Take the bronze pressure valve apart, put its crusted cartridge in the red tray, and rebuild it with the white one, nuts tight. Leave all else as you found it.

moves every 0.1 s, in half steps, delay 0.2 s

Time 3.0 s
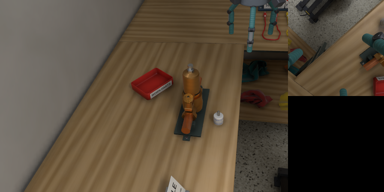C541 R565637466500600499472499404128e590520433

hold
B500496504
B500485515
B500471529
B499458542
B498448552
B496442558
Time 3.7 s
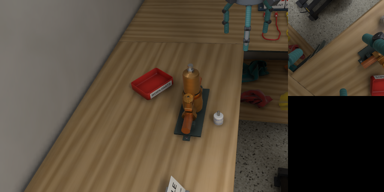C541 R561637470500600500478500402128e588520437

B493440560
B490443558
B489450551
B490460542
B492472530
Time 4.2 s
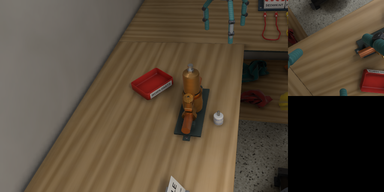C541 R549637484501600499499499400128e582520457

B496486515
hold
hold
hold
hold
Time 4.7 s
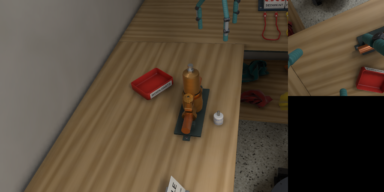C541 R545637487501600499507499400128e579520465

hold
hold
hold
R493498491500526500460
R482496485500556500460
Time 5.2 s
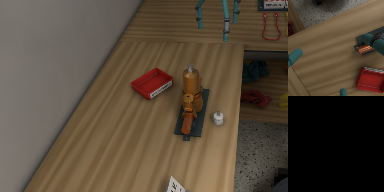C541 R545637487501600499507499400128e579520464

R473494475500582500460
R469492469500600500500
R468492466502606501500
R469492469502608501500
R467492468499610502460
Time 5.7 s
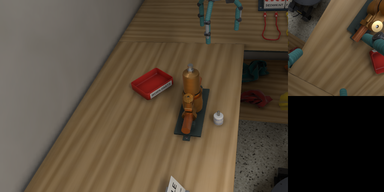C541 R540636482501600499452500412128e576519461

R467490468499610502460
R468490466500610500460
R468492466500608500460
R467492468499608502460e483500478
R467492468499610502461e485500479
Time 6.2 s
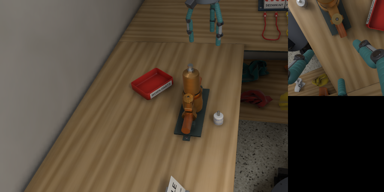C541 R531633472500600500400500506086e569518453

R469492469499610502500
R469492469500608500500
R469492469500602500500
R472492472500592500500
R482494480499570502500
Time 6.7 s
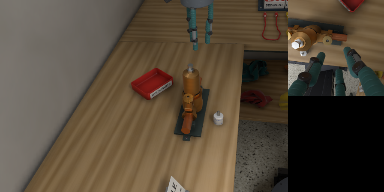C541 R522631464500600500452500588042e563517447

R488496487499546502500
R494498493500522500500
hold
R500502500500500500500
hold
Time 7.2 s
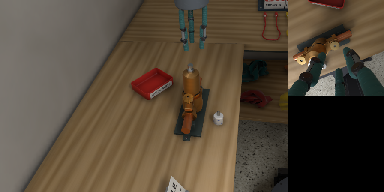C541 R518630459500600500497500600042e560517442

hold
R500518500500506500500
R499538497500514500500
R499562497500524500500
R499576497500530500500
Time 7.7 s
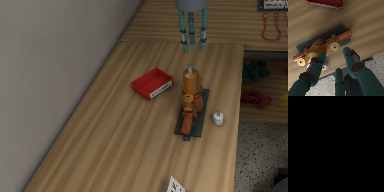C541 R519633459500600500500500600042e559518442

R500576496500528500500
R500566496500524500500
R501558498499514502500
R500550500
R502538501
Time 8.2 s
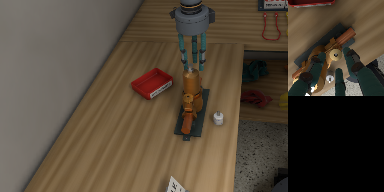C541 R518651458501600500523500597042e548526446

R500524500502500501460
R500512500502500501460
R500504500500500500460
R500500500500500500463
hold
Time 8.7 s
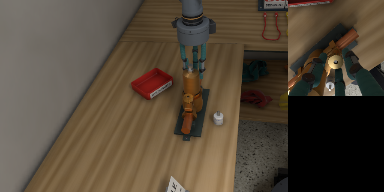C541 R519659458500600500524500597033e543532448

hold
hold
hold
hold
hold
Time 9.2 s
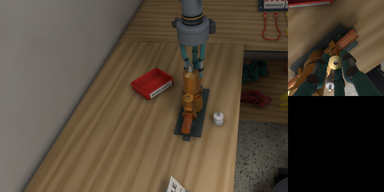C541 R518659459500600500524500597027e543532448

R500498500500452500500
R500498500500404500500
R500498500500386500500
R500498500501384498500
R500498500503384499500e511504504
R500498500502384501500
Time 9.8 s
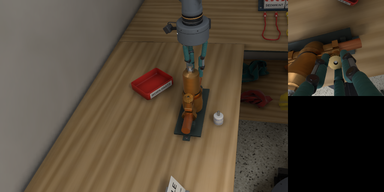C541 R518659459500600500469500595027e544532449

R502498501500384500500
R502498501500382500500
R502498501502384501500
R502498501502384501500
R502498501502384501500
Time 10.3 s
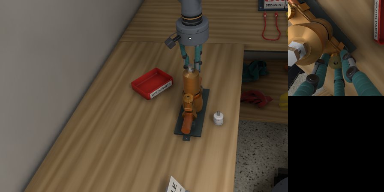C541 R518659458500600500401500517027e546533450

R502498501502382501500
R501498503503382499500
R501498503503384499500
R499498502502384501500
R499498502502382501500
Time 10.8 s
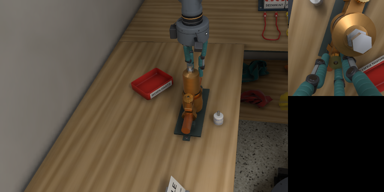C541 R518659458500600500440500420027e547534450

R499498502502382501500
R499498502502382501500
R499498502502384501500
R499498502504384501500
R499498502504384501500
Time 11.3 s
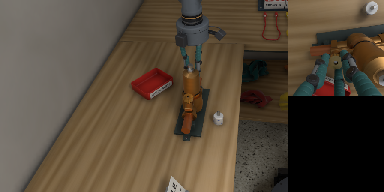C541 R519659458500600499542499409027e549534451

R499498502502384501500
R497498501502382501500
R497498501502382501500e513504501
R498498499502384501500
R498498499502392501500
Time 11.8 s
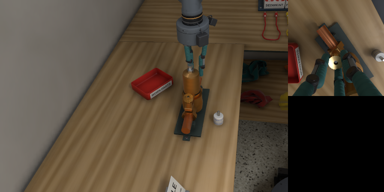C541 R519659459500600500600500495027e550535451

R498498499502432501500
hold
hold
hold
R500498500502500501510
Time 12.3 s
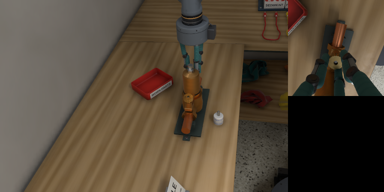C541 R519659459500600500577500564027e551536451

R500498500502500501509
hold
R500500500500500500500
R500500500
hold
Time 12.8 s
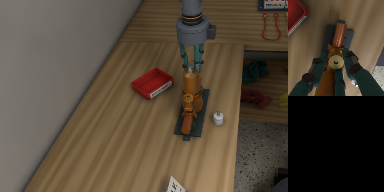C541 R518658459500600500577500564036e551535451

R502492501500506500500
R502476501500516500500
R500464500500524500500
R500460500500526500500
R501470498500546500500
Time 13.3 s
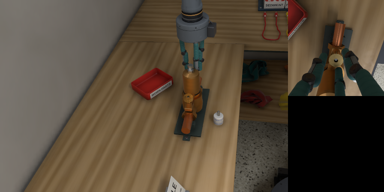C541 R518655459500600500582500558036e552534451

R501486498498582499500
R500498500498606499500
R499502502500614500500
R500500500500614500500
R500500500499614502500
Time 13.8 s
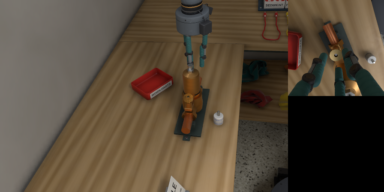C541 R518650459500600500600500494036e555530450

R500500500499614502500
R500500500500614500500
R500500500498614499500
R500500500498614499500e499500502
R500500500500614500500
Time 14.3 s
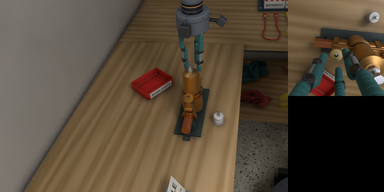C541 R518650459500600500543500410036e553528449

R500500500500614500500
R500500500499614502500
R500500500499614502500
R502500501500614500500
R500500500500614500500
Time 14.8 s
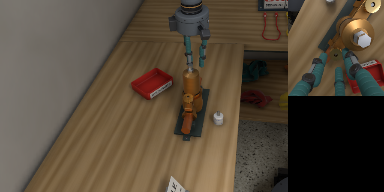C541 R518650459500600500442500418036e552528449

R498500499500614500500
R498500499500614500500
R500500500500614500500
R502500501499612502500
R500500500499614502500e501498498
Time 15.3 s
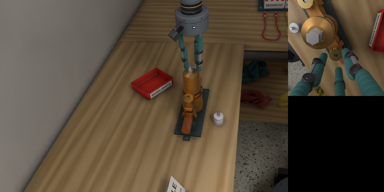C541 R518650459500600500401500511036e550527448

R500500500500614500500
R500510500500604500500
R500528500500584500500
R500538500500570500500
R500538500500560500500
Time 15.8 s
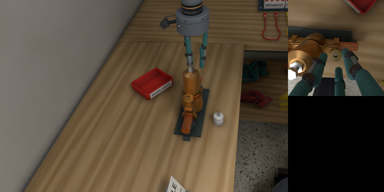C541 R518651459500600500456500590036e549527447

R500528500500544500464
R500512500500520500500
hold
R500498500500500500500
hold
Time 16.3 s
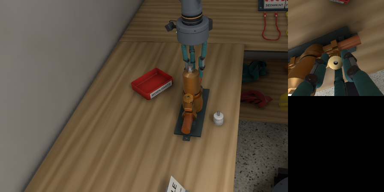C541 R518659459500600500494500600029e543532448

hold
R502498501
hold
R502498501500474500500
R502498501500426500500
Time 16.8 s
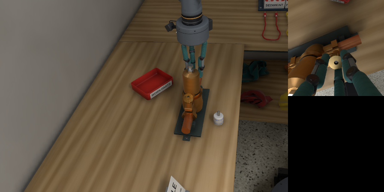C541 R518659458500600500494500600027e543532448

R502498501502392501500
R501498503502382501500
R501498503502380501500
R501498503502380501500
R501498503502380501500
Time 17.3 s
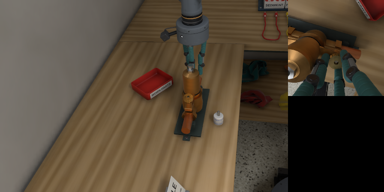C541 R518658458500600500424500565027e544532449

R501498503502380501500e515502506
R501498503502380501500
R501498503502380501500
R499498502502380501500
R499498502502380501500
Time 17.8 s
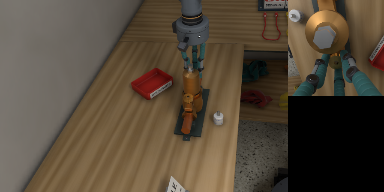C541 R518658458500600499408500461027e546533450

R499498502504380501500
R499498502504380501500
R499498502502380501500
R499498502502380501500
R499498502502380501500
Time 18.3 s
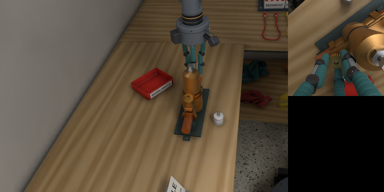C541 R519658458500600500494500400027e548534450

R499498502502380501500
R499498502502382501500
R500498500502380501500
R500498500502380501500
R500498500502380501500
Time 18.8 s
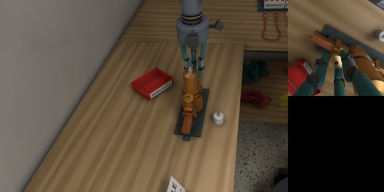C541 R519658459500600499587499451027e549534451

R500498500502380501500
R500498500502380501500
R500498500501408503500
R500498500501454503500
hold
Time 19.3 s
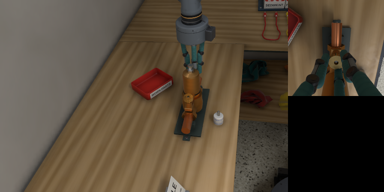C541 R518658459501600499584500555027e550535451

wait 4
R502496501
hold
hold
R500500500500500500500
hold
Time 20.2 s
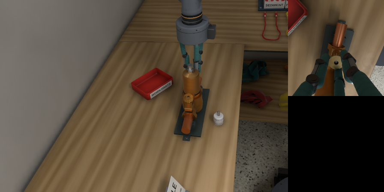C541 R518658459500600499577500564027e550535451

hold
hold
R500500500500500500510
R500500500500500500509
hold
hold
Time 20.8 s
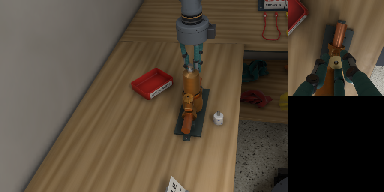C541 R518658459500600499577500564028e550535451

R500492500500504500500
R502476501502514501500
R503462499502522501500
R501458498500526500500
R500466500498542499500
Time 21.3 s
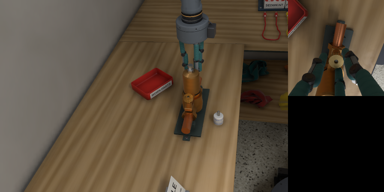C541 R518656459500600500580500560036e551533451

R499484502498576499500
R500498500500602500500
R498500499500612500500
R500500500500614500500
R502500501500614500500
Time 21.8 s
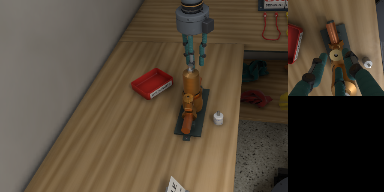C541 R518649459500600500600500509036e554529449

R500500500499614502500
R500500500499614502500
R501500498498614499500
R500500500498614499500
R500500500500614500500
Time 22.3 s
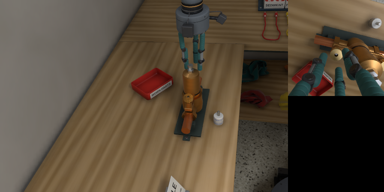C541 R519649459500600500556500417036e552527449

R500500500500614500500
R500500500499614502500
R500500500499614502500e500500500
R500500500500614500500
R502500501500616500500
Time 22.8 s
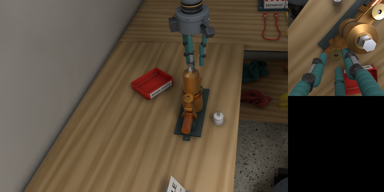C541 R518649459500600500455500411036e551527448

R500500500500616500500
R498500499500614500500
R500500500500612500500
R500500500499614502500
R500500500499614502500
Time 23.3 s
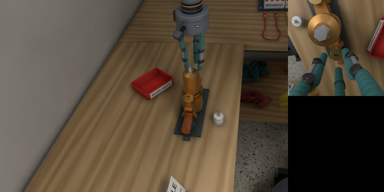C541 R518649459500600500401500486036e549526447

R500500500500614500500
R500508500500608500500
R500524500500590500500
R500536500500572500500
R500538500500562500500
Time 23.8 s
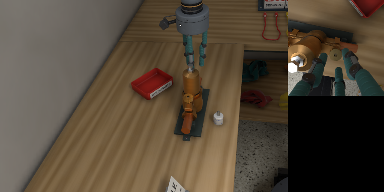C541 R518650459500600500446500584036e548526445

R500530500500548500464
R500516500500526500500
hold
hold
hold
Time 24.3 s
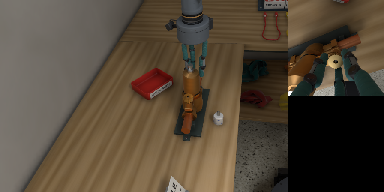C541 R518658458500600499494501600030e542531447

hold
hold
hold
R501498503500480500500
R501498503500436500500
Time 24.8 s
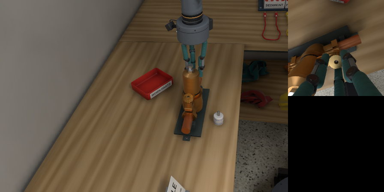C541 R518658458500600499494501600027e542531446

R501498503503398499500
R501498503503382499500e509500510
R499498502502378501500
R499498502502378501500
R499498502503380499500
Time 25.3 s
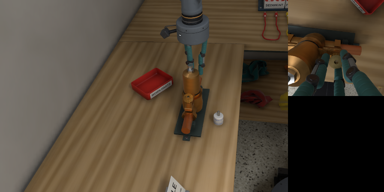C541 R518658458500600500436500577027e543531448

R499498502502378501500
R499498502502380501500
R499498502502380501500
R499498502502380501500
R499498502502380501500
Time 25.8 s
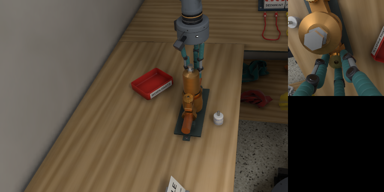C541 R519658458500600499403500475027e545532449

R500498500502380501500
R500498500502380501500
R500498500502380501500
R500498500502380501500
R500498500501380503500
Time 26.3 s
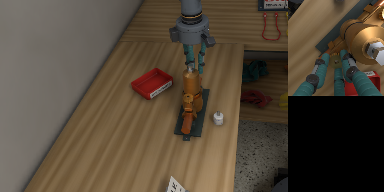C541 R518658459501600499479500402027e547533450

R500498500501382503500
R500498500502380501500
R500498500502382501500
R500498500502380501500
R500498500502380501500
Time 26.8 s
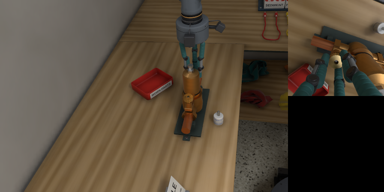C541 R518658459500600500579499438027e548533450

R500498500502380501500
R500498500502382501500
R500498500502400501500
R502498501501444503500
hold
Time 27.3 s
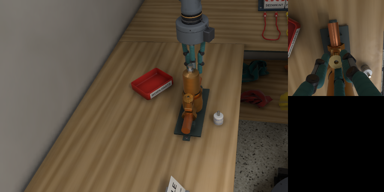C541 R518658458501600500590500543027e549534451

R502498501500498500500
hold
hold
R502498501500500500510
R502498501500500500509
hold
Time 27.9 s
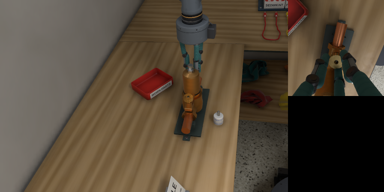C541 R518658458500600500577500564027e550534451

hold
R498494499500504500500
R498480499500514500500
R500466500500522500500
R500460500500526500500
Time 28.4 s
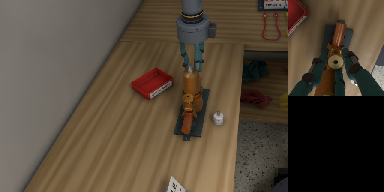C541 R518657459500600499578500563036e550533451

R500466500500542500500
R500484500500574500500e512490496
R500496500500602500500
R500500500498612499500
R500500500498614499500
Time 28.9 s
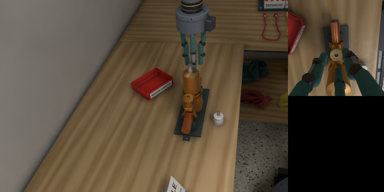C541 R518649459499600500596501529036e554528450

R500502500500614500500
R500500500500614500500
R500500500500614500500
R500500500499616502500
R500500500499616502500
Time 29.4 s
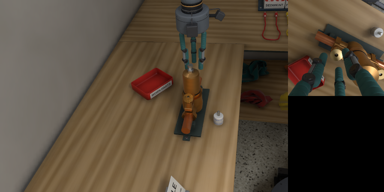C541 R518649459500600500573500432036e553528449

R500500500500614500500
R500500500498612499500
R500500500500612500500
R500500500500614500500
R500500500499616502500
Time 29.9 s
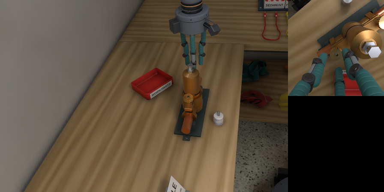C541 R518649459500600500475500403036e551527448

R500500500499614502500e500500500
R500500500500614500500
R500500500500614500500
R500500500500614500500
R500500500500612500500
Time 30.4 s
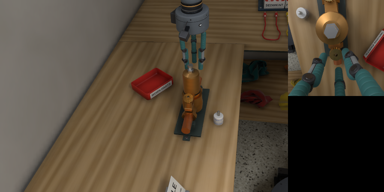C541 R518649459500600500403500475036e550526447

R500500500500614500500
R500500500499614502500
R500506500499606502500
R500524500500588500500
R500538500501572498500
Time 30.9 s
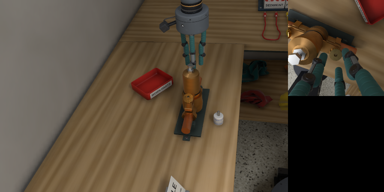C541 R518649459500600500431500573036e548526445

R498540499500562500500
R500530500500548500464
R502514501500526500500
hold
hold
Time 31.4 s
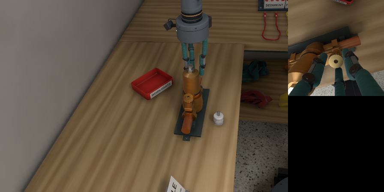C541 R518657459500600499491501600036e543531446

hold
hold
hold
hold
R499500502502482501500
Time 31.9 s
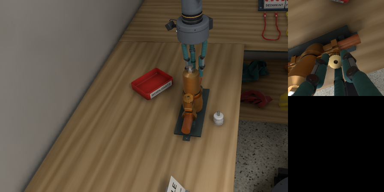C541 R518658458500600499494501600027e542531446

R499498502502436501500
R499498502500396500500
R499498502500382500500
R499498502502382501500
R500498500502380501500
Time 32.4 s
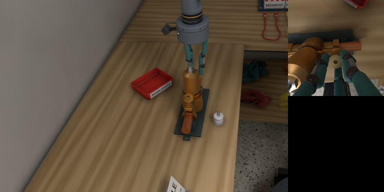C541 R518658458500600499453501588027e543531447

R500498500502380501500e510502508
R500498500502380501500
R500498500502382501500
R500498500502380501500
R500498500502380501500
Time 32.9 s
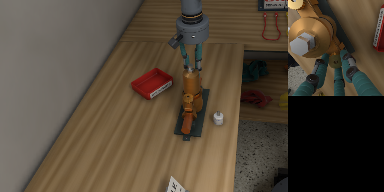C541 R518658459500600500400500497027e545531449

R500498500502380501500
R500498500502380501500
R500498500502382501500
R500498500502382501500
R500498500502380501500
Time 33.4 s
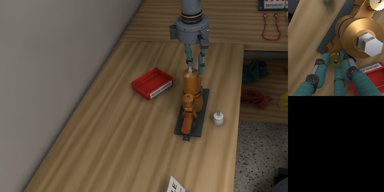C541 R518658459500600499458499409027e546532450

R500498500504380501500
R502498501502380501500
R502498501502380501500
R499498502502380501500
R499498502502380501500
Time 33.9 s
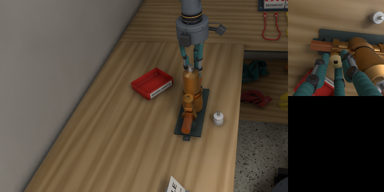C541 R518658458500600500563500422027e548533450

R499498502502382501500
R499498502502380501500
R499498502502380501500
R499498502502398501500
R499498502502444501500
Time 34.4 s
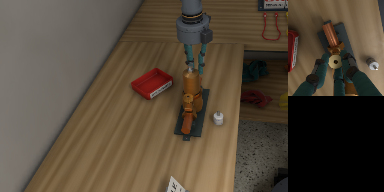C541 R518657458500600500598500522027e549533451

hold
hold
R499498502502500501510
R499498502502500501509
hold
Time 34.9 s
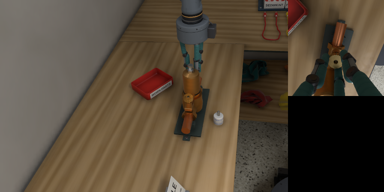C541 R519657458500600499577500564027e550534451

hold
hold
R500488500500508500500
R500470500500518500500
R503462499500526500500
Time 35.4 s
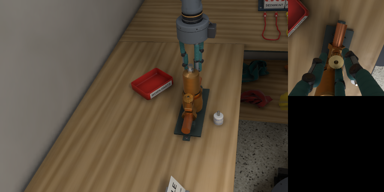C541 R518657459500600500577500564036e550533451

R503462499500530500500
R500474500498558499500
R497490501498590499500e506496500
R497500501500608500500
R502502501500614500500
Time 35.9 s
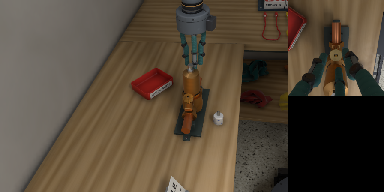C541 R519649458500600500593500537036e554528449

R501500498499614502500
R501500498497614501500
R500500500498612499500
R499500502500612500500
R500500500500614500500
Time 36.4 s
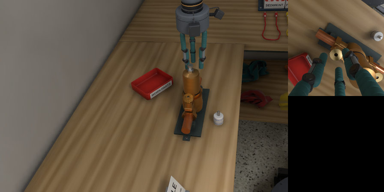C541 R518649458500600500579500439036e553527449

R500500500500616500500
R500500500500614500500
R500500500499614502500
R500500500499614502500
R500500500500614500500
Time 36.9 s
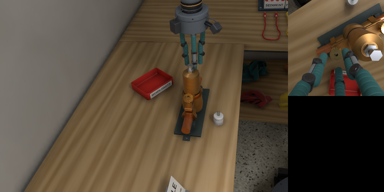C541 R518649459500600500485500401036e551527448

R500500500500614500500
R500500500500614500500
R500500500500614500500
R500500500499614502500
R500500500499614502500e500500500
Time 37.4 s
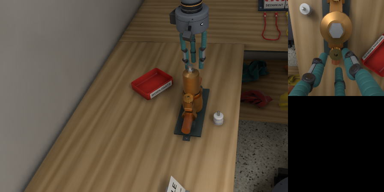C541 R518649459500600500406500465036e549526446

R500500500500614500500
R502500501500614500500
R500502500500612500500
R499516497500598500500
R498532499500580500500
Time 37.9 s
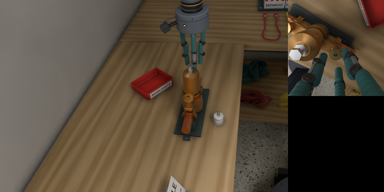C541 R519649459500600500424500565036e548525445

R500538500500566500500
R499536502500558500464
R500524500500538500500
hold
hold
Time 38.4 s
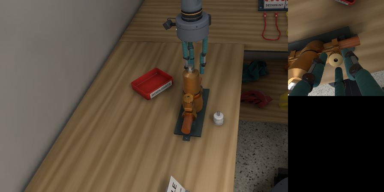C541 R518656459500600500487500599036e543530446

hold
hold
R500498500500498500500
R500498500500460500500
R500498500500414500500
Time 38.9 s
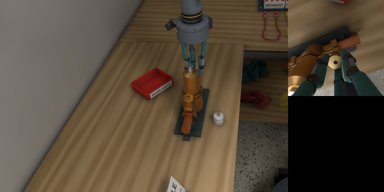C541 R518657459500600500493500600027e542531446

R500498500500388500500
R500498500502382501500
R500498500502382501500
R500498500500380500500
R500498500500380500500
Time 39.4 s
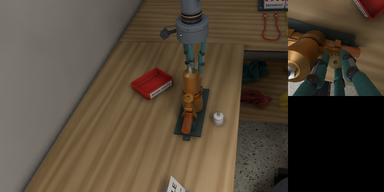C541 R518657459500600500427500569027e543531447

R500498500502382501500
R500498500502382501500
R502498501502380501500
R502498501502380501500
R502498501502382501500
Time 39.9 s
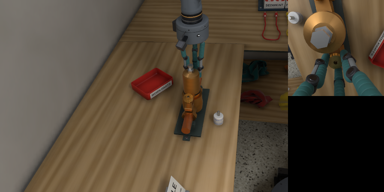C541 R518657458500600500406500466027e544531448

R500498500502382501500e513504505
R499498502502382501500
R499498502502380501500
R499498502502380501500
R499496502502380501500
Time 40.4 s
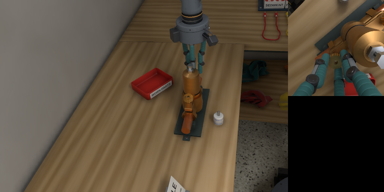C541 R518657458500600499489499401027e547532450

R499492502502384501500
R499492502502422501500
R500496500502468501500
hold
hold
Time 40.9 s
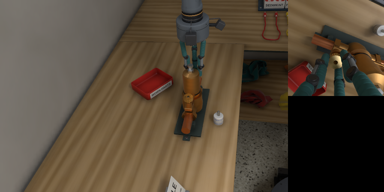C541 R518656458500600500577500437027e549532450

R500482500
R499464502500504500500
R503460514500522500500
R511470528500542500500
R515498551498566499500
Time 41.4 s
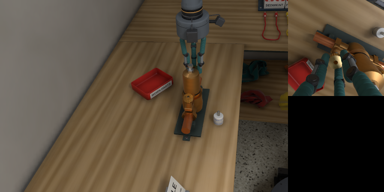C541 R518652459500600500578501438027e551529449

R520524570498582499500
R524544578500592500500
R522552575502594501500
R520558570502594501500
R518562565501594503500
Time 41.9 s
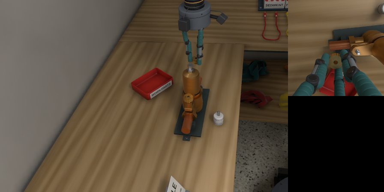C541 R523654473501600499527499404027e553531458

R517568560501594503500
R517570556502592501500
R512568541500584500500
R507562526502568501500
R502550511502540501500
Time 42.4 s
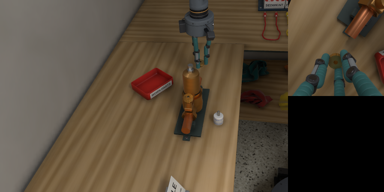C541 R528672490500600499442500418027e550546473

R501536503
R500522500
R500516500
hold
R498502499500500500515
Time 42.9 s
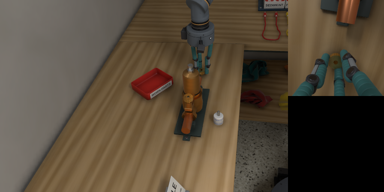C541 R529684493500600500419500441027e548556478

hold
hold
hold
hold
hold
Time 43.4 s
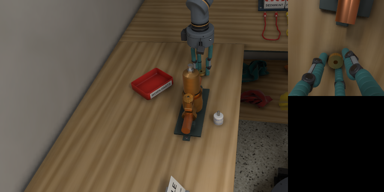C541 R528685493500600500419500441040e548557478

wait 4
R500502500
hold
hold
hold
R500478500
R501454498500504500500
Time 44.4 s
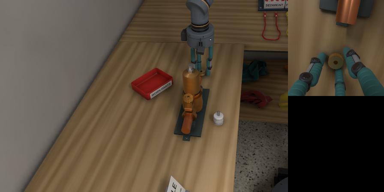C541 R528685493500600500419500441042e548557478

R500424494500522500500
R497406486500544500500
R492396471500556500500
R489396457498560499500
R485400445498560499500e522426438
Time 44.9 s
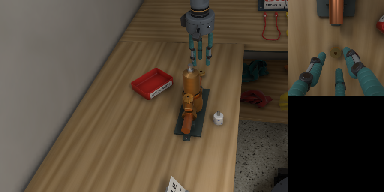C541 R528668492499600500408500460042e551545474

R481406433498560499500e520434433
R480416424499560497500e515444429
R475424415499560497500e511450423
R471436407498560499500
R470444400498560499500
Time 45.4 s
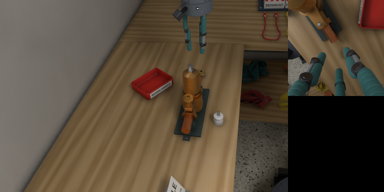C541 R523642475500600501401500514042e556525456

R470456394498560499500
R468470393498560499500
R467492391498560499500
R468516395498558499500
R473548408498558499500
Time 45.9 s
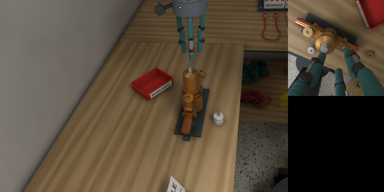C541 R515630448500600500424500565042e557516435

R479574427499558502500
R485584456499554502500
R493582480499544502500
R498570495499526502500
R500556500
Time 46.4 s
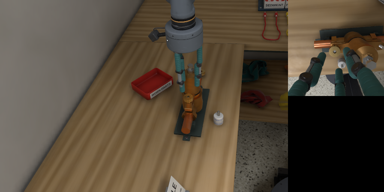C541 R510647428500600500466500594042e543522422

R500540500
R500526500500500500460
R500512500500500500460
R500502500500500500460
R500498500500500500462
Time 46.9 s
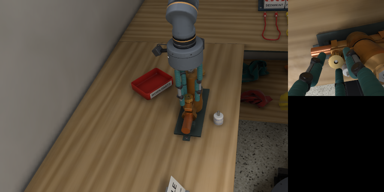C541 R510659428501600500473500596040e534531423

hold
hold
hold
hold
hold
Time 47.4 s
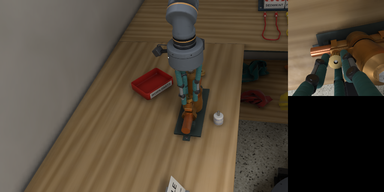C541 R510659428501600500473500596027e534531423

hold
R497498501499450502500
R497498501499402502500
R497498501500384500500
R498498499502384501500
R498498499502384501500
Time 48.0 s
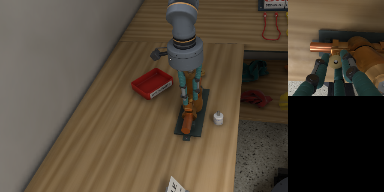C541 R510659428501600500442501582027e534531424

R498498499500382500500
R498498499500384500500
R498498499500384500500
R498498499502382501500
R499498497502382501500
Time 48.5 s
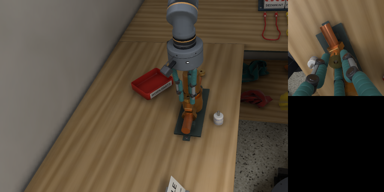C541 R510659428500600500401500488027e535531425

R501498498500384500500
R501498498500384500500
R501498498502384501500
R501498498502382501500
R501498498502382501500
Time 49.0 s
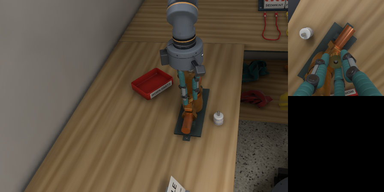C541 R510659428500600500464500407027e536532426

R500498500502384501500
R500498500502384501500
R500498500502384501500
R500498500502384501500
R500498500502384501500
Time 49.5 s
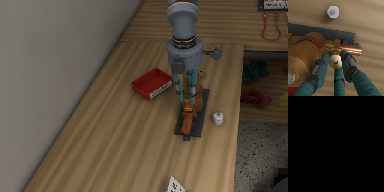C541 R510659428500600500566500425027e538532427

R500498500502384501500
R500498500502382501500
R500498500502384501500
R500498500502392501500
R499498502501432503500
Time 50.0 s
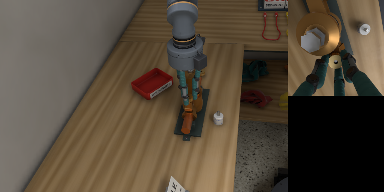C541 R510658428501600499597500523027e539533429

R499498502501474503500
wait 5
R499496502
hold
hold
R500500500500500500500
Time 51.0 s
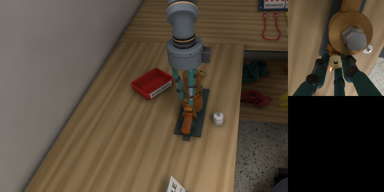C541 R510658428501600499573500568027e540533429

hold
hold
hold
R500500500500500500510
R500500500500500500509
hold
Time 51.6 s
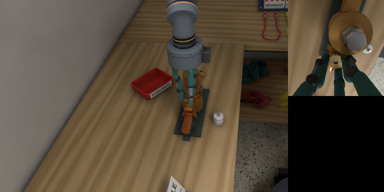C541 R510658428501600499573500568027e540533429

hold
R500494500502516501500
R499476502502554501500
R499462502499588502500
R500458500499608502500
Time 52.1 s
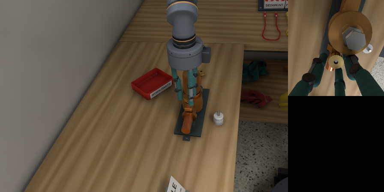C541 R510658428500600500576500565036e540533429

R502468501500616500500
R498484499498618499500
R500496500498620499500
R500500500498620499500
R500500500498618499500
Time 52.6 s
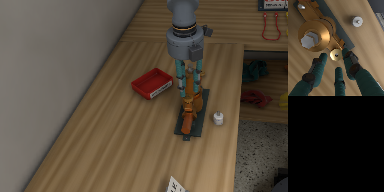C541 R509649428499600500597501474036e544527428

R500500500500618500500
R500500500500618500500
R500500500500620500500
R500500500500618500500
R500500500500620500500
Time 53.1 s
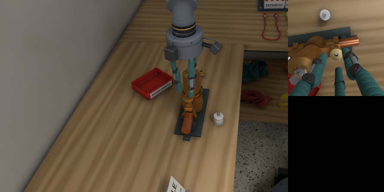C541 R510650428500600500520500402036e542526426

R500500500499618502500
R500500500499618502500
R500500500498620499500
R500500500498618499500
R500500500500618500500
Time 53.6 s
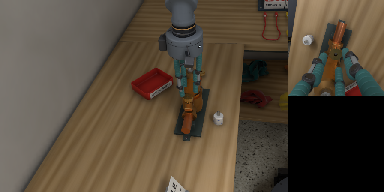C541 R510649428500600500421500439036e541525424

R500500500500618500500
R500506500500618500500
R500524500500618500500
R500538500500616500500
R500540500500610500500
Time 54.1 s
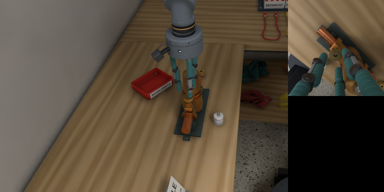C541 R510650428500600499410500543036e539525422

R500530500500588500464
R500514500502546501500
R500502500502514501500
hold
hold
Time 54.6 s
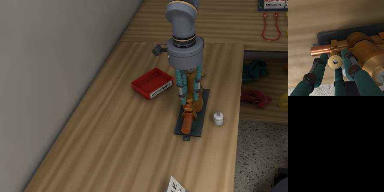C541 R510658428500600500472501596030e534531421

hold
hold
hold
R500498500500482500500
R500498500500438500500e499498513
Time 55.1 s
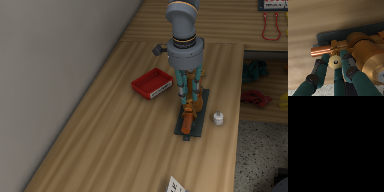C541 R510658428500600500472500596027e534531421

R500498500500400500500
R499498502500386500500
R499498502502384501500
R499498502502384501500
R501498503502384501500
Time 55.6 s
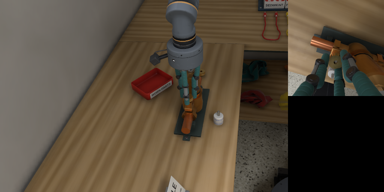C541 R509658428500600500421500562027e534530423

R501498503502384501500
R499498502502384501500
R499498502502384501500
R499498502502386501500
R499498502502386501500
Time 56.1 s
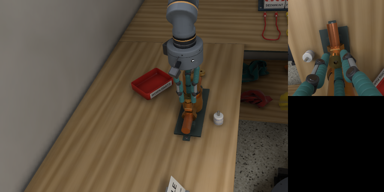C541 R510658428500600499409500459027e535531425

R499498502504384501500
R499498502504382501500
R499498504502384501500
R499498504502386501500
R499498502502384501500
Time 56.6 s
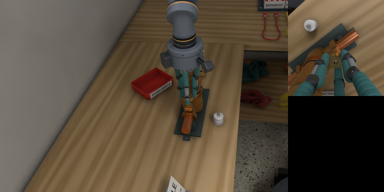C541 R510658428500600500493500400027e536531426

R497498501502384501500
R497498501502384501500
R497498501502384501500
R497498501501384503500
R497498501501384503500
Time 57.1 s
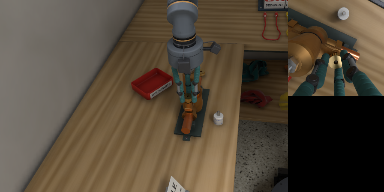C541 R510658428501600500584499446027e538532427

R497498501501384503500
R497498501501384503500
R498498499501402503500
R498498499501446503500
hold
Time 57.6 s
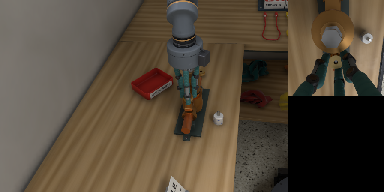C541 R510658428501600499587500549027e539533429

hold
R498498499501500503510
R498498499501500503509
R500498500500500500500
hold
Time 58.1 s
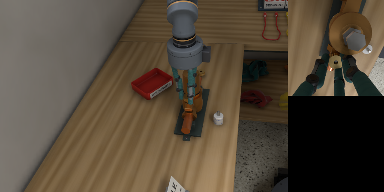C541 R510658428500600500573500568029e539533429

R501500503500504500500
R502488501500534500500
R500472500500574500500
R501462498500600500500
R501462498500614500500
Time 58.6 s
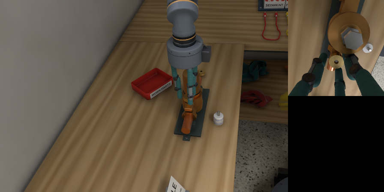C541 R510657428500600500576500565036e540532429

R500474500498618499500
R502490501498620499500
R500500500500620500500
R498502499500618500500
R500500500500618500500
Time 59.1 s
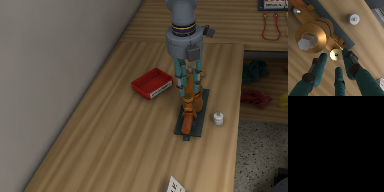C541 R510649428500600500593500463036e543526427

R502500501500618500500
R500500500499618502500
R500500500499618502500
R500500500498620499500
R500500500498620499500
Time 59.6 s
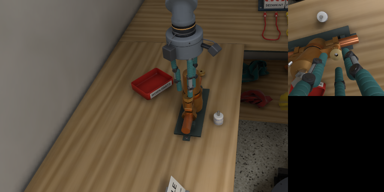C541 R510649428500600500509500400036e541525425

R500500500500618500500
R500500500500618500500e501500498
R500500500500620500500
R499500502500620500500
R500500500500620500500
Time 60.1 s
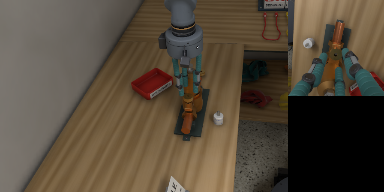C541 R510649428500600500415500448036e540525424

R501502498500618500500
R500514500499618502500
R499532502500618500500
R500540500500614500500
R498536499500602500464
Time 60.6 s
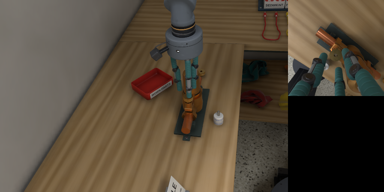C541 R510650428500600499415500553036e539525422

R500522500502566501500
R502508501502526501500
hold
R499500502500500500500
hold
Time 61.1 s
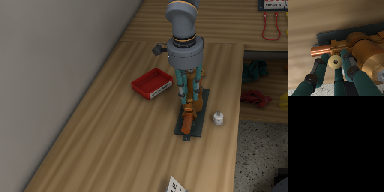C541 R510658428500600500472500596029e534530421

R499500504500496500500
R499500504500460500500
R499500504502414501500
R499498504502388501500
R499498504502382501500
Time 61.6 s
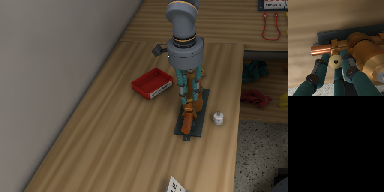C541 R510658428500600500463500593027e534530422

R499498504502382501500
R499498504502382501500
R497498503502380501500
R497498501502380501500
R497498501502382501500
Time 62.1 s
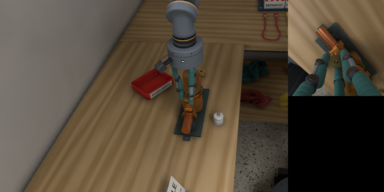C541 R510658428500600499401501514027e535530424

R497498501502384501500
R497498501502384501500
R497498501501382503500
R497498501501384503500
R497498501501384503500
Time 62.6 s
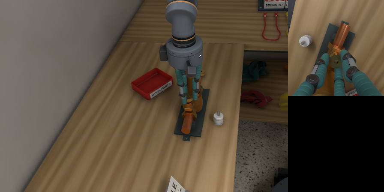C541 R510658428501600500442500418027e535531425

R499498502501384503500
R499498502501384503500
R499498502501384503500
R500498500501384503500
R499498502501384503500
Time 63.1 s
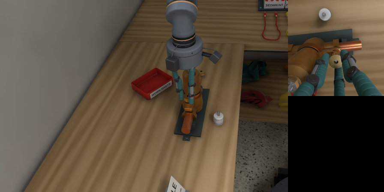C541 R510658428501600500544499410027e537531427

R499498502502384501500
R499498502502384501500
R499498502501384503500
R499498502501384503500
R499498502501388503500
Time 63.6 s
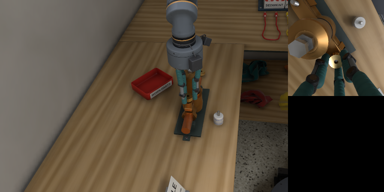C541 R510658428501600500600499497027e538532428

R499498502501424503500
R499498502501468503500
hold
hold
R499498502501500503510
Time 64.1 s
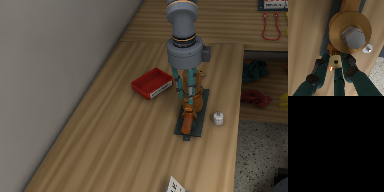C541 R510658428501600500573500568027e539532428

R499498502501500503509
hold
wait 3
R502500501500502500500
hold
R500494500500516500500
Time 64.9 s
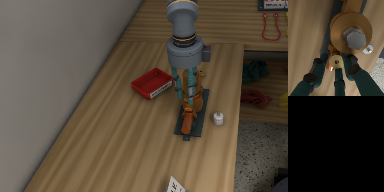C541 R509657428500600500573500569036e540532428

R500478500500552500500
R500466500500588500500
R500462500500608500500
R500468500498616499500
R500482500498620499500
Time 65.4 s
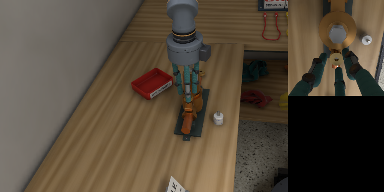C541 R509653428500600500593500538036e541529428

R500496500500620500500
R500500500500618500500
R500500500500618500500
R500500500498620499500
R500502500498618499500e498500499
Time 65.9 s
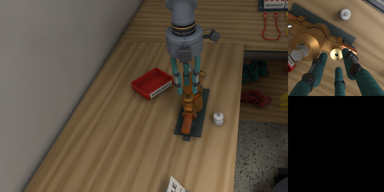C541 R509649428500600500576500435036e543525426

R500502500500620500500
R500500500500618500500
R501498498499618502500
R501500498500620500500
R500500500500620500500
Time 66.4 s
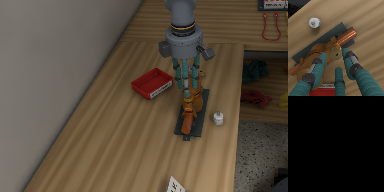C541 R509649428500600500476500403036e541525425

R499500502500618500500
R500500500500618500500
R500500500500618500500
R500500500500618500500
R500506500500618500500
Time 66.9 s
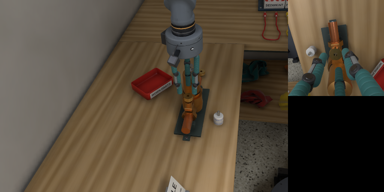C541 R510649428501600500402501479036e540525423

R500524500500620500500
R500538500500616500500
R500540500502608501500
R500530500502586501464e481518504
R500514500500546500500e492508505
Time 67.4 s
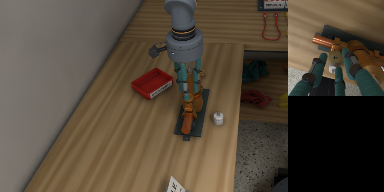C541 R510653428501600499437501578036e537528421

Re497502503
hold
hold
hold
R500498500502482501500
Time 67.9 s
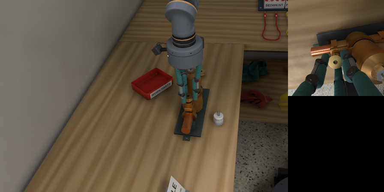C541 R510658428501600499473501596028e534530422

R500498500502438501500
R500498500500400500500
R499498502500386500500
R499498502500386500500
R499498502500386500500
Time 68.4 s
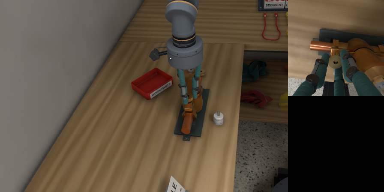C541 R509657428500600500436500577027e534530422

R499498502502384501500
R499498502502384501500
R501498503502384501500
R501498503502384501500
R501498503502386501500
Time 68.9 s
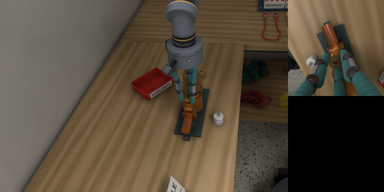C541 R509657428500600500402500481027e535530424

R501498503502386501500
R499498504502384501500
R499498504502384501500
R499498504504384501500
R499498504504384501500
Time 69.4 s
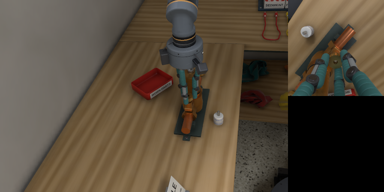C541 R510657428500600499471499404027e536530426

R499498504502384501500
R499498504502386501500
R497498503501384503500
R497498503501384503500
R497498503501384503500
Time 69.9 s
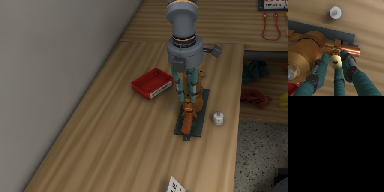C541 R510657428501600500570499429027e537531427

R497498503501386503500
R497498503501384503500
R497498503501384503500
R497498501501402503500
R497498501501446503500
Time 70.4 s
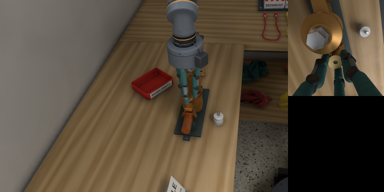C541 R510657428501600500596500529027e539532428

hold
hold
R497498501501500503510
R497498501501500503508
hold
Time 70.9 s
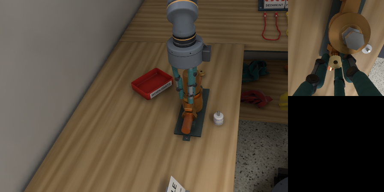C541 R510657428501600500573500568027e539532428

hold
R500500500500504500500
R500488500500534500500
R500472500498574499500
R503462499498602499500
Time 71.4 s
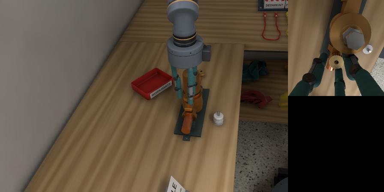C541 R509657428500600500573500568035e540532428

R500460500500614500500
R500474500500616500500
R500492500498618499500
R500500500498618499500
R500500500500620500500
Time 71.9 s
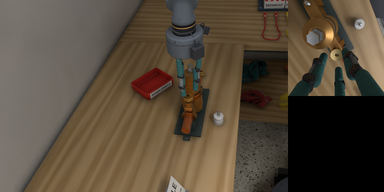C541 R510649428499600500599501484035e543526427

R500500500500620500500
R500500500500618500500
R500500500498618499500
R500500500498620499500
R500500500500618500500
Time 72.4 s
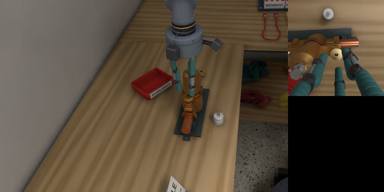C541 R509649428500600500530500405035e542525425

R500500500500618500500
R501500498500618500500
R500500500500620500500e501500498
R500500500500618500500
R499500502499618502500
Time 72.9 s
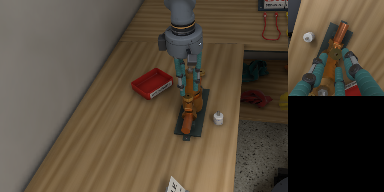C541 R510649428501600500428500431035e541525423

R500500500500618500500
R500502500500618500500
R500516500500618500500
R500532500500620500500
R500538500500614500500
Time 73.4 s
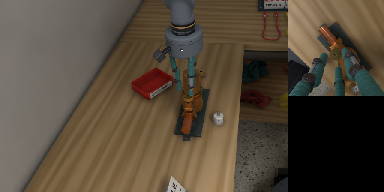C541 R509649428500600499406500533035e540525422

R498536499500604500465
R500522500502568501500
R500508500502526501500
R502500501500504500500
R499500502
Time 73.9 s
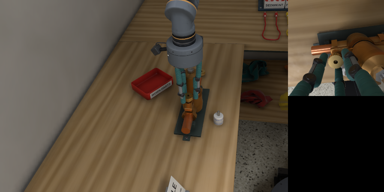C541 R509657428500600500471500596032e535530421

hold
R499500502502496501500
R499500502502460501500
R500500504500412500500
R500500504500386500500
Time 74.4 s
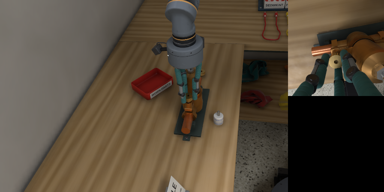C541 R509657428500600500472500596027e535530421

R500500504502380501500
R499500504502380501500
R499500504502378501500
R499500504502378501500
R499500504502380501500
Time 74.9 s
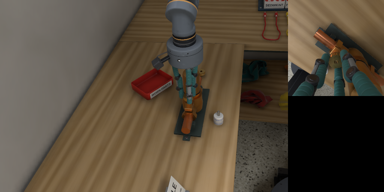C541 R510657428500600499405501532027e535530423

R499500504502380501500
R499500504502378501500
R499500504502378501500
R499500504501378503500
R497500503501378503500
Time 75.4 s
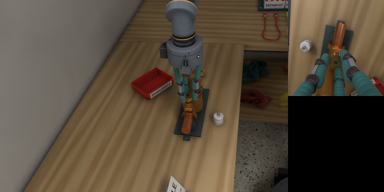C541 R510657428501600499430500429027e535530425

R497500503501378503500
R497500503501378503500
R497500503501378503500
R497500501501378503500
R497500501501380503500
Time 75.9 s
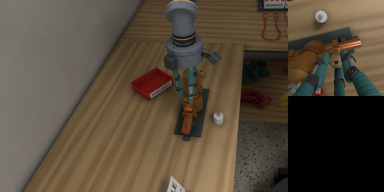C541 R510657428501600499533499406027e537530426

R497500501501380503500
R497500501501380503500
R497498501501380503500
R497494501502384501500
R500494500502420501500
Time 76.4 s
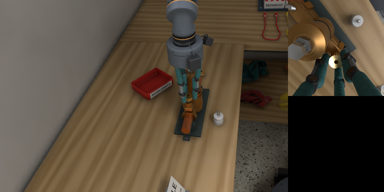C541 R510657428500600500599499490027e538531427

R500496500500466500500
hold
hold
hold
R500500500
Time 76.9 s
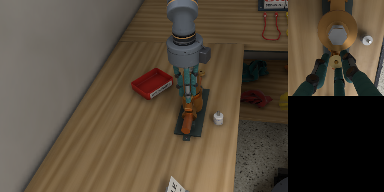C541 R510656428500600500589500546027e540531428

hold
R501502498
hold
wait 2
R500480500
R498464499
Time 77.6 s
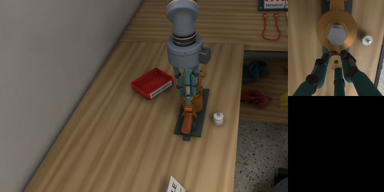C541 R510656428500600500589500546027e539531428

R485468494500506500500
R467488485500512500500
R441516475500518500500
R425542467500524500500
R419558465500528500500
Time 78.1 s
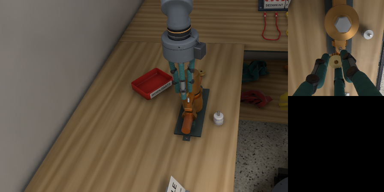C541 R505651426500600500591500541027e541529427

R421566467501528503500
R424572469500528504500
R434576472500528504500
R448578478501524503500
R466572487501520503500
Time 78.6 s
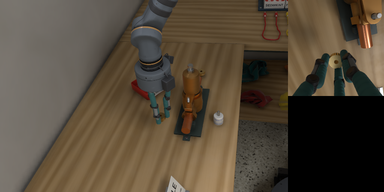C541 R486666418501600500598499519027e524547419

R483554494499512504500
R494536500499504504500
R499524502
R500516500
R500508500
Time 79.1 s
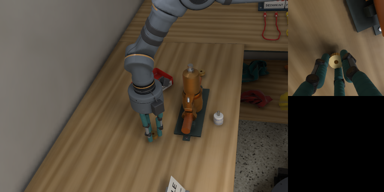C541 R478683414500600500600500504027e517564416

R500502500500500500515
hold
hold
hold
hold
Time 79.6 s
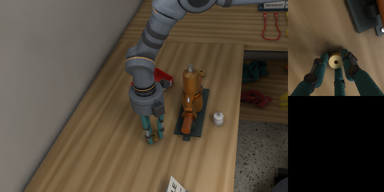C541 R478685414500600500600500504032e517566416

hold
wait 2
R500480500
R502454501500502500528
R513424510500506500500
R527406519500512500500
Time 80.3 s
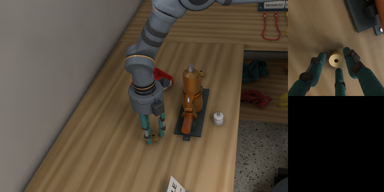C541 R478682414500600500600500504042e517565416

R541402533500514500500
R552404544501516498500
R562412550499516497500
R567418554499516497500
R572424558501516498500
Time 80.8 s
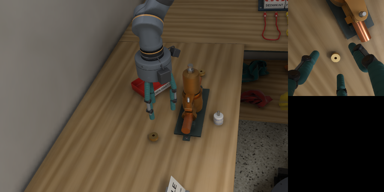C541 R488657422499600500600501492070e527542421

R576428559501516496500
R576436559500516496500
R570444557499516497500
R557462546499512497500
R541484533501508498500
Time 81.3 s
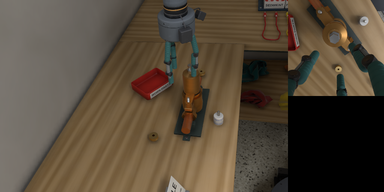C541 R507638437499600500597501478070e547523430

R521516517
R505544504
R498560499
R500562500
R500552500
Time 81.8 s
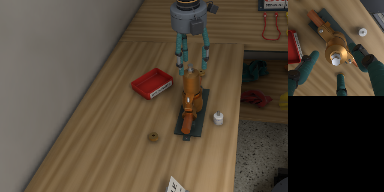C541 R514640443499600500596501473070e553520435

R500542500500500500500
R500528500
R499518502500500500460
R500508500500500500460
R500502500500500500460
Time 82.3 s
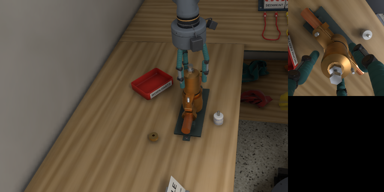C541 R514652443500600500596500473070e544527437

R500500500500500500460
R500500500500500500460
R498500499499500502490
R498500499499500502490
R498500499500500500490
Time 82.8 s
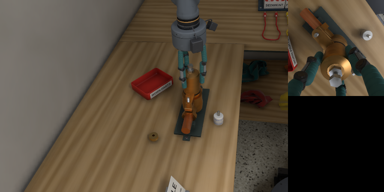C541 R514653443500600500596500473054e544528437

hold
hold
hold
hold
R499500502
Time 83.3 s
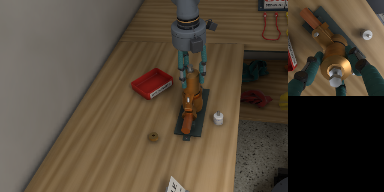C541 R514653443500600500596500473053e544528437

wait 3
R500470500
R500438500
R500414500e556458494
R498410499
R484426502
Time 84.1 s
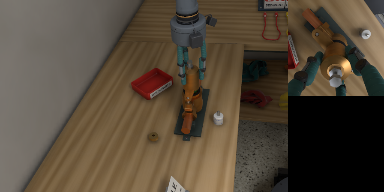C541 R514647443500600500596500473053e547524436

R460458504
R429508507
R408550510
R408580511
R419594509
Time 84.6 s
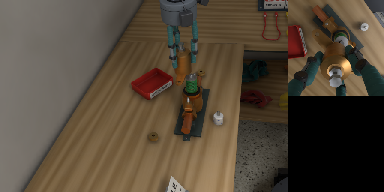C541 R506634444501600500596499473053e550522436

R437606508
R451610505
R466608504
R480594501
R493566502
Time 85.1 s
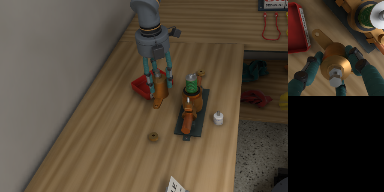C541 R486660446501600500596499473053e529546438

R500540500
R500522500
R500514500
R500506500
R501502498500500500516
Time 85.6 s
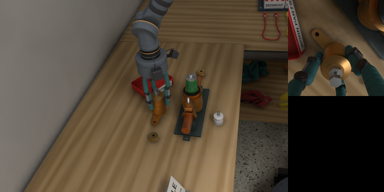C541 R484677447500600500596500473053e523559438

hold
hold
R502500501
hold
hold
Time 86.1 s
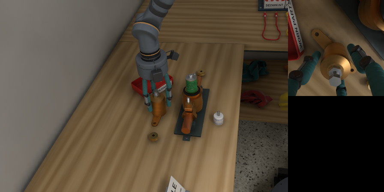C541 R484678446500600500596500473064e523560438

R500500500
hold
hold
R500466500
R502430501
R507408498
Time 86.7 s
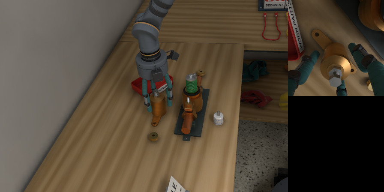C541 R484677446500600500596500473069e523560438

R518404498
R534402496
R553406495
R572420491
R587436491
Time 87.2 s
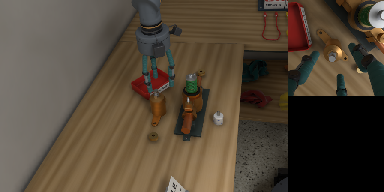C541 R489652446499600500596501473069e531542437

R592458490
R585478490
R565498493
R540508496
R519508496
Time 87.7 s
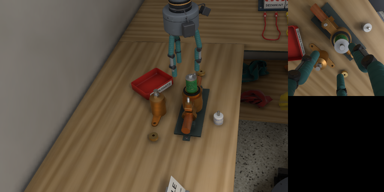C541 R510640444499600500596501473069e549523436

R505504498
hold
R500500500500500500500
hold
hold
R500522500
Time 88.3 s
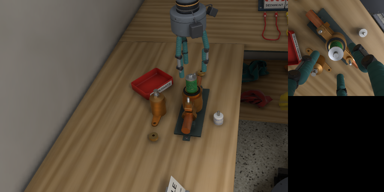C541 R514641443500600500596500473069e551521436

R502546501
R500568500
R500578500
R500572500
R500556500
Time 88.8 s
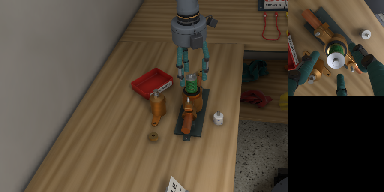C541 R514652443500600500596500473069e546526437

R500538500
R500524500500500500476
hold
R500502500
R500500500
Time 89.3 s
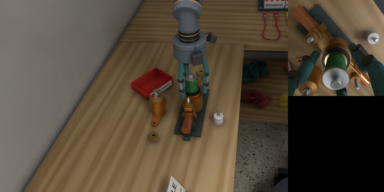C541 R514664443500600500596500473068e538535439

hold
hold
hold
hold
hold
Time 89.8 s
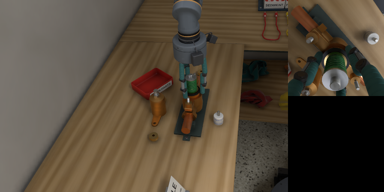C541 R514664443501600500596499473054e537536439

hold
R497482501
R498464499
R500456496500496500500
R500458489500490500500
R496472477500480500500
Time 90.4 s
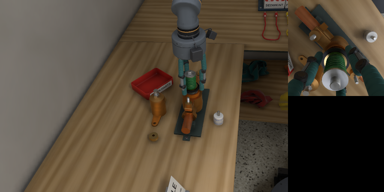C541 R514659443500600500596500473053e539533438

R491488469500470500500
R488496463500464500500
R488498463500464500500
R490498464500466500500
R491500467500468500500
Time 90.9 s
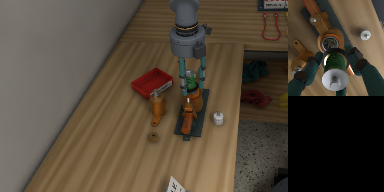C541 R512654436500600500600500497053e542529433

R493500474500474500500
R495502479500480500500
R497506486499486502500
R497510492499492502500
R499508497
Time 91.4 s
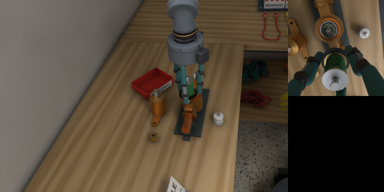C541 R510655429500600500598500522053e540529428

hold
R500498500500500500500
hold
hold
R502502501
R504506501
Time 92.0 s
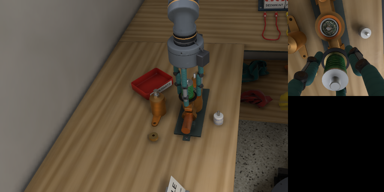C541 R510656428500600500597500524053e539531427

R504510500
R503510499
R500510500
R500510500
R500508500
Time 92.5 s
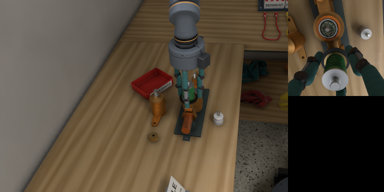C541 R510659428500600500597500524053e538532428

R500508500
R500510500
R500510500
R500508500
R500508500
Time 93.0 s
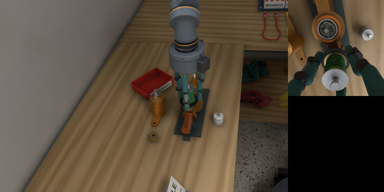C541 R510662428500600500597500524053e536534428

hold
R500502500500500500514
hold
hold
hold
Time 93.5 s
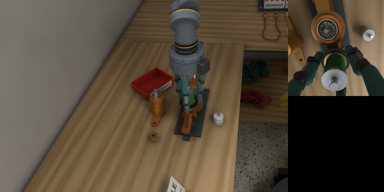C541 R510663428500600500597500524056e535535428

hold
hold
R502468501
R502434501
R502410501
R503406503501500498460
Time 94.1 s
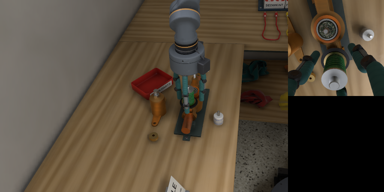C541 R510661428500600500597500524068e537534428

R504408517501500498460
R509418531501500498460
R514440548500500500464
R514468557
R514512553
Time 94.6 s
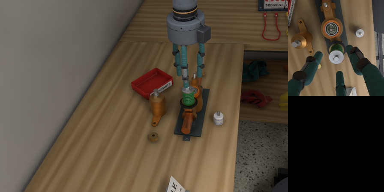C541 R511637431500600500597500524052e552520429

R510550540
R506574524
R502580511
R500574504500500500500
R499564502
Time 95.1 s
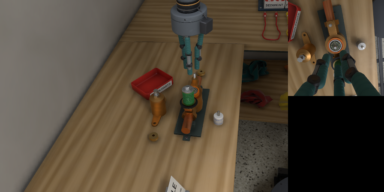C541 R514643443500600500597500525024e551522436

R500550500
R500540500
R500528500
R500518500500500500476
hold
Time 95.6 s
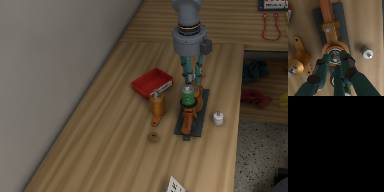C541 R514659443500600500597500525024e541532439

R500502500
hold
hold
R500500500
hold
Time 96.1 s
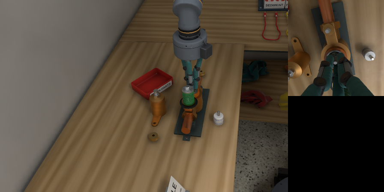C541 R514661443500600500597500525010e540534439

hold
hold
hold
R500482500
R500462500
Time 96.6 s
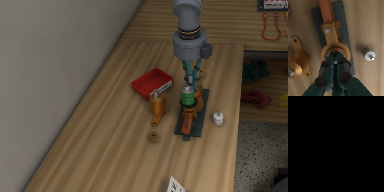C541 R514661443500600500597500525007e540534439

R502450501
R499452504
R483466521
R466484545
R447508572
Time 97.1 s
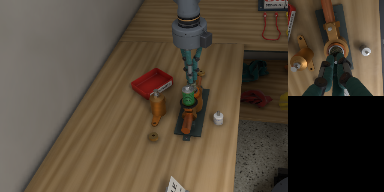C541 R514651444500600500597500525007e545528438

R430528591
R426540598
R426544596
R430544593503500503500
R435540584
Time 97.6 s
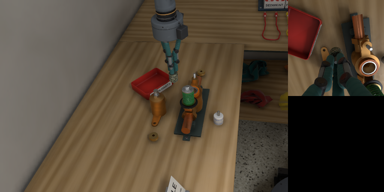C541 R498656465501600499597499525007e539539449

R450532562
R468522539
R484510519
hold
hold
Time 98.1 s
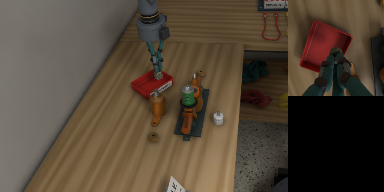C541 R485665482500600499597500525007e532562459

R498500499
R498500499
R498502499
R498510499
R496524499
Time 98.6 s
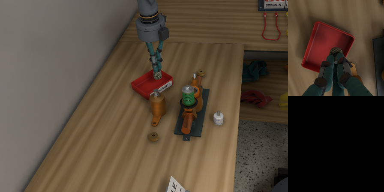C541 R485665482500600500597500525007e531563459

R496540499
R498550499
R500542500
R499528502
R499514502
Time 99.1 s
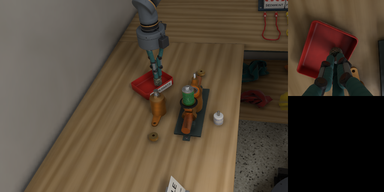C541 R484674482500600500597500525007e530569459

R500504500500500500516
hold
hold
hold
R500500500
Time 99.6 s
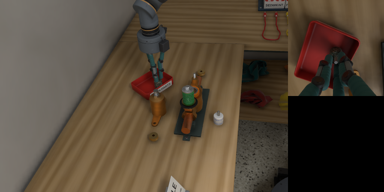C541 R484677482500600500597500525018e530572459

hold
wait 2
R500476500
R503452497500500500503
R519436477
R541436454
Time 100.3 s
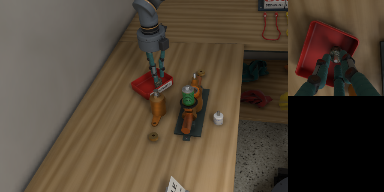C541 R484673482500600500597500525023e530571459

R562442429
R574452413
R582464405
R584472404e541426454
R587480403
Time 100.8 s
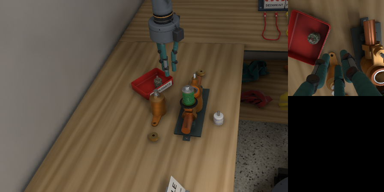C541 R498658466499600500597501525026e536544452

R589488404
R587498403
R583508401
R578524408
R569538422e493514452
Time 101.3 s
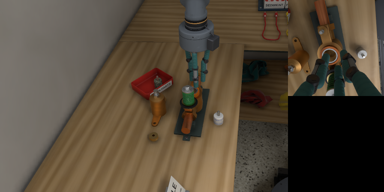C541 R521654440499600501597501524026e546527438

R545544451e487526472
R523540479e481532488
R508526495e485522499
R501510498500500500500
hold
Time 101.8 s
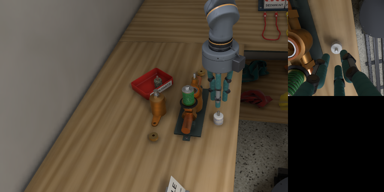C541 R534664426500600500597500525026e544531428

hold
R501530503
R501558503
R501558503
R500540500
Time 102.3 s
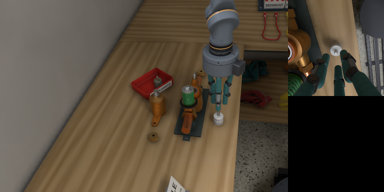C541 R534668427500600500597500525026e542534427

R502526501
R500518500500500500473e499516502
Re502510501
R500502500
hold
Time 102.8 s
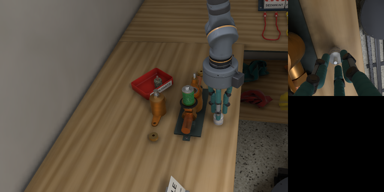C541 R534677427500600500597500525026e536544427

hold
hold
hold
hold
hold
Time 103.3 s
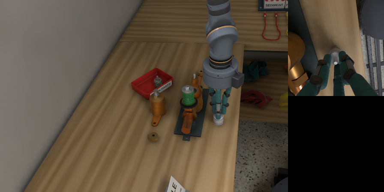C541 R534678427500600500597500525015e536544427

hold
hold
hold
hold
hold
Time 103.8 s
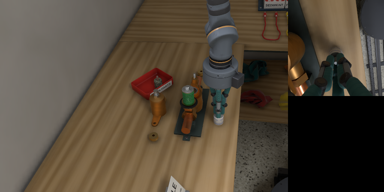C541 R534678427500600500597500525007e536544427

R500484500
R499466502
R493436508
R481410516
R464402531
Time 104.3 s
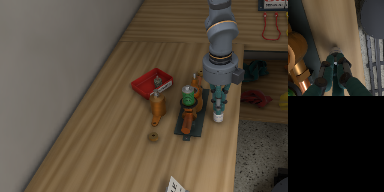C541 R534672427500600500597500525007e538541428

R450410545
R438428555
R432448559
R443480549
R459506534
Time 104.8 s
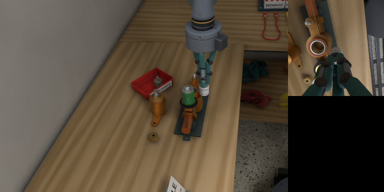C541 R522650437500600499597500525007e551524435

R478518517
R493518506
R499510502
hold
R500500500
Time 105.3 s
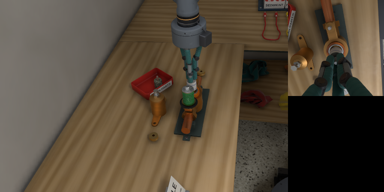C541 R514652443500600500597500525007e547528439

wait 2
R501504498
R501508498
R501510498
R498510499
R500510500
R500510500
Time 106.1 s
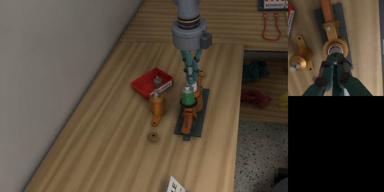C541 R514653443500600500597500525007e546529439

R500510500
R500510500
R500510500
R500510500
R500510500
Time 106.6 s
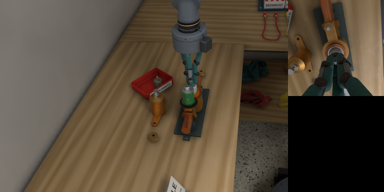C541 R514656443500600500597500525007e544531439

R500508500
R500508500
R500510500
R500510500
R500510500
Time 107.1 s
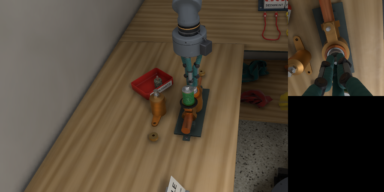C541 R514659443500600500597500525007e543533440

R500510500
R500508500
R500506500
R500502500500500500516
hold
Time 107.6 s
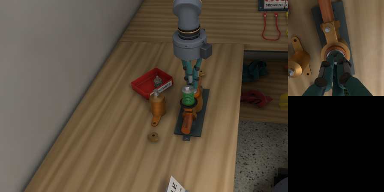C541 R514661443500600500597500525007e541535440

hold
hold
hold
hold
hold
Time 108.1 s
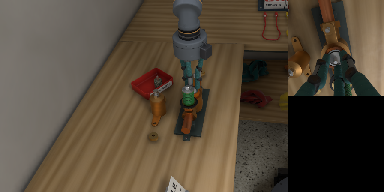C541 R514661443500600500597500525023e541535440

hold
R500476500
R500448500
R502430501
R503428499500500500540
R498434493500502500540
R494444483500500500540
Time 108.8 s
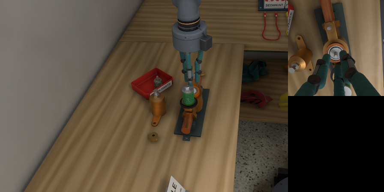C541 R514652443500600500597500525023e547528439

R488460465501500498538
R485478449
R482496446
R485506451
R490508464
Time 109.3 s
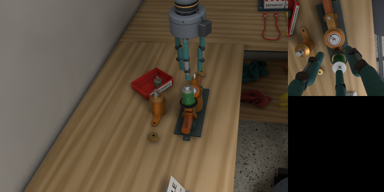C541 R513639436500600500597500524055e552521433

R494506476
R497504490
hold
hold
R500500500
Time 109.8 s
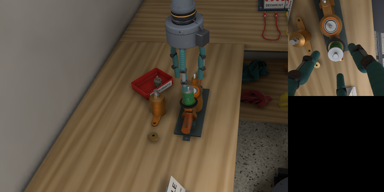C541 R510641428500600500597500524067e549522428

R500502500
R498520499
R498540499e483526504
R500564500e471538504
R500578500499500502500
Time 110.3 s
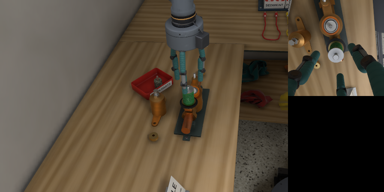C541 R510644428500600500597500524067e548523428

R500572500
R500558500
R500538500
R500524500500500500478
hold
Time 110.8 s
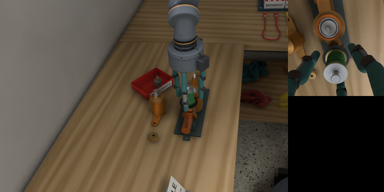C541 R510661428500600500597500524067e539534429

R500502500
hold
hold
hold
hold
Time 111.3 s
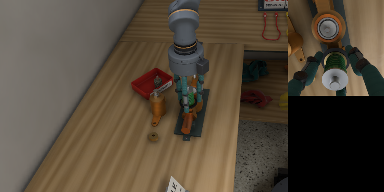C541 R510663428500600500597500524054e537537429

hold
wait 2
R500482500
R500464500
R502458507500506500500
R505462515500514500500
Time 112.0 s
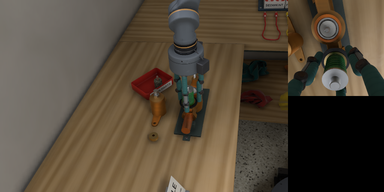C541 R510662428500600500597500524053e538536429

R508476524500524500500
R509490533500532500500
R511498539500536500500
R511498539500536500500
R512498535500534500500
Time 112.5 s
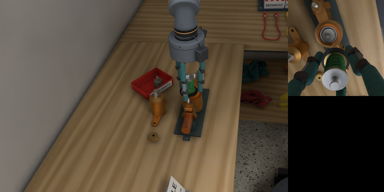C541 R511654433500600500600500508053e543530432

R510500530500530500500
R507504526500524500500
R505508519500518500500
R504514512500512500500
R502516505
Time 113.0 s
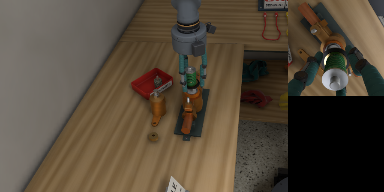C541 R514655442500600500598500478053e544530438

R499510502
R500504500
hold
hold
R500498500
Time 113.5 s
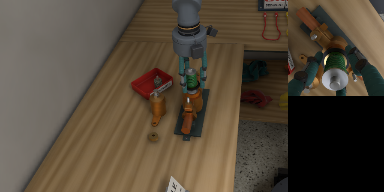C541 R514658443500600500596500473053e543532439

R501502498
R503506499
R503510499
R500510500
R500510500
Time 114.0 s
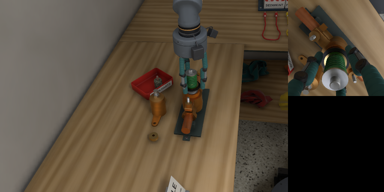C541 R515659443500600500596500473053e542533439

R500510500
R500510500
R500508500
R500508500
R500508500
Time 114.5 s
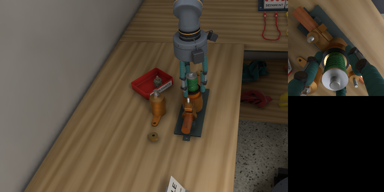C541 R515662443500600500596500473053e541535440

R500504500
R500502500500502500514
hold
R500500500500500500500
hold
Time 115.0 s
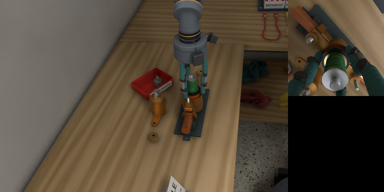C541 R515664443500600500596500472056e540536440

hold
hold
R501480498
R501458498
R502442501
R502436501
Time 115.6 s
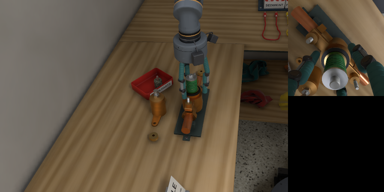C541 R515664443500600500596500472068e541535440

R500434500
R496438500500500500504
R473450503
R444468506
R410496510
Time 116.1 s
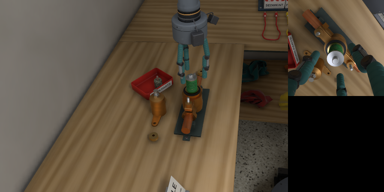C541 R514646443499600500596501472068e550524438

R390522513
R392546514
R410558512
R443556508
R473544504
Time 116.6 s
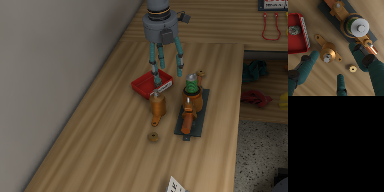C541 R492646446501600500596499473072e537535438

R491524501
hold
hold
hold
R499516502
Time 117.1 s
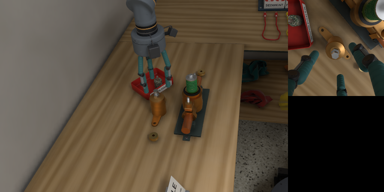C541 R484656446500600500596500472072e530545438

R499534504
R497556503
R497574501
R500578500
R498568499
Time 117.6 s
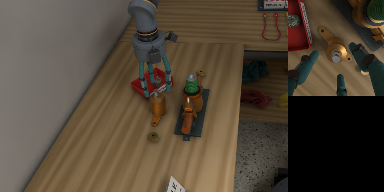C541 R484662447500600500596500473072e528550439

R498548499
R500528500500500500460
R500510500500500500460
R501504498500500500460
R501500498500500500460
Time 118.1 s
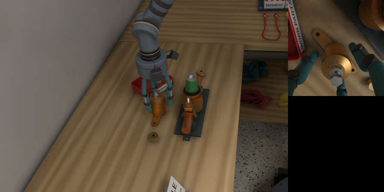C541 R483678447500600500596500472071e524561439

R500500500500500500460
R499500502500500500490
R499500502500500500490
R500500500500500500490
hold
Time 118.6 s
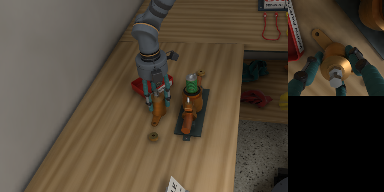C541 R484678447500600500596500473054e524562439

hold
R500484500
R502464501
R504426501
R511392500
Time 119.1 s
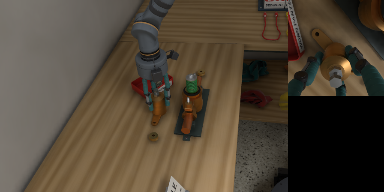C541 R483677447500600500596500473053e524561439

R523374496500498500500
R536376495
R554384493
R570394491
R590414490
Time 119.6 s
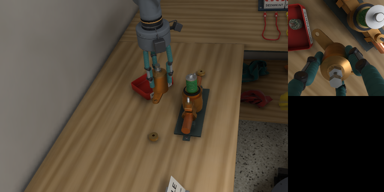C541 R489648446499600500596501473053e534540438

R601438490501498498500e590434500
R590474490
R566510491
R534542494
R510556497
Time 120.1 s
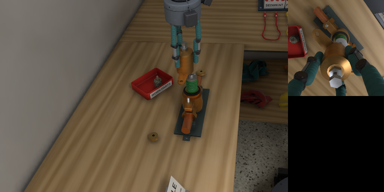C541 R512633444499600501597501474053e555520437

R500554500
R500540500
R502520501
hold
hold
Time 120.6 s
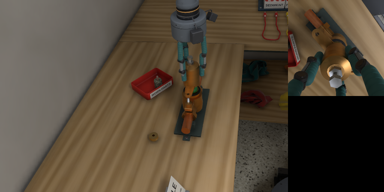C541 R514646443500600500597500474053e550524438

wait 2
R501500498
R501504498
R501508498
R501508498
R501508498
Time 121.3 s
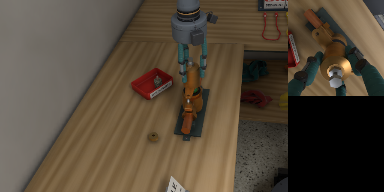C541 R514647443500600501597500474053e550525438

R500508500
R500508500
R500508500
R500508500
R500508500
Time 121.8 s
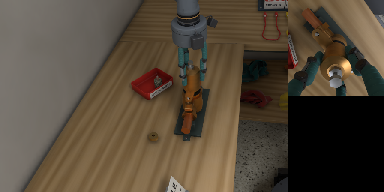C541 R514650443500600500597500474053e548527438

R502508501
R502508501
R500506500
hold
R501502498500500500516
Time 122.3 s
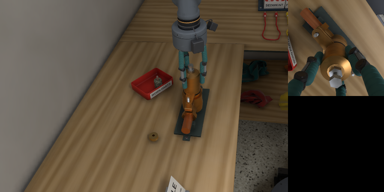C541 R514653443500600500597500474053e546529439

hold
hold
hold
hold
hold
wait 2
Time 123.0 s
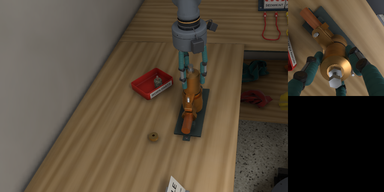C541 R514653443500600500597500474057e546529439

hold
hold
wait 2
R500480500
R500456500
R500440500
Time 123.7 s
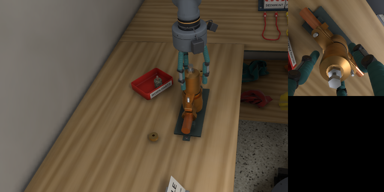C541 R514653443500600500597500474069e546529439

R502436501
R500438500
R496446499500498500473
R484472487500494500500
R468502473498492499500
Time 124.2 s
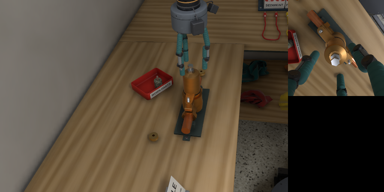C541 R514637443499600500597501474069e554521437

R444536457501486498500
R428560447501480498500
R422576440500478500500
R424580441499478502500
R426582441501478503500
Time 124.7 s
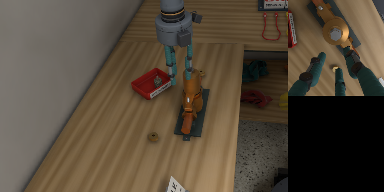C541 R502644433501600500599499487042e545526432

R427582444501478503500
R432580448499480502500
R441576454499480504500
R458558469500486504500
R475538482500490504500
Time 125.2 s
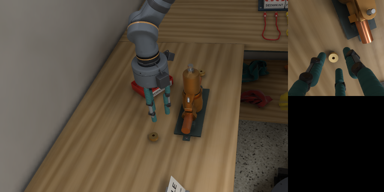C541 R483665418502600500600498507042e526547421

R488518493
R494506498
hold
hold
R500530500
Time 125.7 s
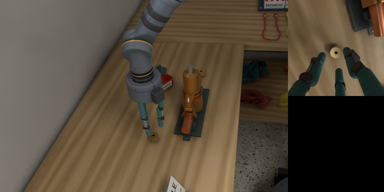C541 R478672414500600500599500513042e521557417

R500556500
R498558499
R498540499
R500526500
R500518500500500500460
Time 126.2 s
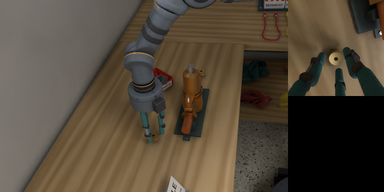C541 R478682414500600500599500513042e519564417

R500510500500500500460
R500502500500500500460
R500500500500500500463
hold
hold
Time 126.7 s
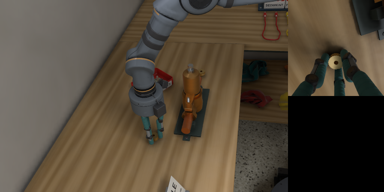C541 R478686414500600500599500513028e518567417

hold
hold
hold
hold
R500484500
R502466501500498500500
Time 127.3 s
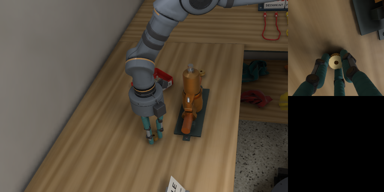C541 R478686414500600500599500513027e518567417

R513436505500492500500
R528412511500486500500
R548404521500482500500
R565410527501480498500
R578420532499480497500
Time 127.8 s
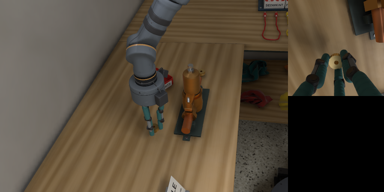C541 R481673415499600500598501518027e522555418

R585430535500482496500
R587444536500482496500
R581460534501484498500
R561478526501488498500
R538494517501492498500
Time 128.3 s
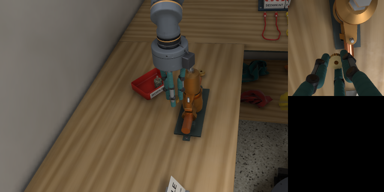C541 R501653424499600500594501535027e538532425

R519502507
R506502502
R500498500501500498500
hold
R500500500
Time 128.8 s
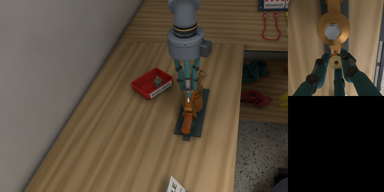C541 R510650428499600500591501541027e545527428

hold
R499504502
R497508501
R497512501
R497512501
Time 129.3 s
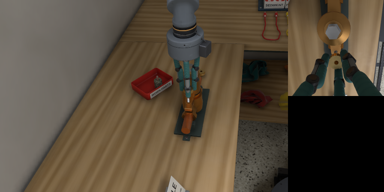C541 R510650428500600500591500541027e544528428

R500510500
R500508500
R500510500
R500510500
R500510500
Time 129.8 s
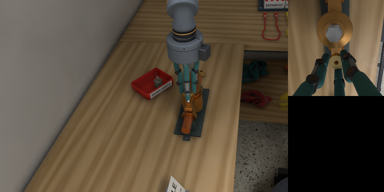C541 R510653428500600500591500541027e542530428

R500510500
R500510500
R500510500
R500510500
R500510500
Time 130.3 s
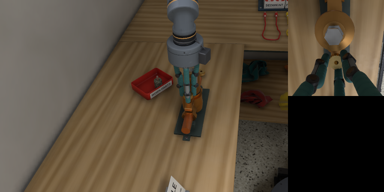C541 R510656428500600500591500541027e541532429

hold
hold
hold
R500504500497548501500
R500504500497596501500e499502502
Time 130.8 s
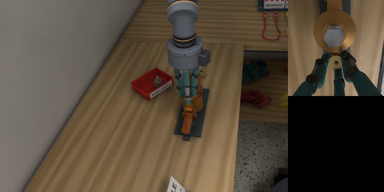C541 R510658428500600500591500541027e540533428

R500504500498616499500
R500504500498618499500
R500504500498618499500
R498504499497618501500
R498504499497618501500
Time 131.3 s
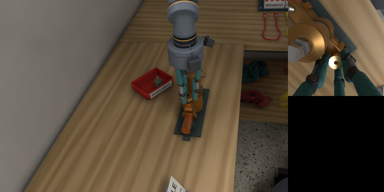C541 R510658428500600500597500476027e539532428

R498504499497620501500
R498504499497618501500
R497504501497618501500
R497504501497618501500
R497504501499618502500e499500502
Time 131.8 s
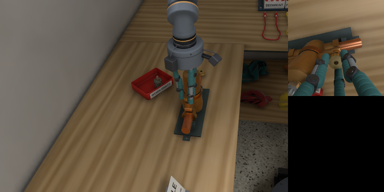C541 R510658428500600501524501403027e537531427

R497504501499618502500
R497504501499618502500
R497504501499618502500
R499504502499618502500
R499506502499618502500
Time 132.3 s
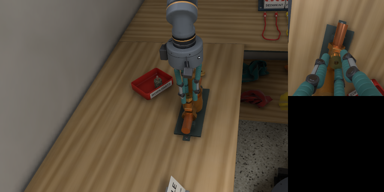C541 R510658428501600500419501442027e536531426

R499506502499618502500
R499506502499618502500
R499506502499620502500
R499506502500618500500
R499506502500610500500
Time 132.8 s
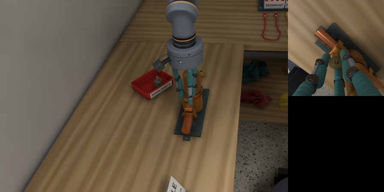C541 R510658428501600500411501545027e535531425

R501506503500570500500
hold
hold
hold
R499500502
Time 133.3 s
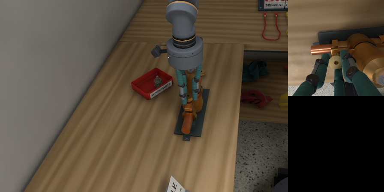C541 R510658428500600500464500593027e534530423

hold
hold
hold
R500500500
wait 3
R500500500500500500510
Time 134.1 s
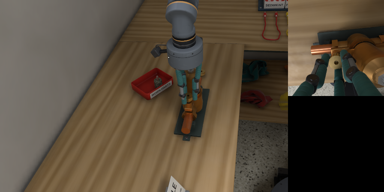C541 R510658428500600500465500594027e534530423

R500500500500500500509
hold
R500500500
R500496500500490500500
R499486502500456500500
R501472503500418500500
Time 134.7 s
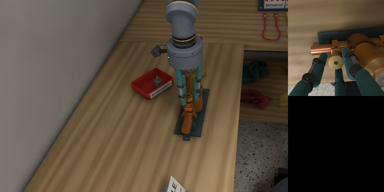C541 R509658428500600500465500594036e534530423

R501464503500394500500
R500466500500386500500
R500480500500386500500
R500494500500390500500
R500500500500392500500
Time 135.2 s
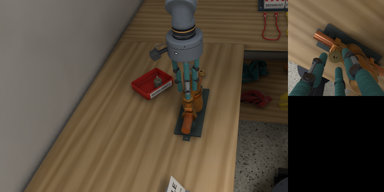C541 R510651428500600500411500545036e539526424

R500502500500392500500
R500500500500392500500
R500500500500392500500
R500500500500394500500
R500500500502394501500
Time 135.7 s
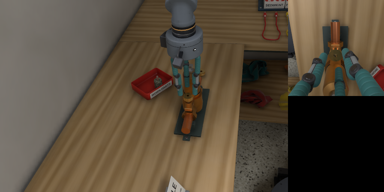C541 R510650428500600500415500447036e541526425

R498500499502392501500
R498500499501392498500
R500500500501394498500
R502500501500394500500
R500500500500392500500
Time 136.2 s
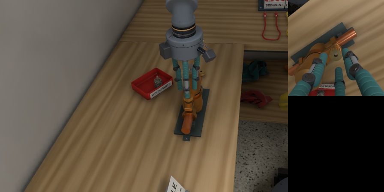C541 R509650428500600500499500400036e542526426

R500500500500392500500
R500502500500392500500
R500500500500392500500
R500500500502392501500
R500504500502392501500
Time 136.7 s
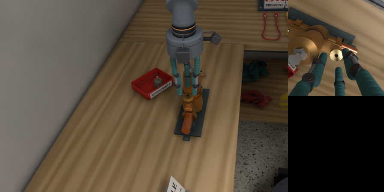C541 R509650428500600500583500445036e543527428

R500520500503388499500
R498534499501384498500
R500538500500388500500
R500530500500406500464
R502516501500446500500
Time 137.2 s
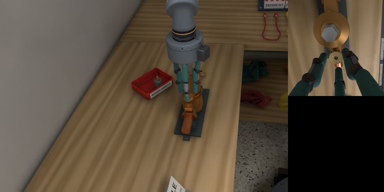C541 R509654428500600500590500544036e542530429

R500504500500482500500
hold
hold
hold
hold
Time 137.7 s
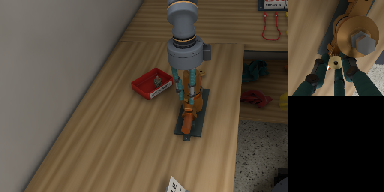C541 R510658428501600500562500578028e540533429

hold
R498500499499510502500
R498500499499552502500
R496500499500596500500
R496500499499614502500
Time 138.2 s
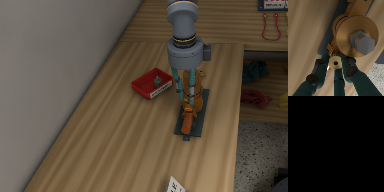C541 R510658428500600500564500576027e540533429

R496500499499618502500e502502501
R496500500499618502500
R496500500499616502500
R496500500499618502500
R496500500499618502500
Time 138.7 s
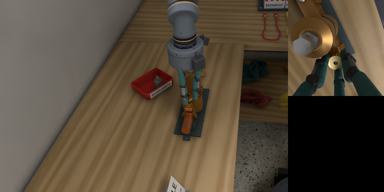C541 R510658428500600500599500488027e540533428

R497500501499618502500
R497500501499618502500
R497500501499618502500
R497500501499618502500
R497500501499616502500
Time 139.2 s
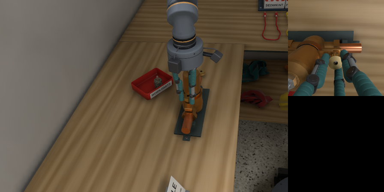C541 R510658428501600501534500406027e538532427

R497500501499618502500
R499500502499618502500
R499500502499618502500
R499500502499616502500
R499500502501618503500
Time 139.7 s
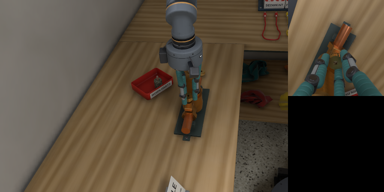C541 R510658428501600500432501427027e536532426

R500500500501618503500
R500500500499616502500
R500500500499618502500
R500500500499618502500
R500500500499618502500
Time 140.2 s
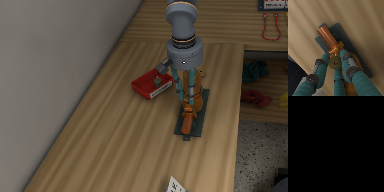C541 R509658428501600500403501526027e535531425

R500500500500606500500
R498500499500564500500
hold
hold
R498500499499500502510
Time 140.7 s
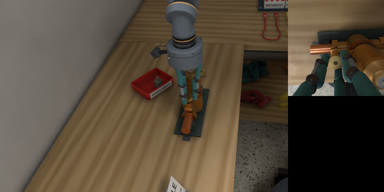C541 R510658428501600500464500593027e534531423

R498500499499500502509
hold
hold
hold
hold
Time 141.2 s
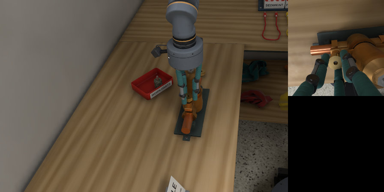C541 R510658428500600500465500594027e534531423

hold
R502490501500474500500
R502474501500434500500
R502462501503404499500
R500460500503388499500
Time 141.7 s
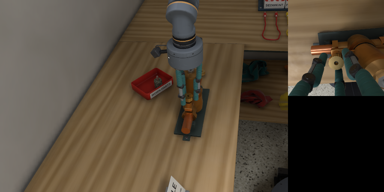C541 R509658428500600500458500591036e535530423

R500472500501384498500
R500488500498388499500e515498517
R500498500500392500500
R502502501500392500500
R501500498500394500500
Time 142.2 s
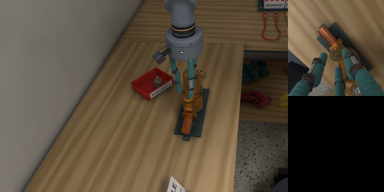C541 R509650428500600500401500515036e540525424

R499500497501394498500
R497500501500392500500
R499500502500392500500
R502500501500392500500
R501500498500392500500
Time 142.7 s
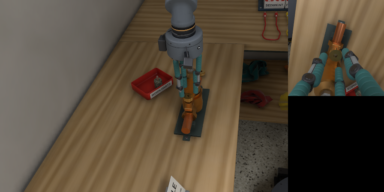C541 R509650428500600500434500425036e542526426

R500500500501394498500
R500500500501394498500
R499500502500392500500
R500500500500392500500
R500500500500392500500
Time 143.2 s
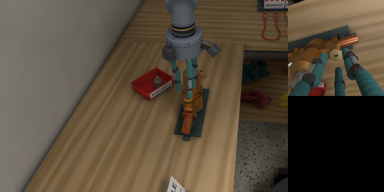C541 R509650428500600500528500404036e543527427

R500500500502394501500
R500500500502392501500
R500500500500392500500
R500512500501388498500
R500530500500386500500
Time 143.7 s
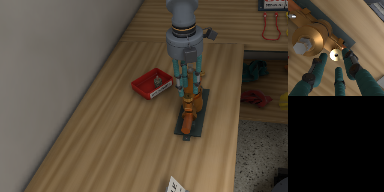C541 R509650428500600500596501472036e544527428

R498540499500386500500
R498538499502394501464
R500526500502424501500
R500510500500464500500
hold
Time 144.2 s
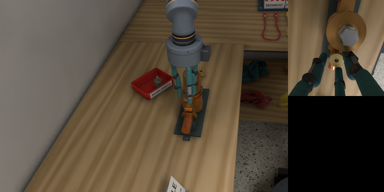C541 R509656428500600500580500561036e541533429

hold
hold
hold
R497500501499532502500
R497500501499578502500
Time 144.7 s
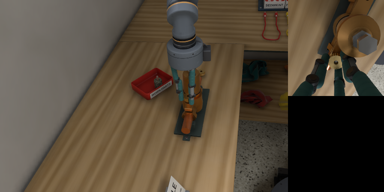C541 R510658428501600500562500579027e540534429

R497500501500608500500
R497500501500616500500
R497500501499618502500
R497500501499618502500e502500501
R497500501499618502500
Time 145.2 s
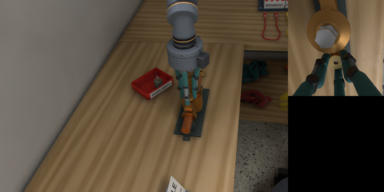C541 R510658428500600500598500521027e539533428

R500500500499616502500
R500500500499618502500
R500500500497618501500
R500500500497618501500
R498500499499618502500
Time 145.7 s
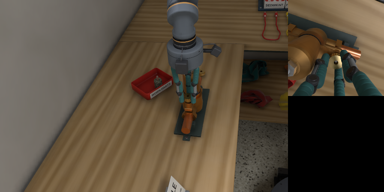C541 R510658428500600501563500422027e539533428

R498500499499618502500
R498500499499618502500
R498500499499618502500
R498500499499618502500
R498500499499616502500
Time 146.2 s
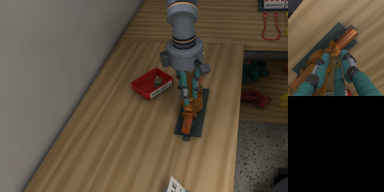C541 R510659428501600500459501409027e537532427

R498500499499616502500
R498500499499618502500
R498500499499618502500
R498500499499616502500
R497500501499616502500
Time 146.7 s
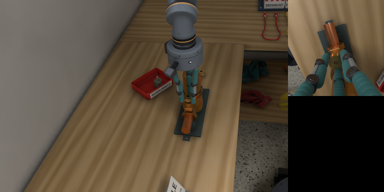C541 R510659428501600500400501494027e535531425

R497500501499618502500
R497500501499618502500
R497500501499588502500
R497500501499540502500
hold
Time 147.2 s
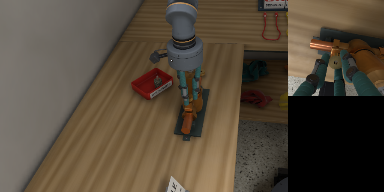C541 R510659428501600500449501586027e534531424

hold
R497500501501498503510
R497500501501498503509
hold
hold
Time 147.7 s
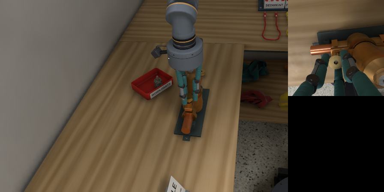C541 R510659428501600500465500594027e534531423

R500496500500490500500
R500482500500454500500e516488508
R500468500500416500500
R504462501500394500500
R503464499500386500500
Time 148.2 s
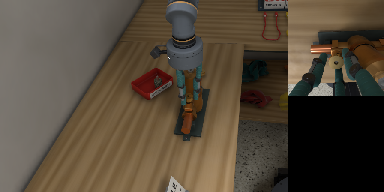C541 R509657428500600500452500588036e535530424

R501478498501386498500
R498494499501390498500
R497502501501392498500
R500502500500392500500
R500500500500394500500
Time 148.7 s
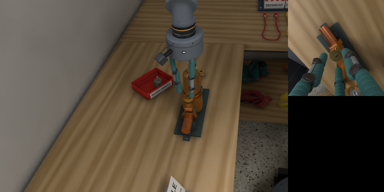C541 R509650428500600500400500505036e541526425

R500498500500392500500
R500500500500392500500
R500500500500392500500
R500500500501392498500
R500500500501394498500
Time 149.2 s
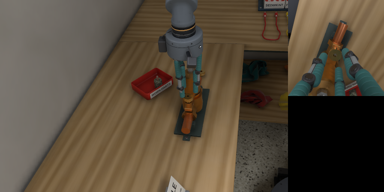C541 R509650428500600500442500418036e542526426

R500500500500392500500
R500500500500392500500
R502500501500394500500
R500500500500392500500
R500500500502392501500
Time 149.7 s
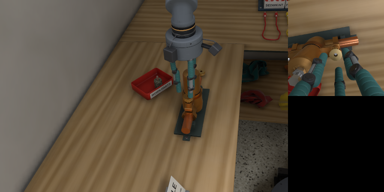C541 R509650428500600500538500407036e543527427

R500500500502394501500
R500500500500392500500
R500504500501390498500
R500520500503388499500
R498536499502384501500
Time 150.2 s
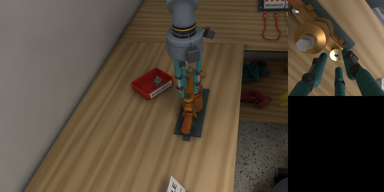C541 R509650428500600500598500483036e544528429

R500540500500390500500
R500534500500406500464
R500518500500446500500
R500504500500482500500
hold
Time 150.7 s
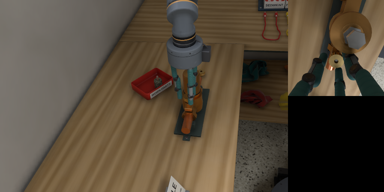C541 R509658428500600500568500573035e541534429

hold
hold
R498498499500512500500
R498498499499554502500
R498498499499594502500
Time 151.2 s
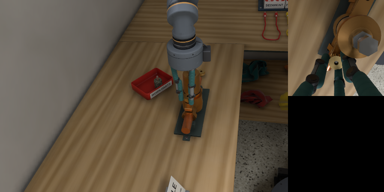C541 R510659428500600500562500578027e540534429

R498500499499612502500e502502501
R499500497497616501500
R499500497497618501500
R499500497497618501500
R499500497497618501500
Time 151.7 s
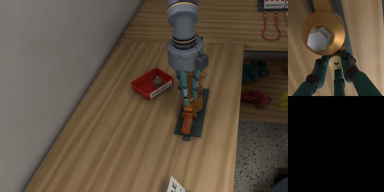C541 R510659428500600500600500510027e540534429

R498500499497618501500
R498500499497618501500
R496500499499618502500
R496500499499618502500
R496500499499616502500
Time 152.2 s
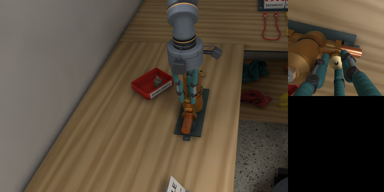C541 R510659428501600501554500416027e538533428

R496500499499618504500
R496500499499618504500
R496500499499618502500
R496500500499618502500
R497500501499618502500
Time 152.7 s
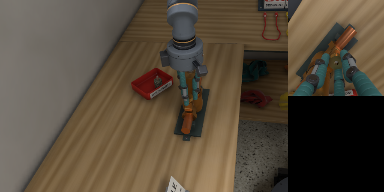C541 R510659428501600500460501408027e537532427

R497500501499618502500
R497500501499618502500
R497500501499616502500
R497500501499616502500
R497500501499618502500e502498501
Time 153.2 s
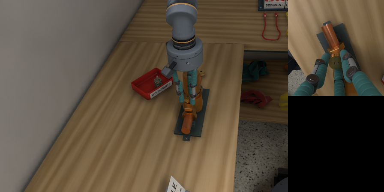C541 R510659428501600500400501494027e535532426

R499500502501618503500
R499500502501606503500
R499500502499566502500
hold
hold
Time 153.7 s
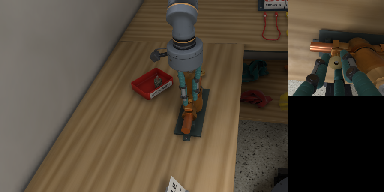C541 R510659428500600500456500590027e534531425

R500500500500500500510
R500500500500500500509
hold
hold
R500500500
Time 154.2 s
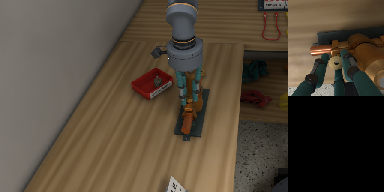C541 R509659428500600500465500594033e534531424

R500490500500474500500
R500474500500434500500
R502462501500402500500
R502460501500388500500
R500470500500384500500
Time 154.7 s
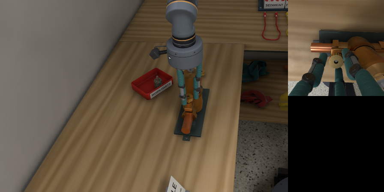C541 R509656428500600500445500583036e536529425

R498488499500388500500
R500500500500392500500
R500502500501392498500
R500500500502392501500
R500500500500392500500
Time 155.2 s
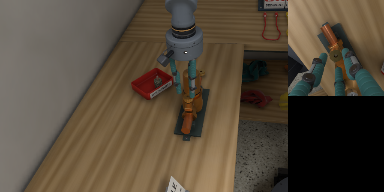C541 R509650428500600500400500495036e541526426

R500500500500392500500
R500500500500394500500
R500500500500394500500
R500500500500392500500
R500500500500392500500
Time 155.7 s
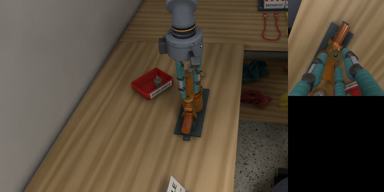C541 R510650428500600500451500413036e542527427

R500500500503394499500
R500500500503394499500
R498500499500392500500
R500500500500392500500
R500500500500392500500
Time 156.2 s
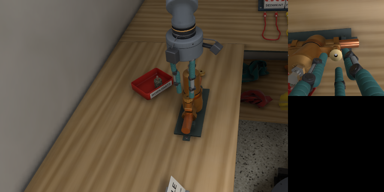C541 R510650428500600501547501412036e543527427

R500500500500392500500
R500500500500392500500
R500512500502390501500
R500530500502386501500
R500538500503386499500e488532504
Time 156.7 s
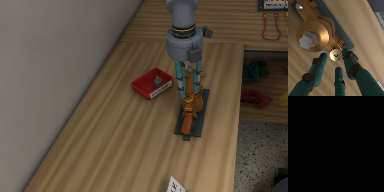C541 R509650428500600500600500492036e544528429

R498536499501394498464
R500526500500424500500
R500512500499466502500
hold
hold
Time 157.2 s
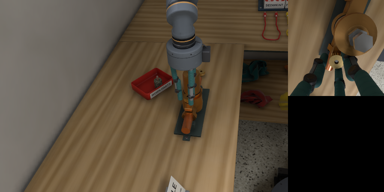C541 R510659428501600500565500576030e541535430

hold
hold
R496500499500532500500
R496500499500580500500
R496502499499610502500
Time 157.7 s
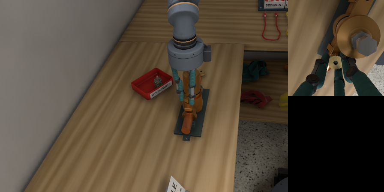C541 R510659428500600500562500579027e541535430

R496502499499618502500
R496502499497620501500
R496502499497620501500
R497502501499622502500
R497502501499620502500
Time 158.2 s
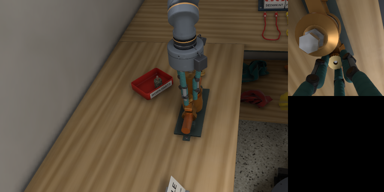C541 R510659428500600500600500499027e540534429

R497502501497620501500
R497502501499622502500
R497502501499622502500
R497502501499622502500
R497502501499622502500
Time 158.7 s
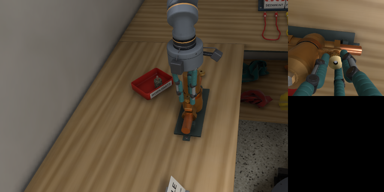C541 R510659428501600501544500410027e538533428

R499502502499622502500
R500502500499620502500e502498501
R500502500499620502500
R500502500499622502500
R500502500499622502500
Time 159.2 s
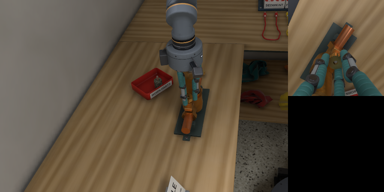C541 R510659428501600500449501414027e537533427

R500502500499622502500
R500502500499622502500
R500502500499620502500
R498502499499620502500
R498502499499620502500
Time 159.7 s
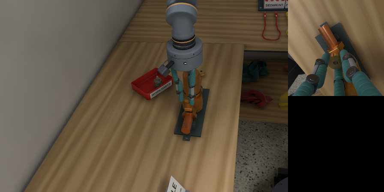C541 R510659428501600500402501518027e535532426

R498502499499620502500
R498502499500594500500
R498502499500548500500
hold
hold
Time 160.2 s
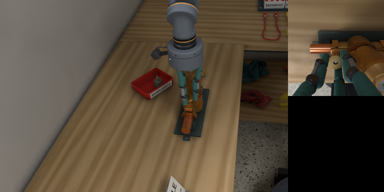C541 R510659428500600500456500590027e534531425

R500500500500500500500
hold
hold
hold
R500500500500498500510
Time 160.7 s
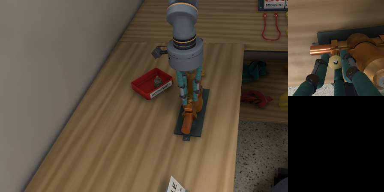C541 R510659428501600500465500594027e534531425

hold
hold
hold
hold
hold
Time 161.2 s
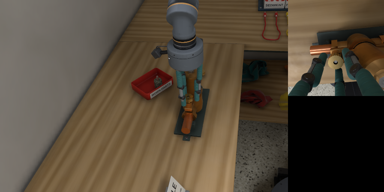C541 R510659428500600500464500593037e534531425

R498476499500508500500
R499448502500506500506
R503418508500482500500
R509402521500458500500
R514402546500444500500
R521416573500440500500
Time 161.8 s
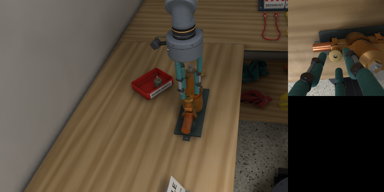C541 R510649428500600500462500592043e541525424

R527442596501440498500
R532468611501440498500
R534498616501440498500
R534520616501440498500
R534538612501440498500
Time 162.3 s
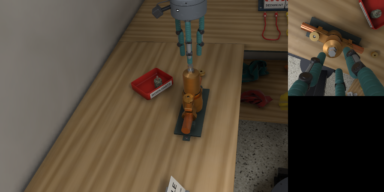C541 R516630448500600500420500560043e558516435

R532552607502440501500
R527564596502440501500
R526576589502440501500
R522590577502440501500
R518598565502440501500
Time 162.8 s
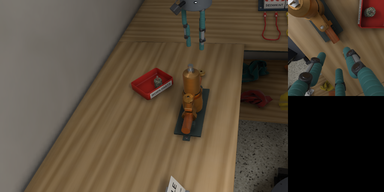C541 R523639475500600499401500514043e559524456

R512600546502444501500
R506596528502450501500
R501574513502462501500
R498548506502474501500
R497524501501486503500
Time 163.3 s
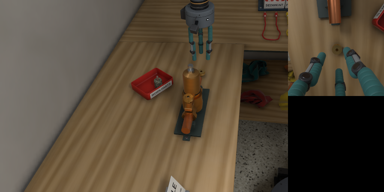C541 R529666493501600499409500458043e553542474

R501508498
R501500498502500501500
R500498500
hold
hold
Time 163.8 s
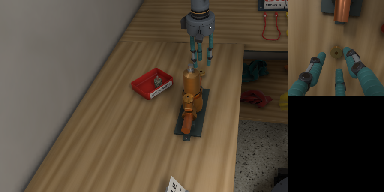C541 R529673493500600500415500447043e552547476

hold
R499528502
R499554502
R499556502
R499540502
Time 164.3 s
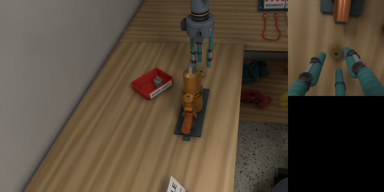C541 R529677494500600500415500447043e551549476

R500526500
R500518500500500500460
R500508500500500500460
R500502500500500500460
R500500500499500502461
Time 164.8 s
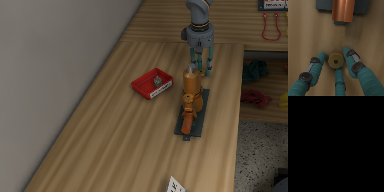C541 R529686494501600500415501447041e548558478

hold
R500500500500500500500
hold
hold
hold
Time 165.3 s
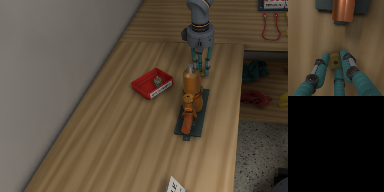C541 R529686494500600500415500447027e549558479

hold
R500486500
R501468498500494500500
R500442489500464500500
R495424479500428500500
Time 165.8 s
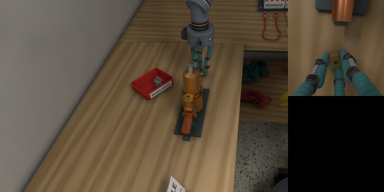C541 R528684494500600500416500446027e549557478

R488420463501410498500
R485424449501404498500e516440453
R482432435501404498500
R481438428499402497500
R478446423499402497500
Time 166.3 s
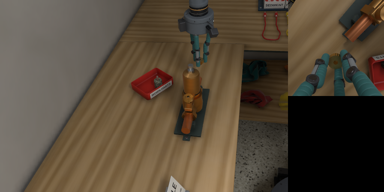C541 R526664485500600501471501404027e553541470

R475454420498406499500
R476462422500412500500
R481472433501424498500
R486486452499444497500
R491498469498464499500
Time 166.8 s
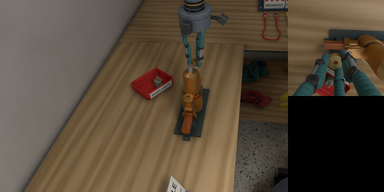C541 R520651465499600501554501416027e554530454

R495504485497482501500
hold
R502500501500500500500
hold
hold
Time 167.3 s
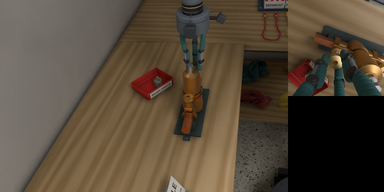C541 R519650459500600500572500431027e553529449

hold
R498504499
R497508497
R497510497
R498510499
R500510500
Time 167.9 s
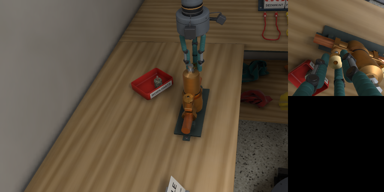C541 R519651458500600500572500431027e552529449

R500510500
R500510500
R500508500
R500508500
R500510500
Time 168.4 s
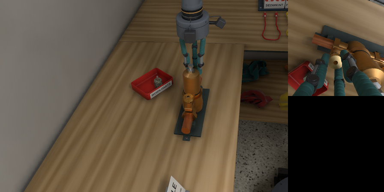C541 R518654458500600500572500431027e550531450

R500510500
R500510500
R500510500
R500508500
R500504500
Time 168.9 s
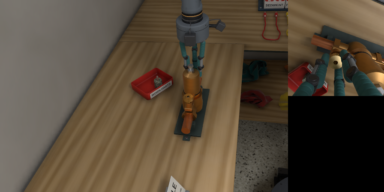C541 R518657458500600500572500431027e549533450

hold
hold
R500506500500548500500
R500506500499596502500
R500506500499614502500
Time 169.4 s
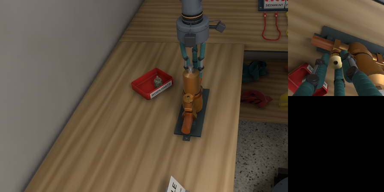C541 R518658458500600500570500428027e549533450

R500506500499616502500
R500506500499618502500
R500506500499616502500
R500506500499618502500e499502502
R500506500499616502500
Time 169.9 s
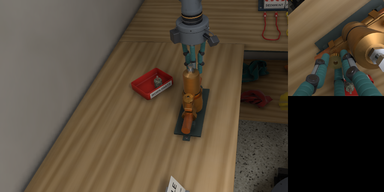C541 R518658458500600501472501404027e547533449

R502506501499616502500
R500506500499616502500
R501506498499616502500
R501506498499616502500
R501506498499616502500
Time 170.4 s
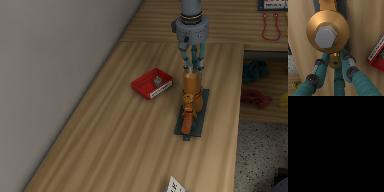C541 R518658458501600500402501479027e546532449

R501506498499618502500
R501506498497618501500
R501506498497618501500
R501506498499616502500
R501506498499608502500
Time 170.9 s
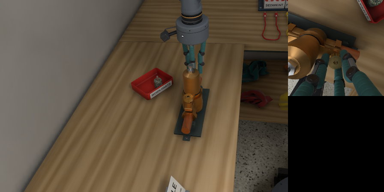C541 R518658459500600500435500576027e544531448

R501506498499568502500
hold
hold
hold
R500500500500500500500
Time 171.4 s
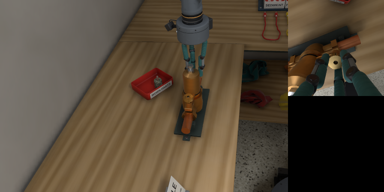C541 R518658459500600500492500600027e543531447

hold
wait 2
R500500500500500500510
R500500500500500500509
hold
R498500499
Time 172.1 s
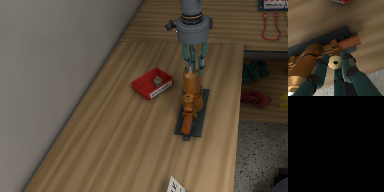C541 R518658459500600500492500600027e543531447

R498496499500492500500
R500482500500472500500
R500470500500452500500
R501464498500442500500
R500468500500428500500
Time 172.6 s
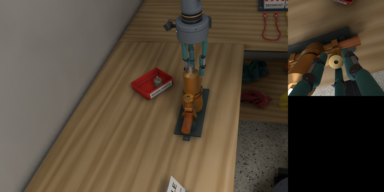C541 R518656458500600500482500598036e544530447

R500484500500406500500
R500496500501388498500
R500500500501380498500
R500500500500380500500
R500500500500382500500
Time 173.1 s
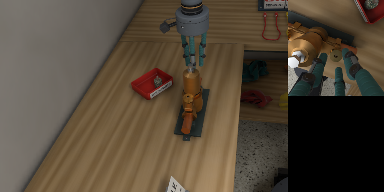C541 R518650458500600500419500558036e548526446

R500500500501382498500
R500500500501380498500
R500502500500380500500
R500502500500382500500
R500500500500380500500
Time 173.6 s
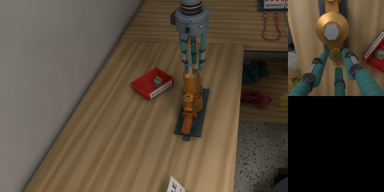C541 R518650458500600501412501452036e550527447

R500500500501378498500
R500500500501380498500
R500500500500380500500
R500506500500380500500
R500524500500382500500
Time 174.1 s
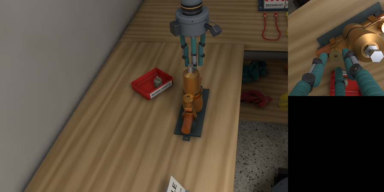C541 R518650458500600501505501400036e551528448

R500536500501384498500
R497536501501390498500
R500526500500412500464e499520508
R500514500499454502500
hold
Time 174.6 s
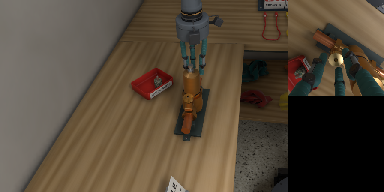C541 R518656458500600500590500457036e549532450

R498500499500498500500
hold
hold
hold
hold
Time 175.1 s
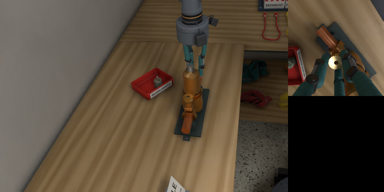C541 R518658459500600500597500477027e549534451

R501500498500520500500
R500500500500564500500
R500500500500602500500
R498500499499616502500
R498500499499618502500
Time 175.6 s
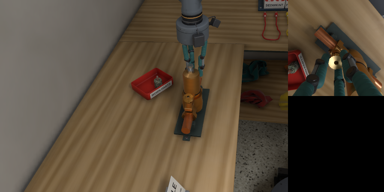C541 R518658459500600500590500457027e549534451

R498500499499618502500
R498500499499618502500
R498500499499618502500
R498500499499618502500
R498500499499620502500
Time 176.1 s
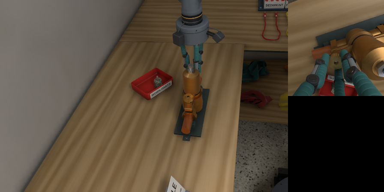C541 R518658459501600500504500400027e547533450

R498500499499618502500
R498500499499618502500
R498500499499618502500
R498500499499618502500e502498501
R498500499501618503500
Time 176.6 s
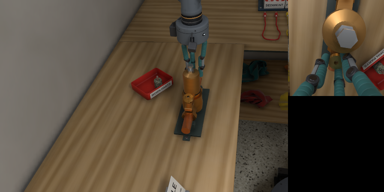C541 R519658458501600500413501451027e545532449

R497500501501618503500
R497500501499618502500
R497500501499618502500
R497500501501618503500
R497500501499620502500
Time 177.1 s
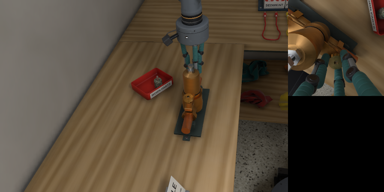C541 R518658458501600499417501555027e544532449

R499500502499600502500
R499500502500556500500
hold
hold
R499500502502500501510
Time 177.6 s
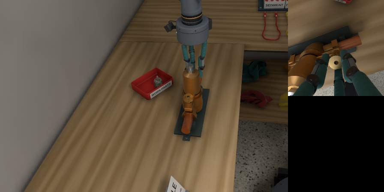C541 R518658458501600499492501600027e542532447

R499500502502498501509
R499500502500498500500
hold
R501500498500498500500
R501486498500482500500
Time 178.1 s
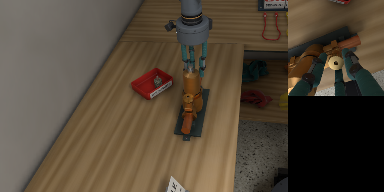C541 R518658459500600500492500600037e542531447

R501470498500460500500
R502462501500444500500
R502462501500436500500
R500474500500416500500
R498490499501396498500
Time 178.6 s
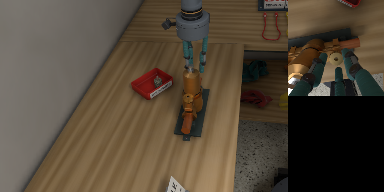C541 R518653458500600500468500595036e546528446

R499500502501384498500
R500502500500380500500e510504513
R500500500500380500500
R502500501500380500500
R500500500500380500500
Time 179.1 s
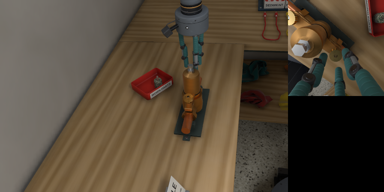C541 R518650458500600500404500528036e549526446

R498500499501382498500
R500500500501380498500
R500500500500380500500
R500500500500380500500
R500500500500380500500
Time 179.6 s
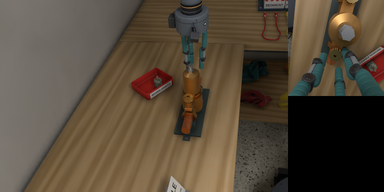C541 R518650458500600501433501426036e550527448

R500500500501380498500
R500502500501380498500
R500514500500380500500
R500532500500380500500
R500540500500386500500
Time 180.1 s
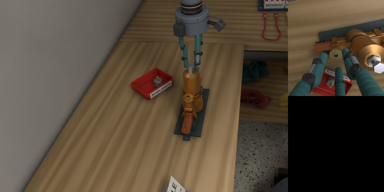C541 R518650458500600500537500407036e552528449

R498536499500396500464
R500522500502432501500
R500508500502474501500
hold
hold
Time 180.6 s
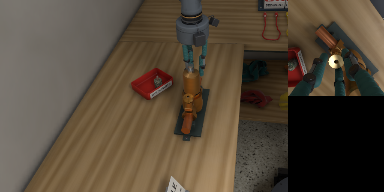C541 R518658458500600500597500475032e549534450

hold
R498500499500504500500
R498500499500540500500
R498500499499586502500e502502501
R496500499499612502500
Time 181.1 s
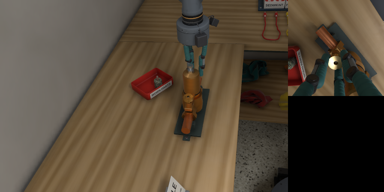C541 R519658458500600500597500476027e549534450

R496500499497618501500
R496500500497616501500
R497500501499618502500
R497500501499618502500
R497500501499618502500
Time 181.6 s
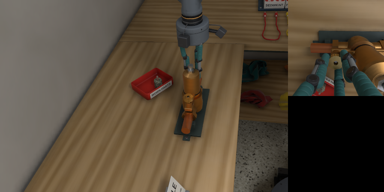C541 R519658458501600500536500407027e548534450

R497500501499618502500
R497500501499618502500
R497500501499618502500
R497500501501618503500
R500500500501618503500
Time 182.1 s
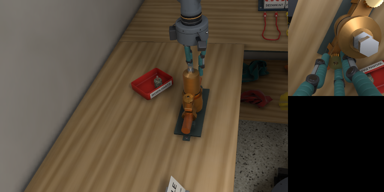C541 R518658458501600500434501425027e545533449

R500500500501618503500
R500500500499618502500
R500500500499618502500e502500501
R500500500501618503500
R500500500499618502500
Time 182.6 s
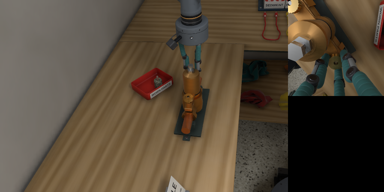C541 R518658458501600500403501525027e544532449

R500500500500618500500
R500500500500616500500
R500500500499580502500
hold
R498500499500506500500
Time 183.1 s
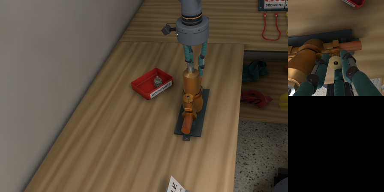C541 R518658459500600500478500598027e543532448

hold
hold
R498500499500500500510
R498500499499500502509
hold
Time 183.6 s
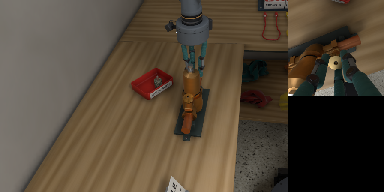C541 R518658459500600500492500600027e543532447

hold
R503500499500498500500
R503488499501482498500
R500470500501460498500
R499460502500444500500
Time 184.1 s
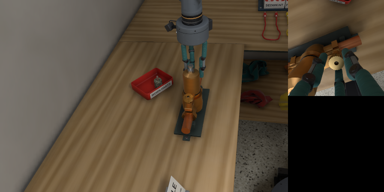C541 R518658458500600500492500600036e543532447

R502462501500436500500
R500476500500418500500
R500492500500396500500
R500500500501384498500
R500500500501380498500
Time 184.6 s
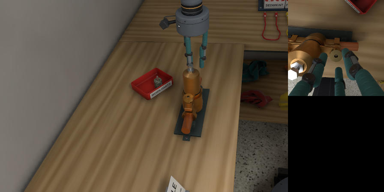C541 R518650458500600500441500581036e548526446

R500500500500380500500
R500500500500378500500
R500500500500380500500
R500500500500380500500e511506511
R500500500500380500500
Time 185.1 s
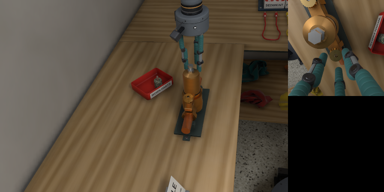C541 R518650458500600500401500484036e549527447

R502500501500380500500
R500500500501380498500
R498500499501380498500
R498500499500380500500
R500502500500382500500
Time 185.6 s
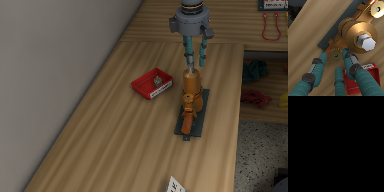C541 R518650458500600500471500404036e552528448

R502514501500382500500
R500532500500380500500
R497540501502386501500
R498536499502398501464
R500522500500432500500
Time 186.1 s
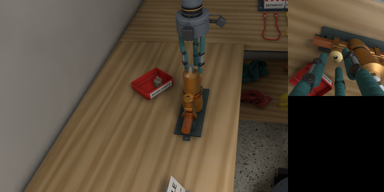C541 R518653458500600500573500432036e551531450

R500508500500472500500
hold
hold
hold
R500500500500504500500
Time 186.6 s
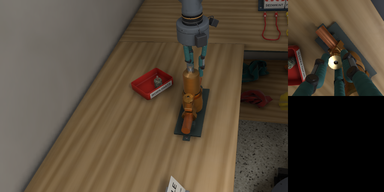C541 R518659458500600500597500477028e549534451

R497500501500540500500
R497500501500586500500
R497500501500612500500
R497500501499618502500e500500500
R498500499499618502500
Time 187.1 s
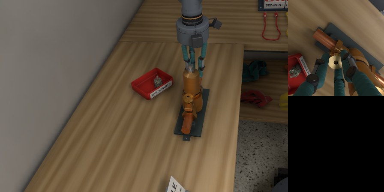C541 R518659458500600500586500449027e548534450

R500500500499620502500
R498500499499618502500
R498500499499618502500
R498500499499618502500
R498500499499618502500
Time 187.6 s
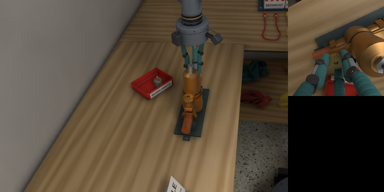C541 R518659459501600501493501400027e547534450

R498500499499618502500
R498500499499618502500
R498500499499618504500
R498500499499618504500
R498500499499618502500
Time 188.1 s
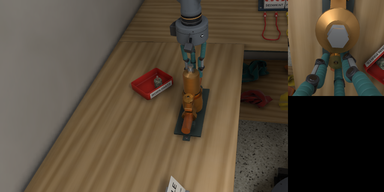C541 R518659459501600500408501461027e545533449

R496500499500618500500e499498497
R496500499499618502500
R496500499499618502500
R496500500499618502500
R496500500499616502500
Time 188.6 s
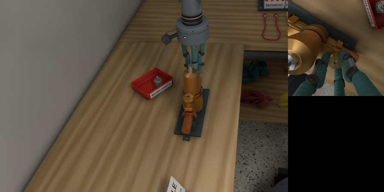C541 R519659459501600500424501565027e544532449

R496500500499578502500
R496500500499532502500
hold
hold
R500500500500500500500
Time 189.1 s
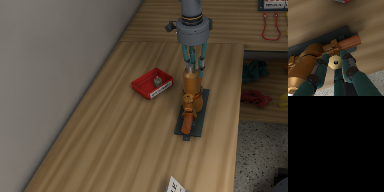C541 R519659458501600500492500600027e543532448

hold
hold
hold
R500500500500498500510
R500500500500498500509
R500500500500500500500
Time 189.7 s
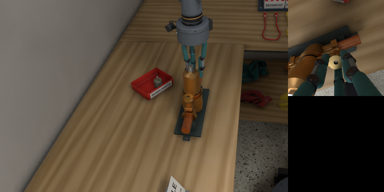C541 R519659458501600500493500600027e543532448

hold
R500496500500496500500
R500482500500474500500
R500468500500454500500
R500462500500442500500
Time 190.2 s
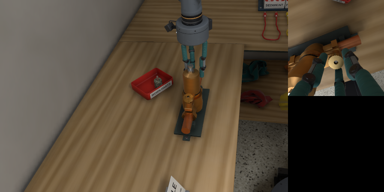C541 R518658458501600500489500599036e543532448

R500464500500432500500
R500480500500410500500
R500494500500390500500
R500500500500384500500
R499500502500382500500
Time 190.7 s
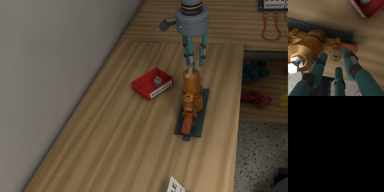C541 R518650458500600500428500570036e548527446

R500500500501380498500
R498500499501378498500
R498500499500378500500
R500500500500380500500
R500500500500382500500
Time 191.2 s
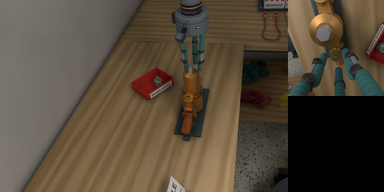C541 R518650458501600500406501466036e549527447

R500500500500382500500
R500500500500380500500
R500500500500380500500
R500500500501380498500
R500504500501380498500
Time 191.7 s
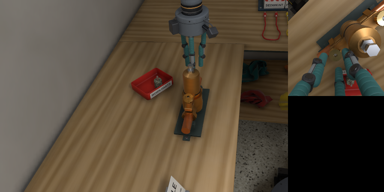C541 R518650458500600500488500401036e551528448

R500520500500380500500
R500536500500382500500e494526510
R499540502502388501500e492532510
R500532500500406500464
R500518500500446500500
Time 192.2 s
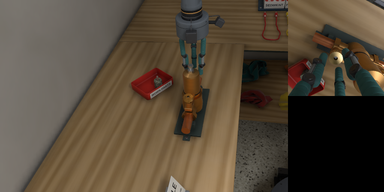C541 R518655458500600500584500445036e551531450

R500506500500482500500
hold
hold
hold
R498500499499512502500
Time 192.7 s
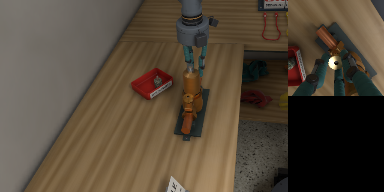C541 R518659459500600500597500477028e549535451

R498500499499554502500
R498500499500596500500
R498500499499614502500
R498500499499618502500
R498500499499618502500
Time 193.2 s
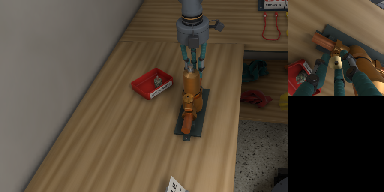C541 R518659459500600500575500434027e549535451

R498500499499618502500
R496500499499620502500
R496500499499618502500
R498500499499618504500
R497500501499618504500
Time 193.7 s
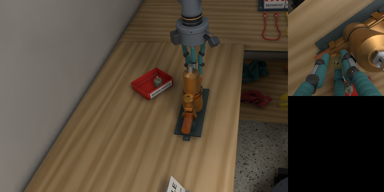C541 R519659458501600501475501403027e547534450

R497500501499618502500
R497500501499618502500
R497500501499618502500e500498500
R497500501499618502500
R497500501499618502500
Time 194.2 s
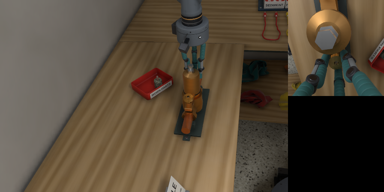C541 R519659458501600500402501478027e545533449

R497500501499618502500
R497500501499618502500
R499500502501618503500
R499500502501618503500
R499500502499606502500
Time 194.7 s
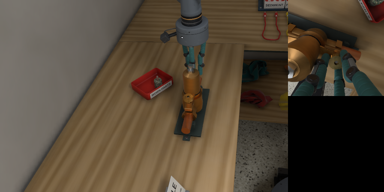C541 R518659458501600500428501569027e543533449

R499500502499564502500
R500500500499522502500
hold
hold
R500500500499500502510
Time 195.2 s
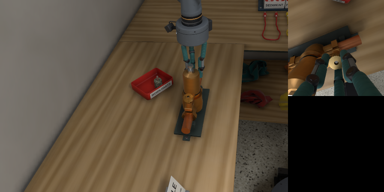C541 R518659458501600500493500600027e542532448

R500500500499500502509
hold
R500500500
R500496500500494500500
R500482500500474500500
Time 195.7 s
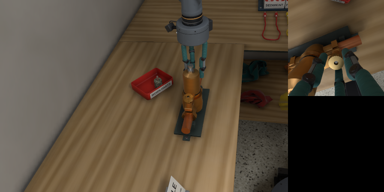C541 R518659458500600499493500600036e543532448

R500468500500454500500
R502462501500442500500
R502464501501432498500e526480499
R500480500501412498500e520490503
R500494500500392500500
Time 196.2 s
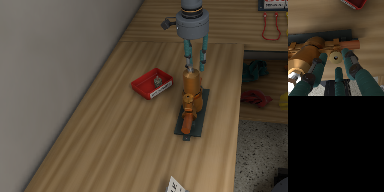C541 R518652458500600500458500591036e546528447

R500500500500382500500
R498500499500380500500
R500500500500380500500
R500500500500380500500
R500500500500380500500
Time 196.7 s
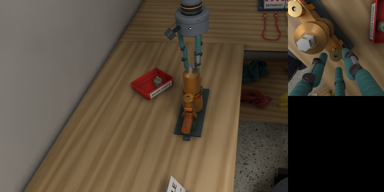C541 R518650458500600500401500511036e549527447

R500500500500380500500
R500500500500382500500
R500500500501380498500
R500500500503380499500
R498502499500380500500
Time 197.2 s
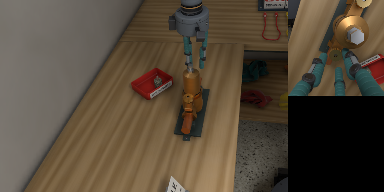C541 R518650458500600500446500416036e551528448

R500502500500382500500
R500504500500380500500
R500520500500380500500
R500534500500382500500
R499538502502390501500
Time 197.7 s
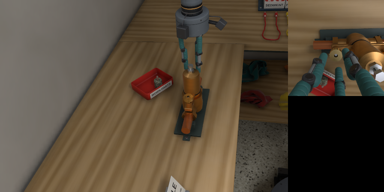C541 R518651458500600500553500415036e552529449

R498532499502406501464
R500518500500446500500
R500506500500482500500
hold
hold
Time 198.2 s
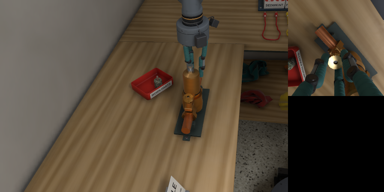C541 R518659458500600500597500476028e549535451

hold
R497500501500512500500
R497500501500554500500e502504501
R497500501500596500500
R497500501500616500500
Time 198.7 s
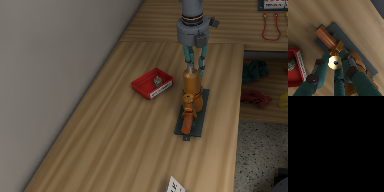C541 R518659458500600500595500469027e549535451

R497500501500618500500
R497500501499618502500
R499500502499616502500
R500500500499616502500
R500500500499618502500
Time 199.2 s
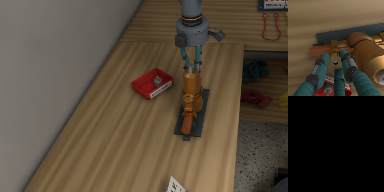C541 R518659458500600501520500402027e548534450

R500500500499618502500
R500500500499618502500
R500500500499618502500
R500500500499616504500
R500500500499618504500
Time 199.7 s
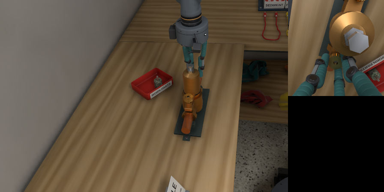C541 R518659458501600500422501437027e546534450

R500500500499616502500e502498501
R498502499500616500500
R498502499499618502500
R498502499499618502500
R498502499499618502500
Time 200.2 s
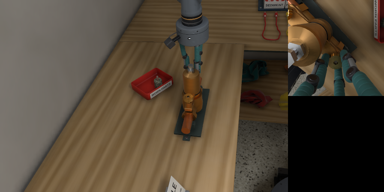C541 R518659459501600500408501540027e545533449

R498502499499618502500
R498502499499608502500
R498502499500566500500
R498502499500528500500
hold
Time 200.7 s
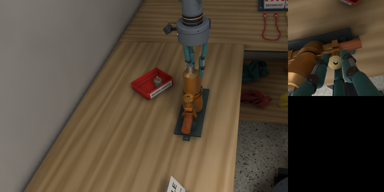C541 R519659458500600500482500598027e543532448

hold
R497502501500506500510
hold
hold
hold
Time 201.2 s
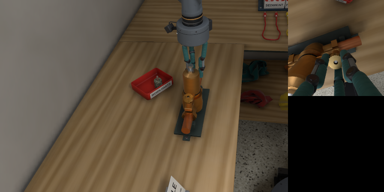C541 R518659458500600500489500599029e543532448

R501492498
R501466498
R501440503500500500540
R508422514500498500540
R519416522500500500540
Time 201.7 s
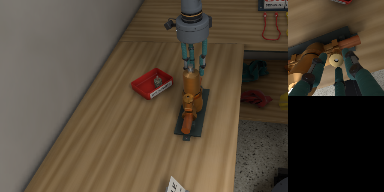C541 R518655458500600500490500599037e544530447

R532410523500500500540e576452497
R547412516499500497540
R565422504499500497536
R576438487
R572462464
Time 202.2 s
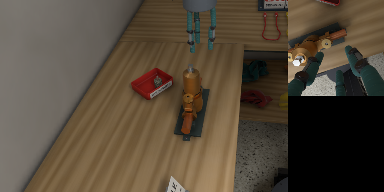C541 R526631463500600500490500599056e562517445

R557482451
R532496457
R510502468
R500502483
hold
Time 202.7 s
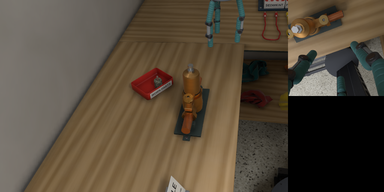C541 R540624454500600500490500599080e579509436

R500500500
hold
hold
hold
hold
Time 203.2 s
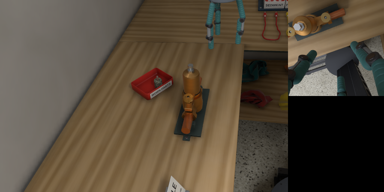C541 R540624452500600500490500599080e579509435

hold
hold
hold
hold
hold
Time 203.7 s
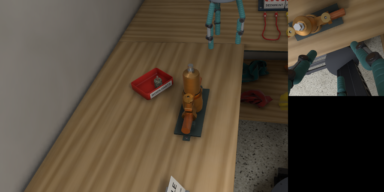C541 R540624452500600500490500599080e579509435

hold
hold
hold
hold
hold
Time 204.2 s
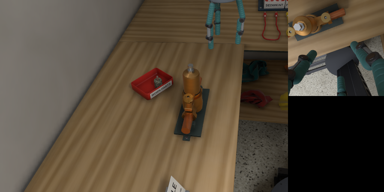C541 R540624452500600500490500599080e579509435

done
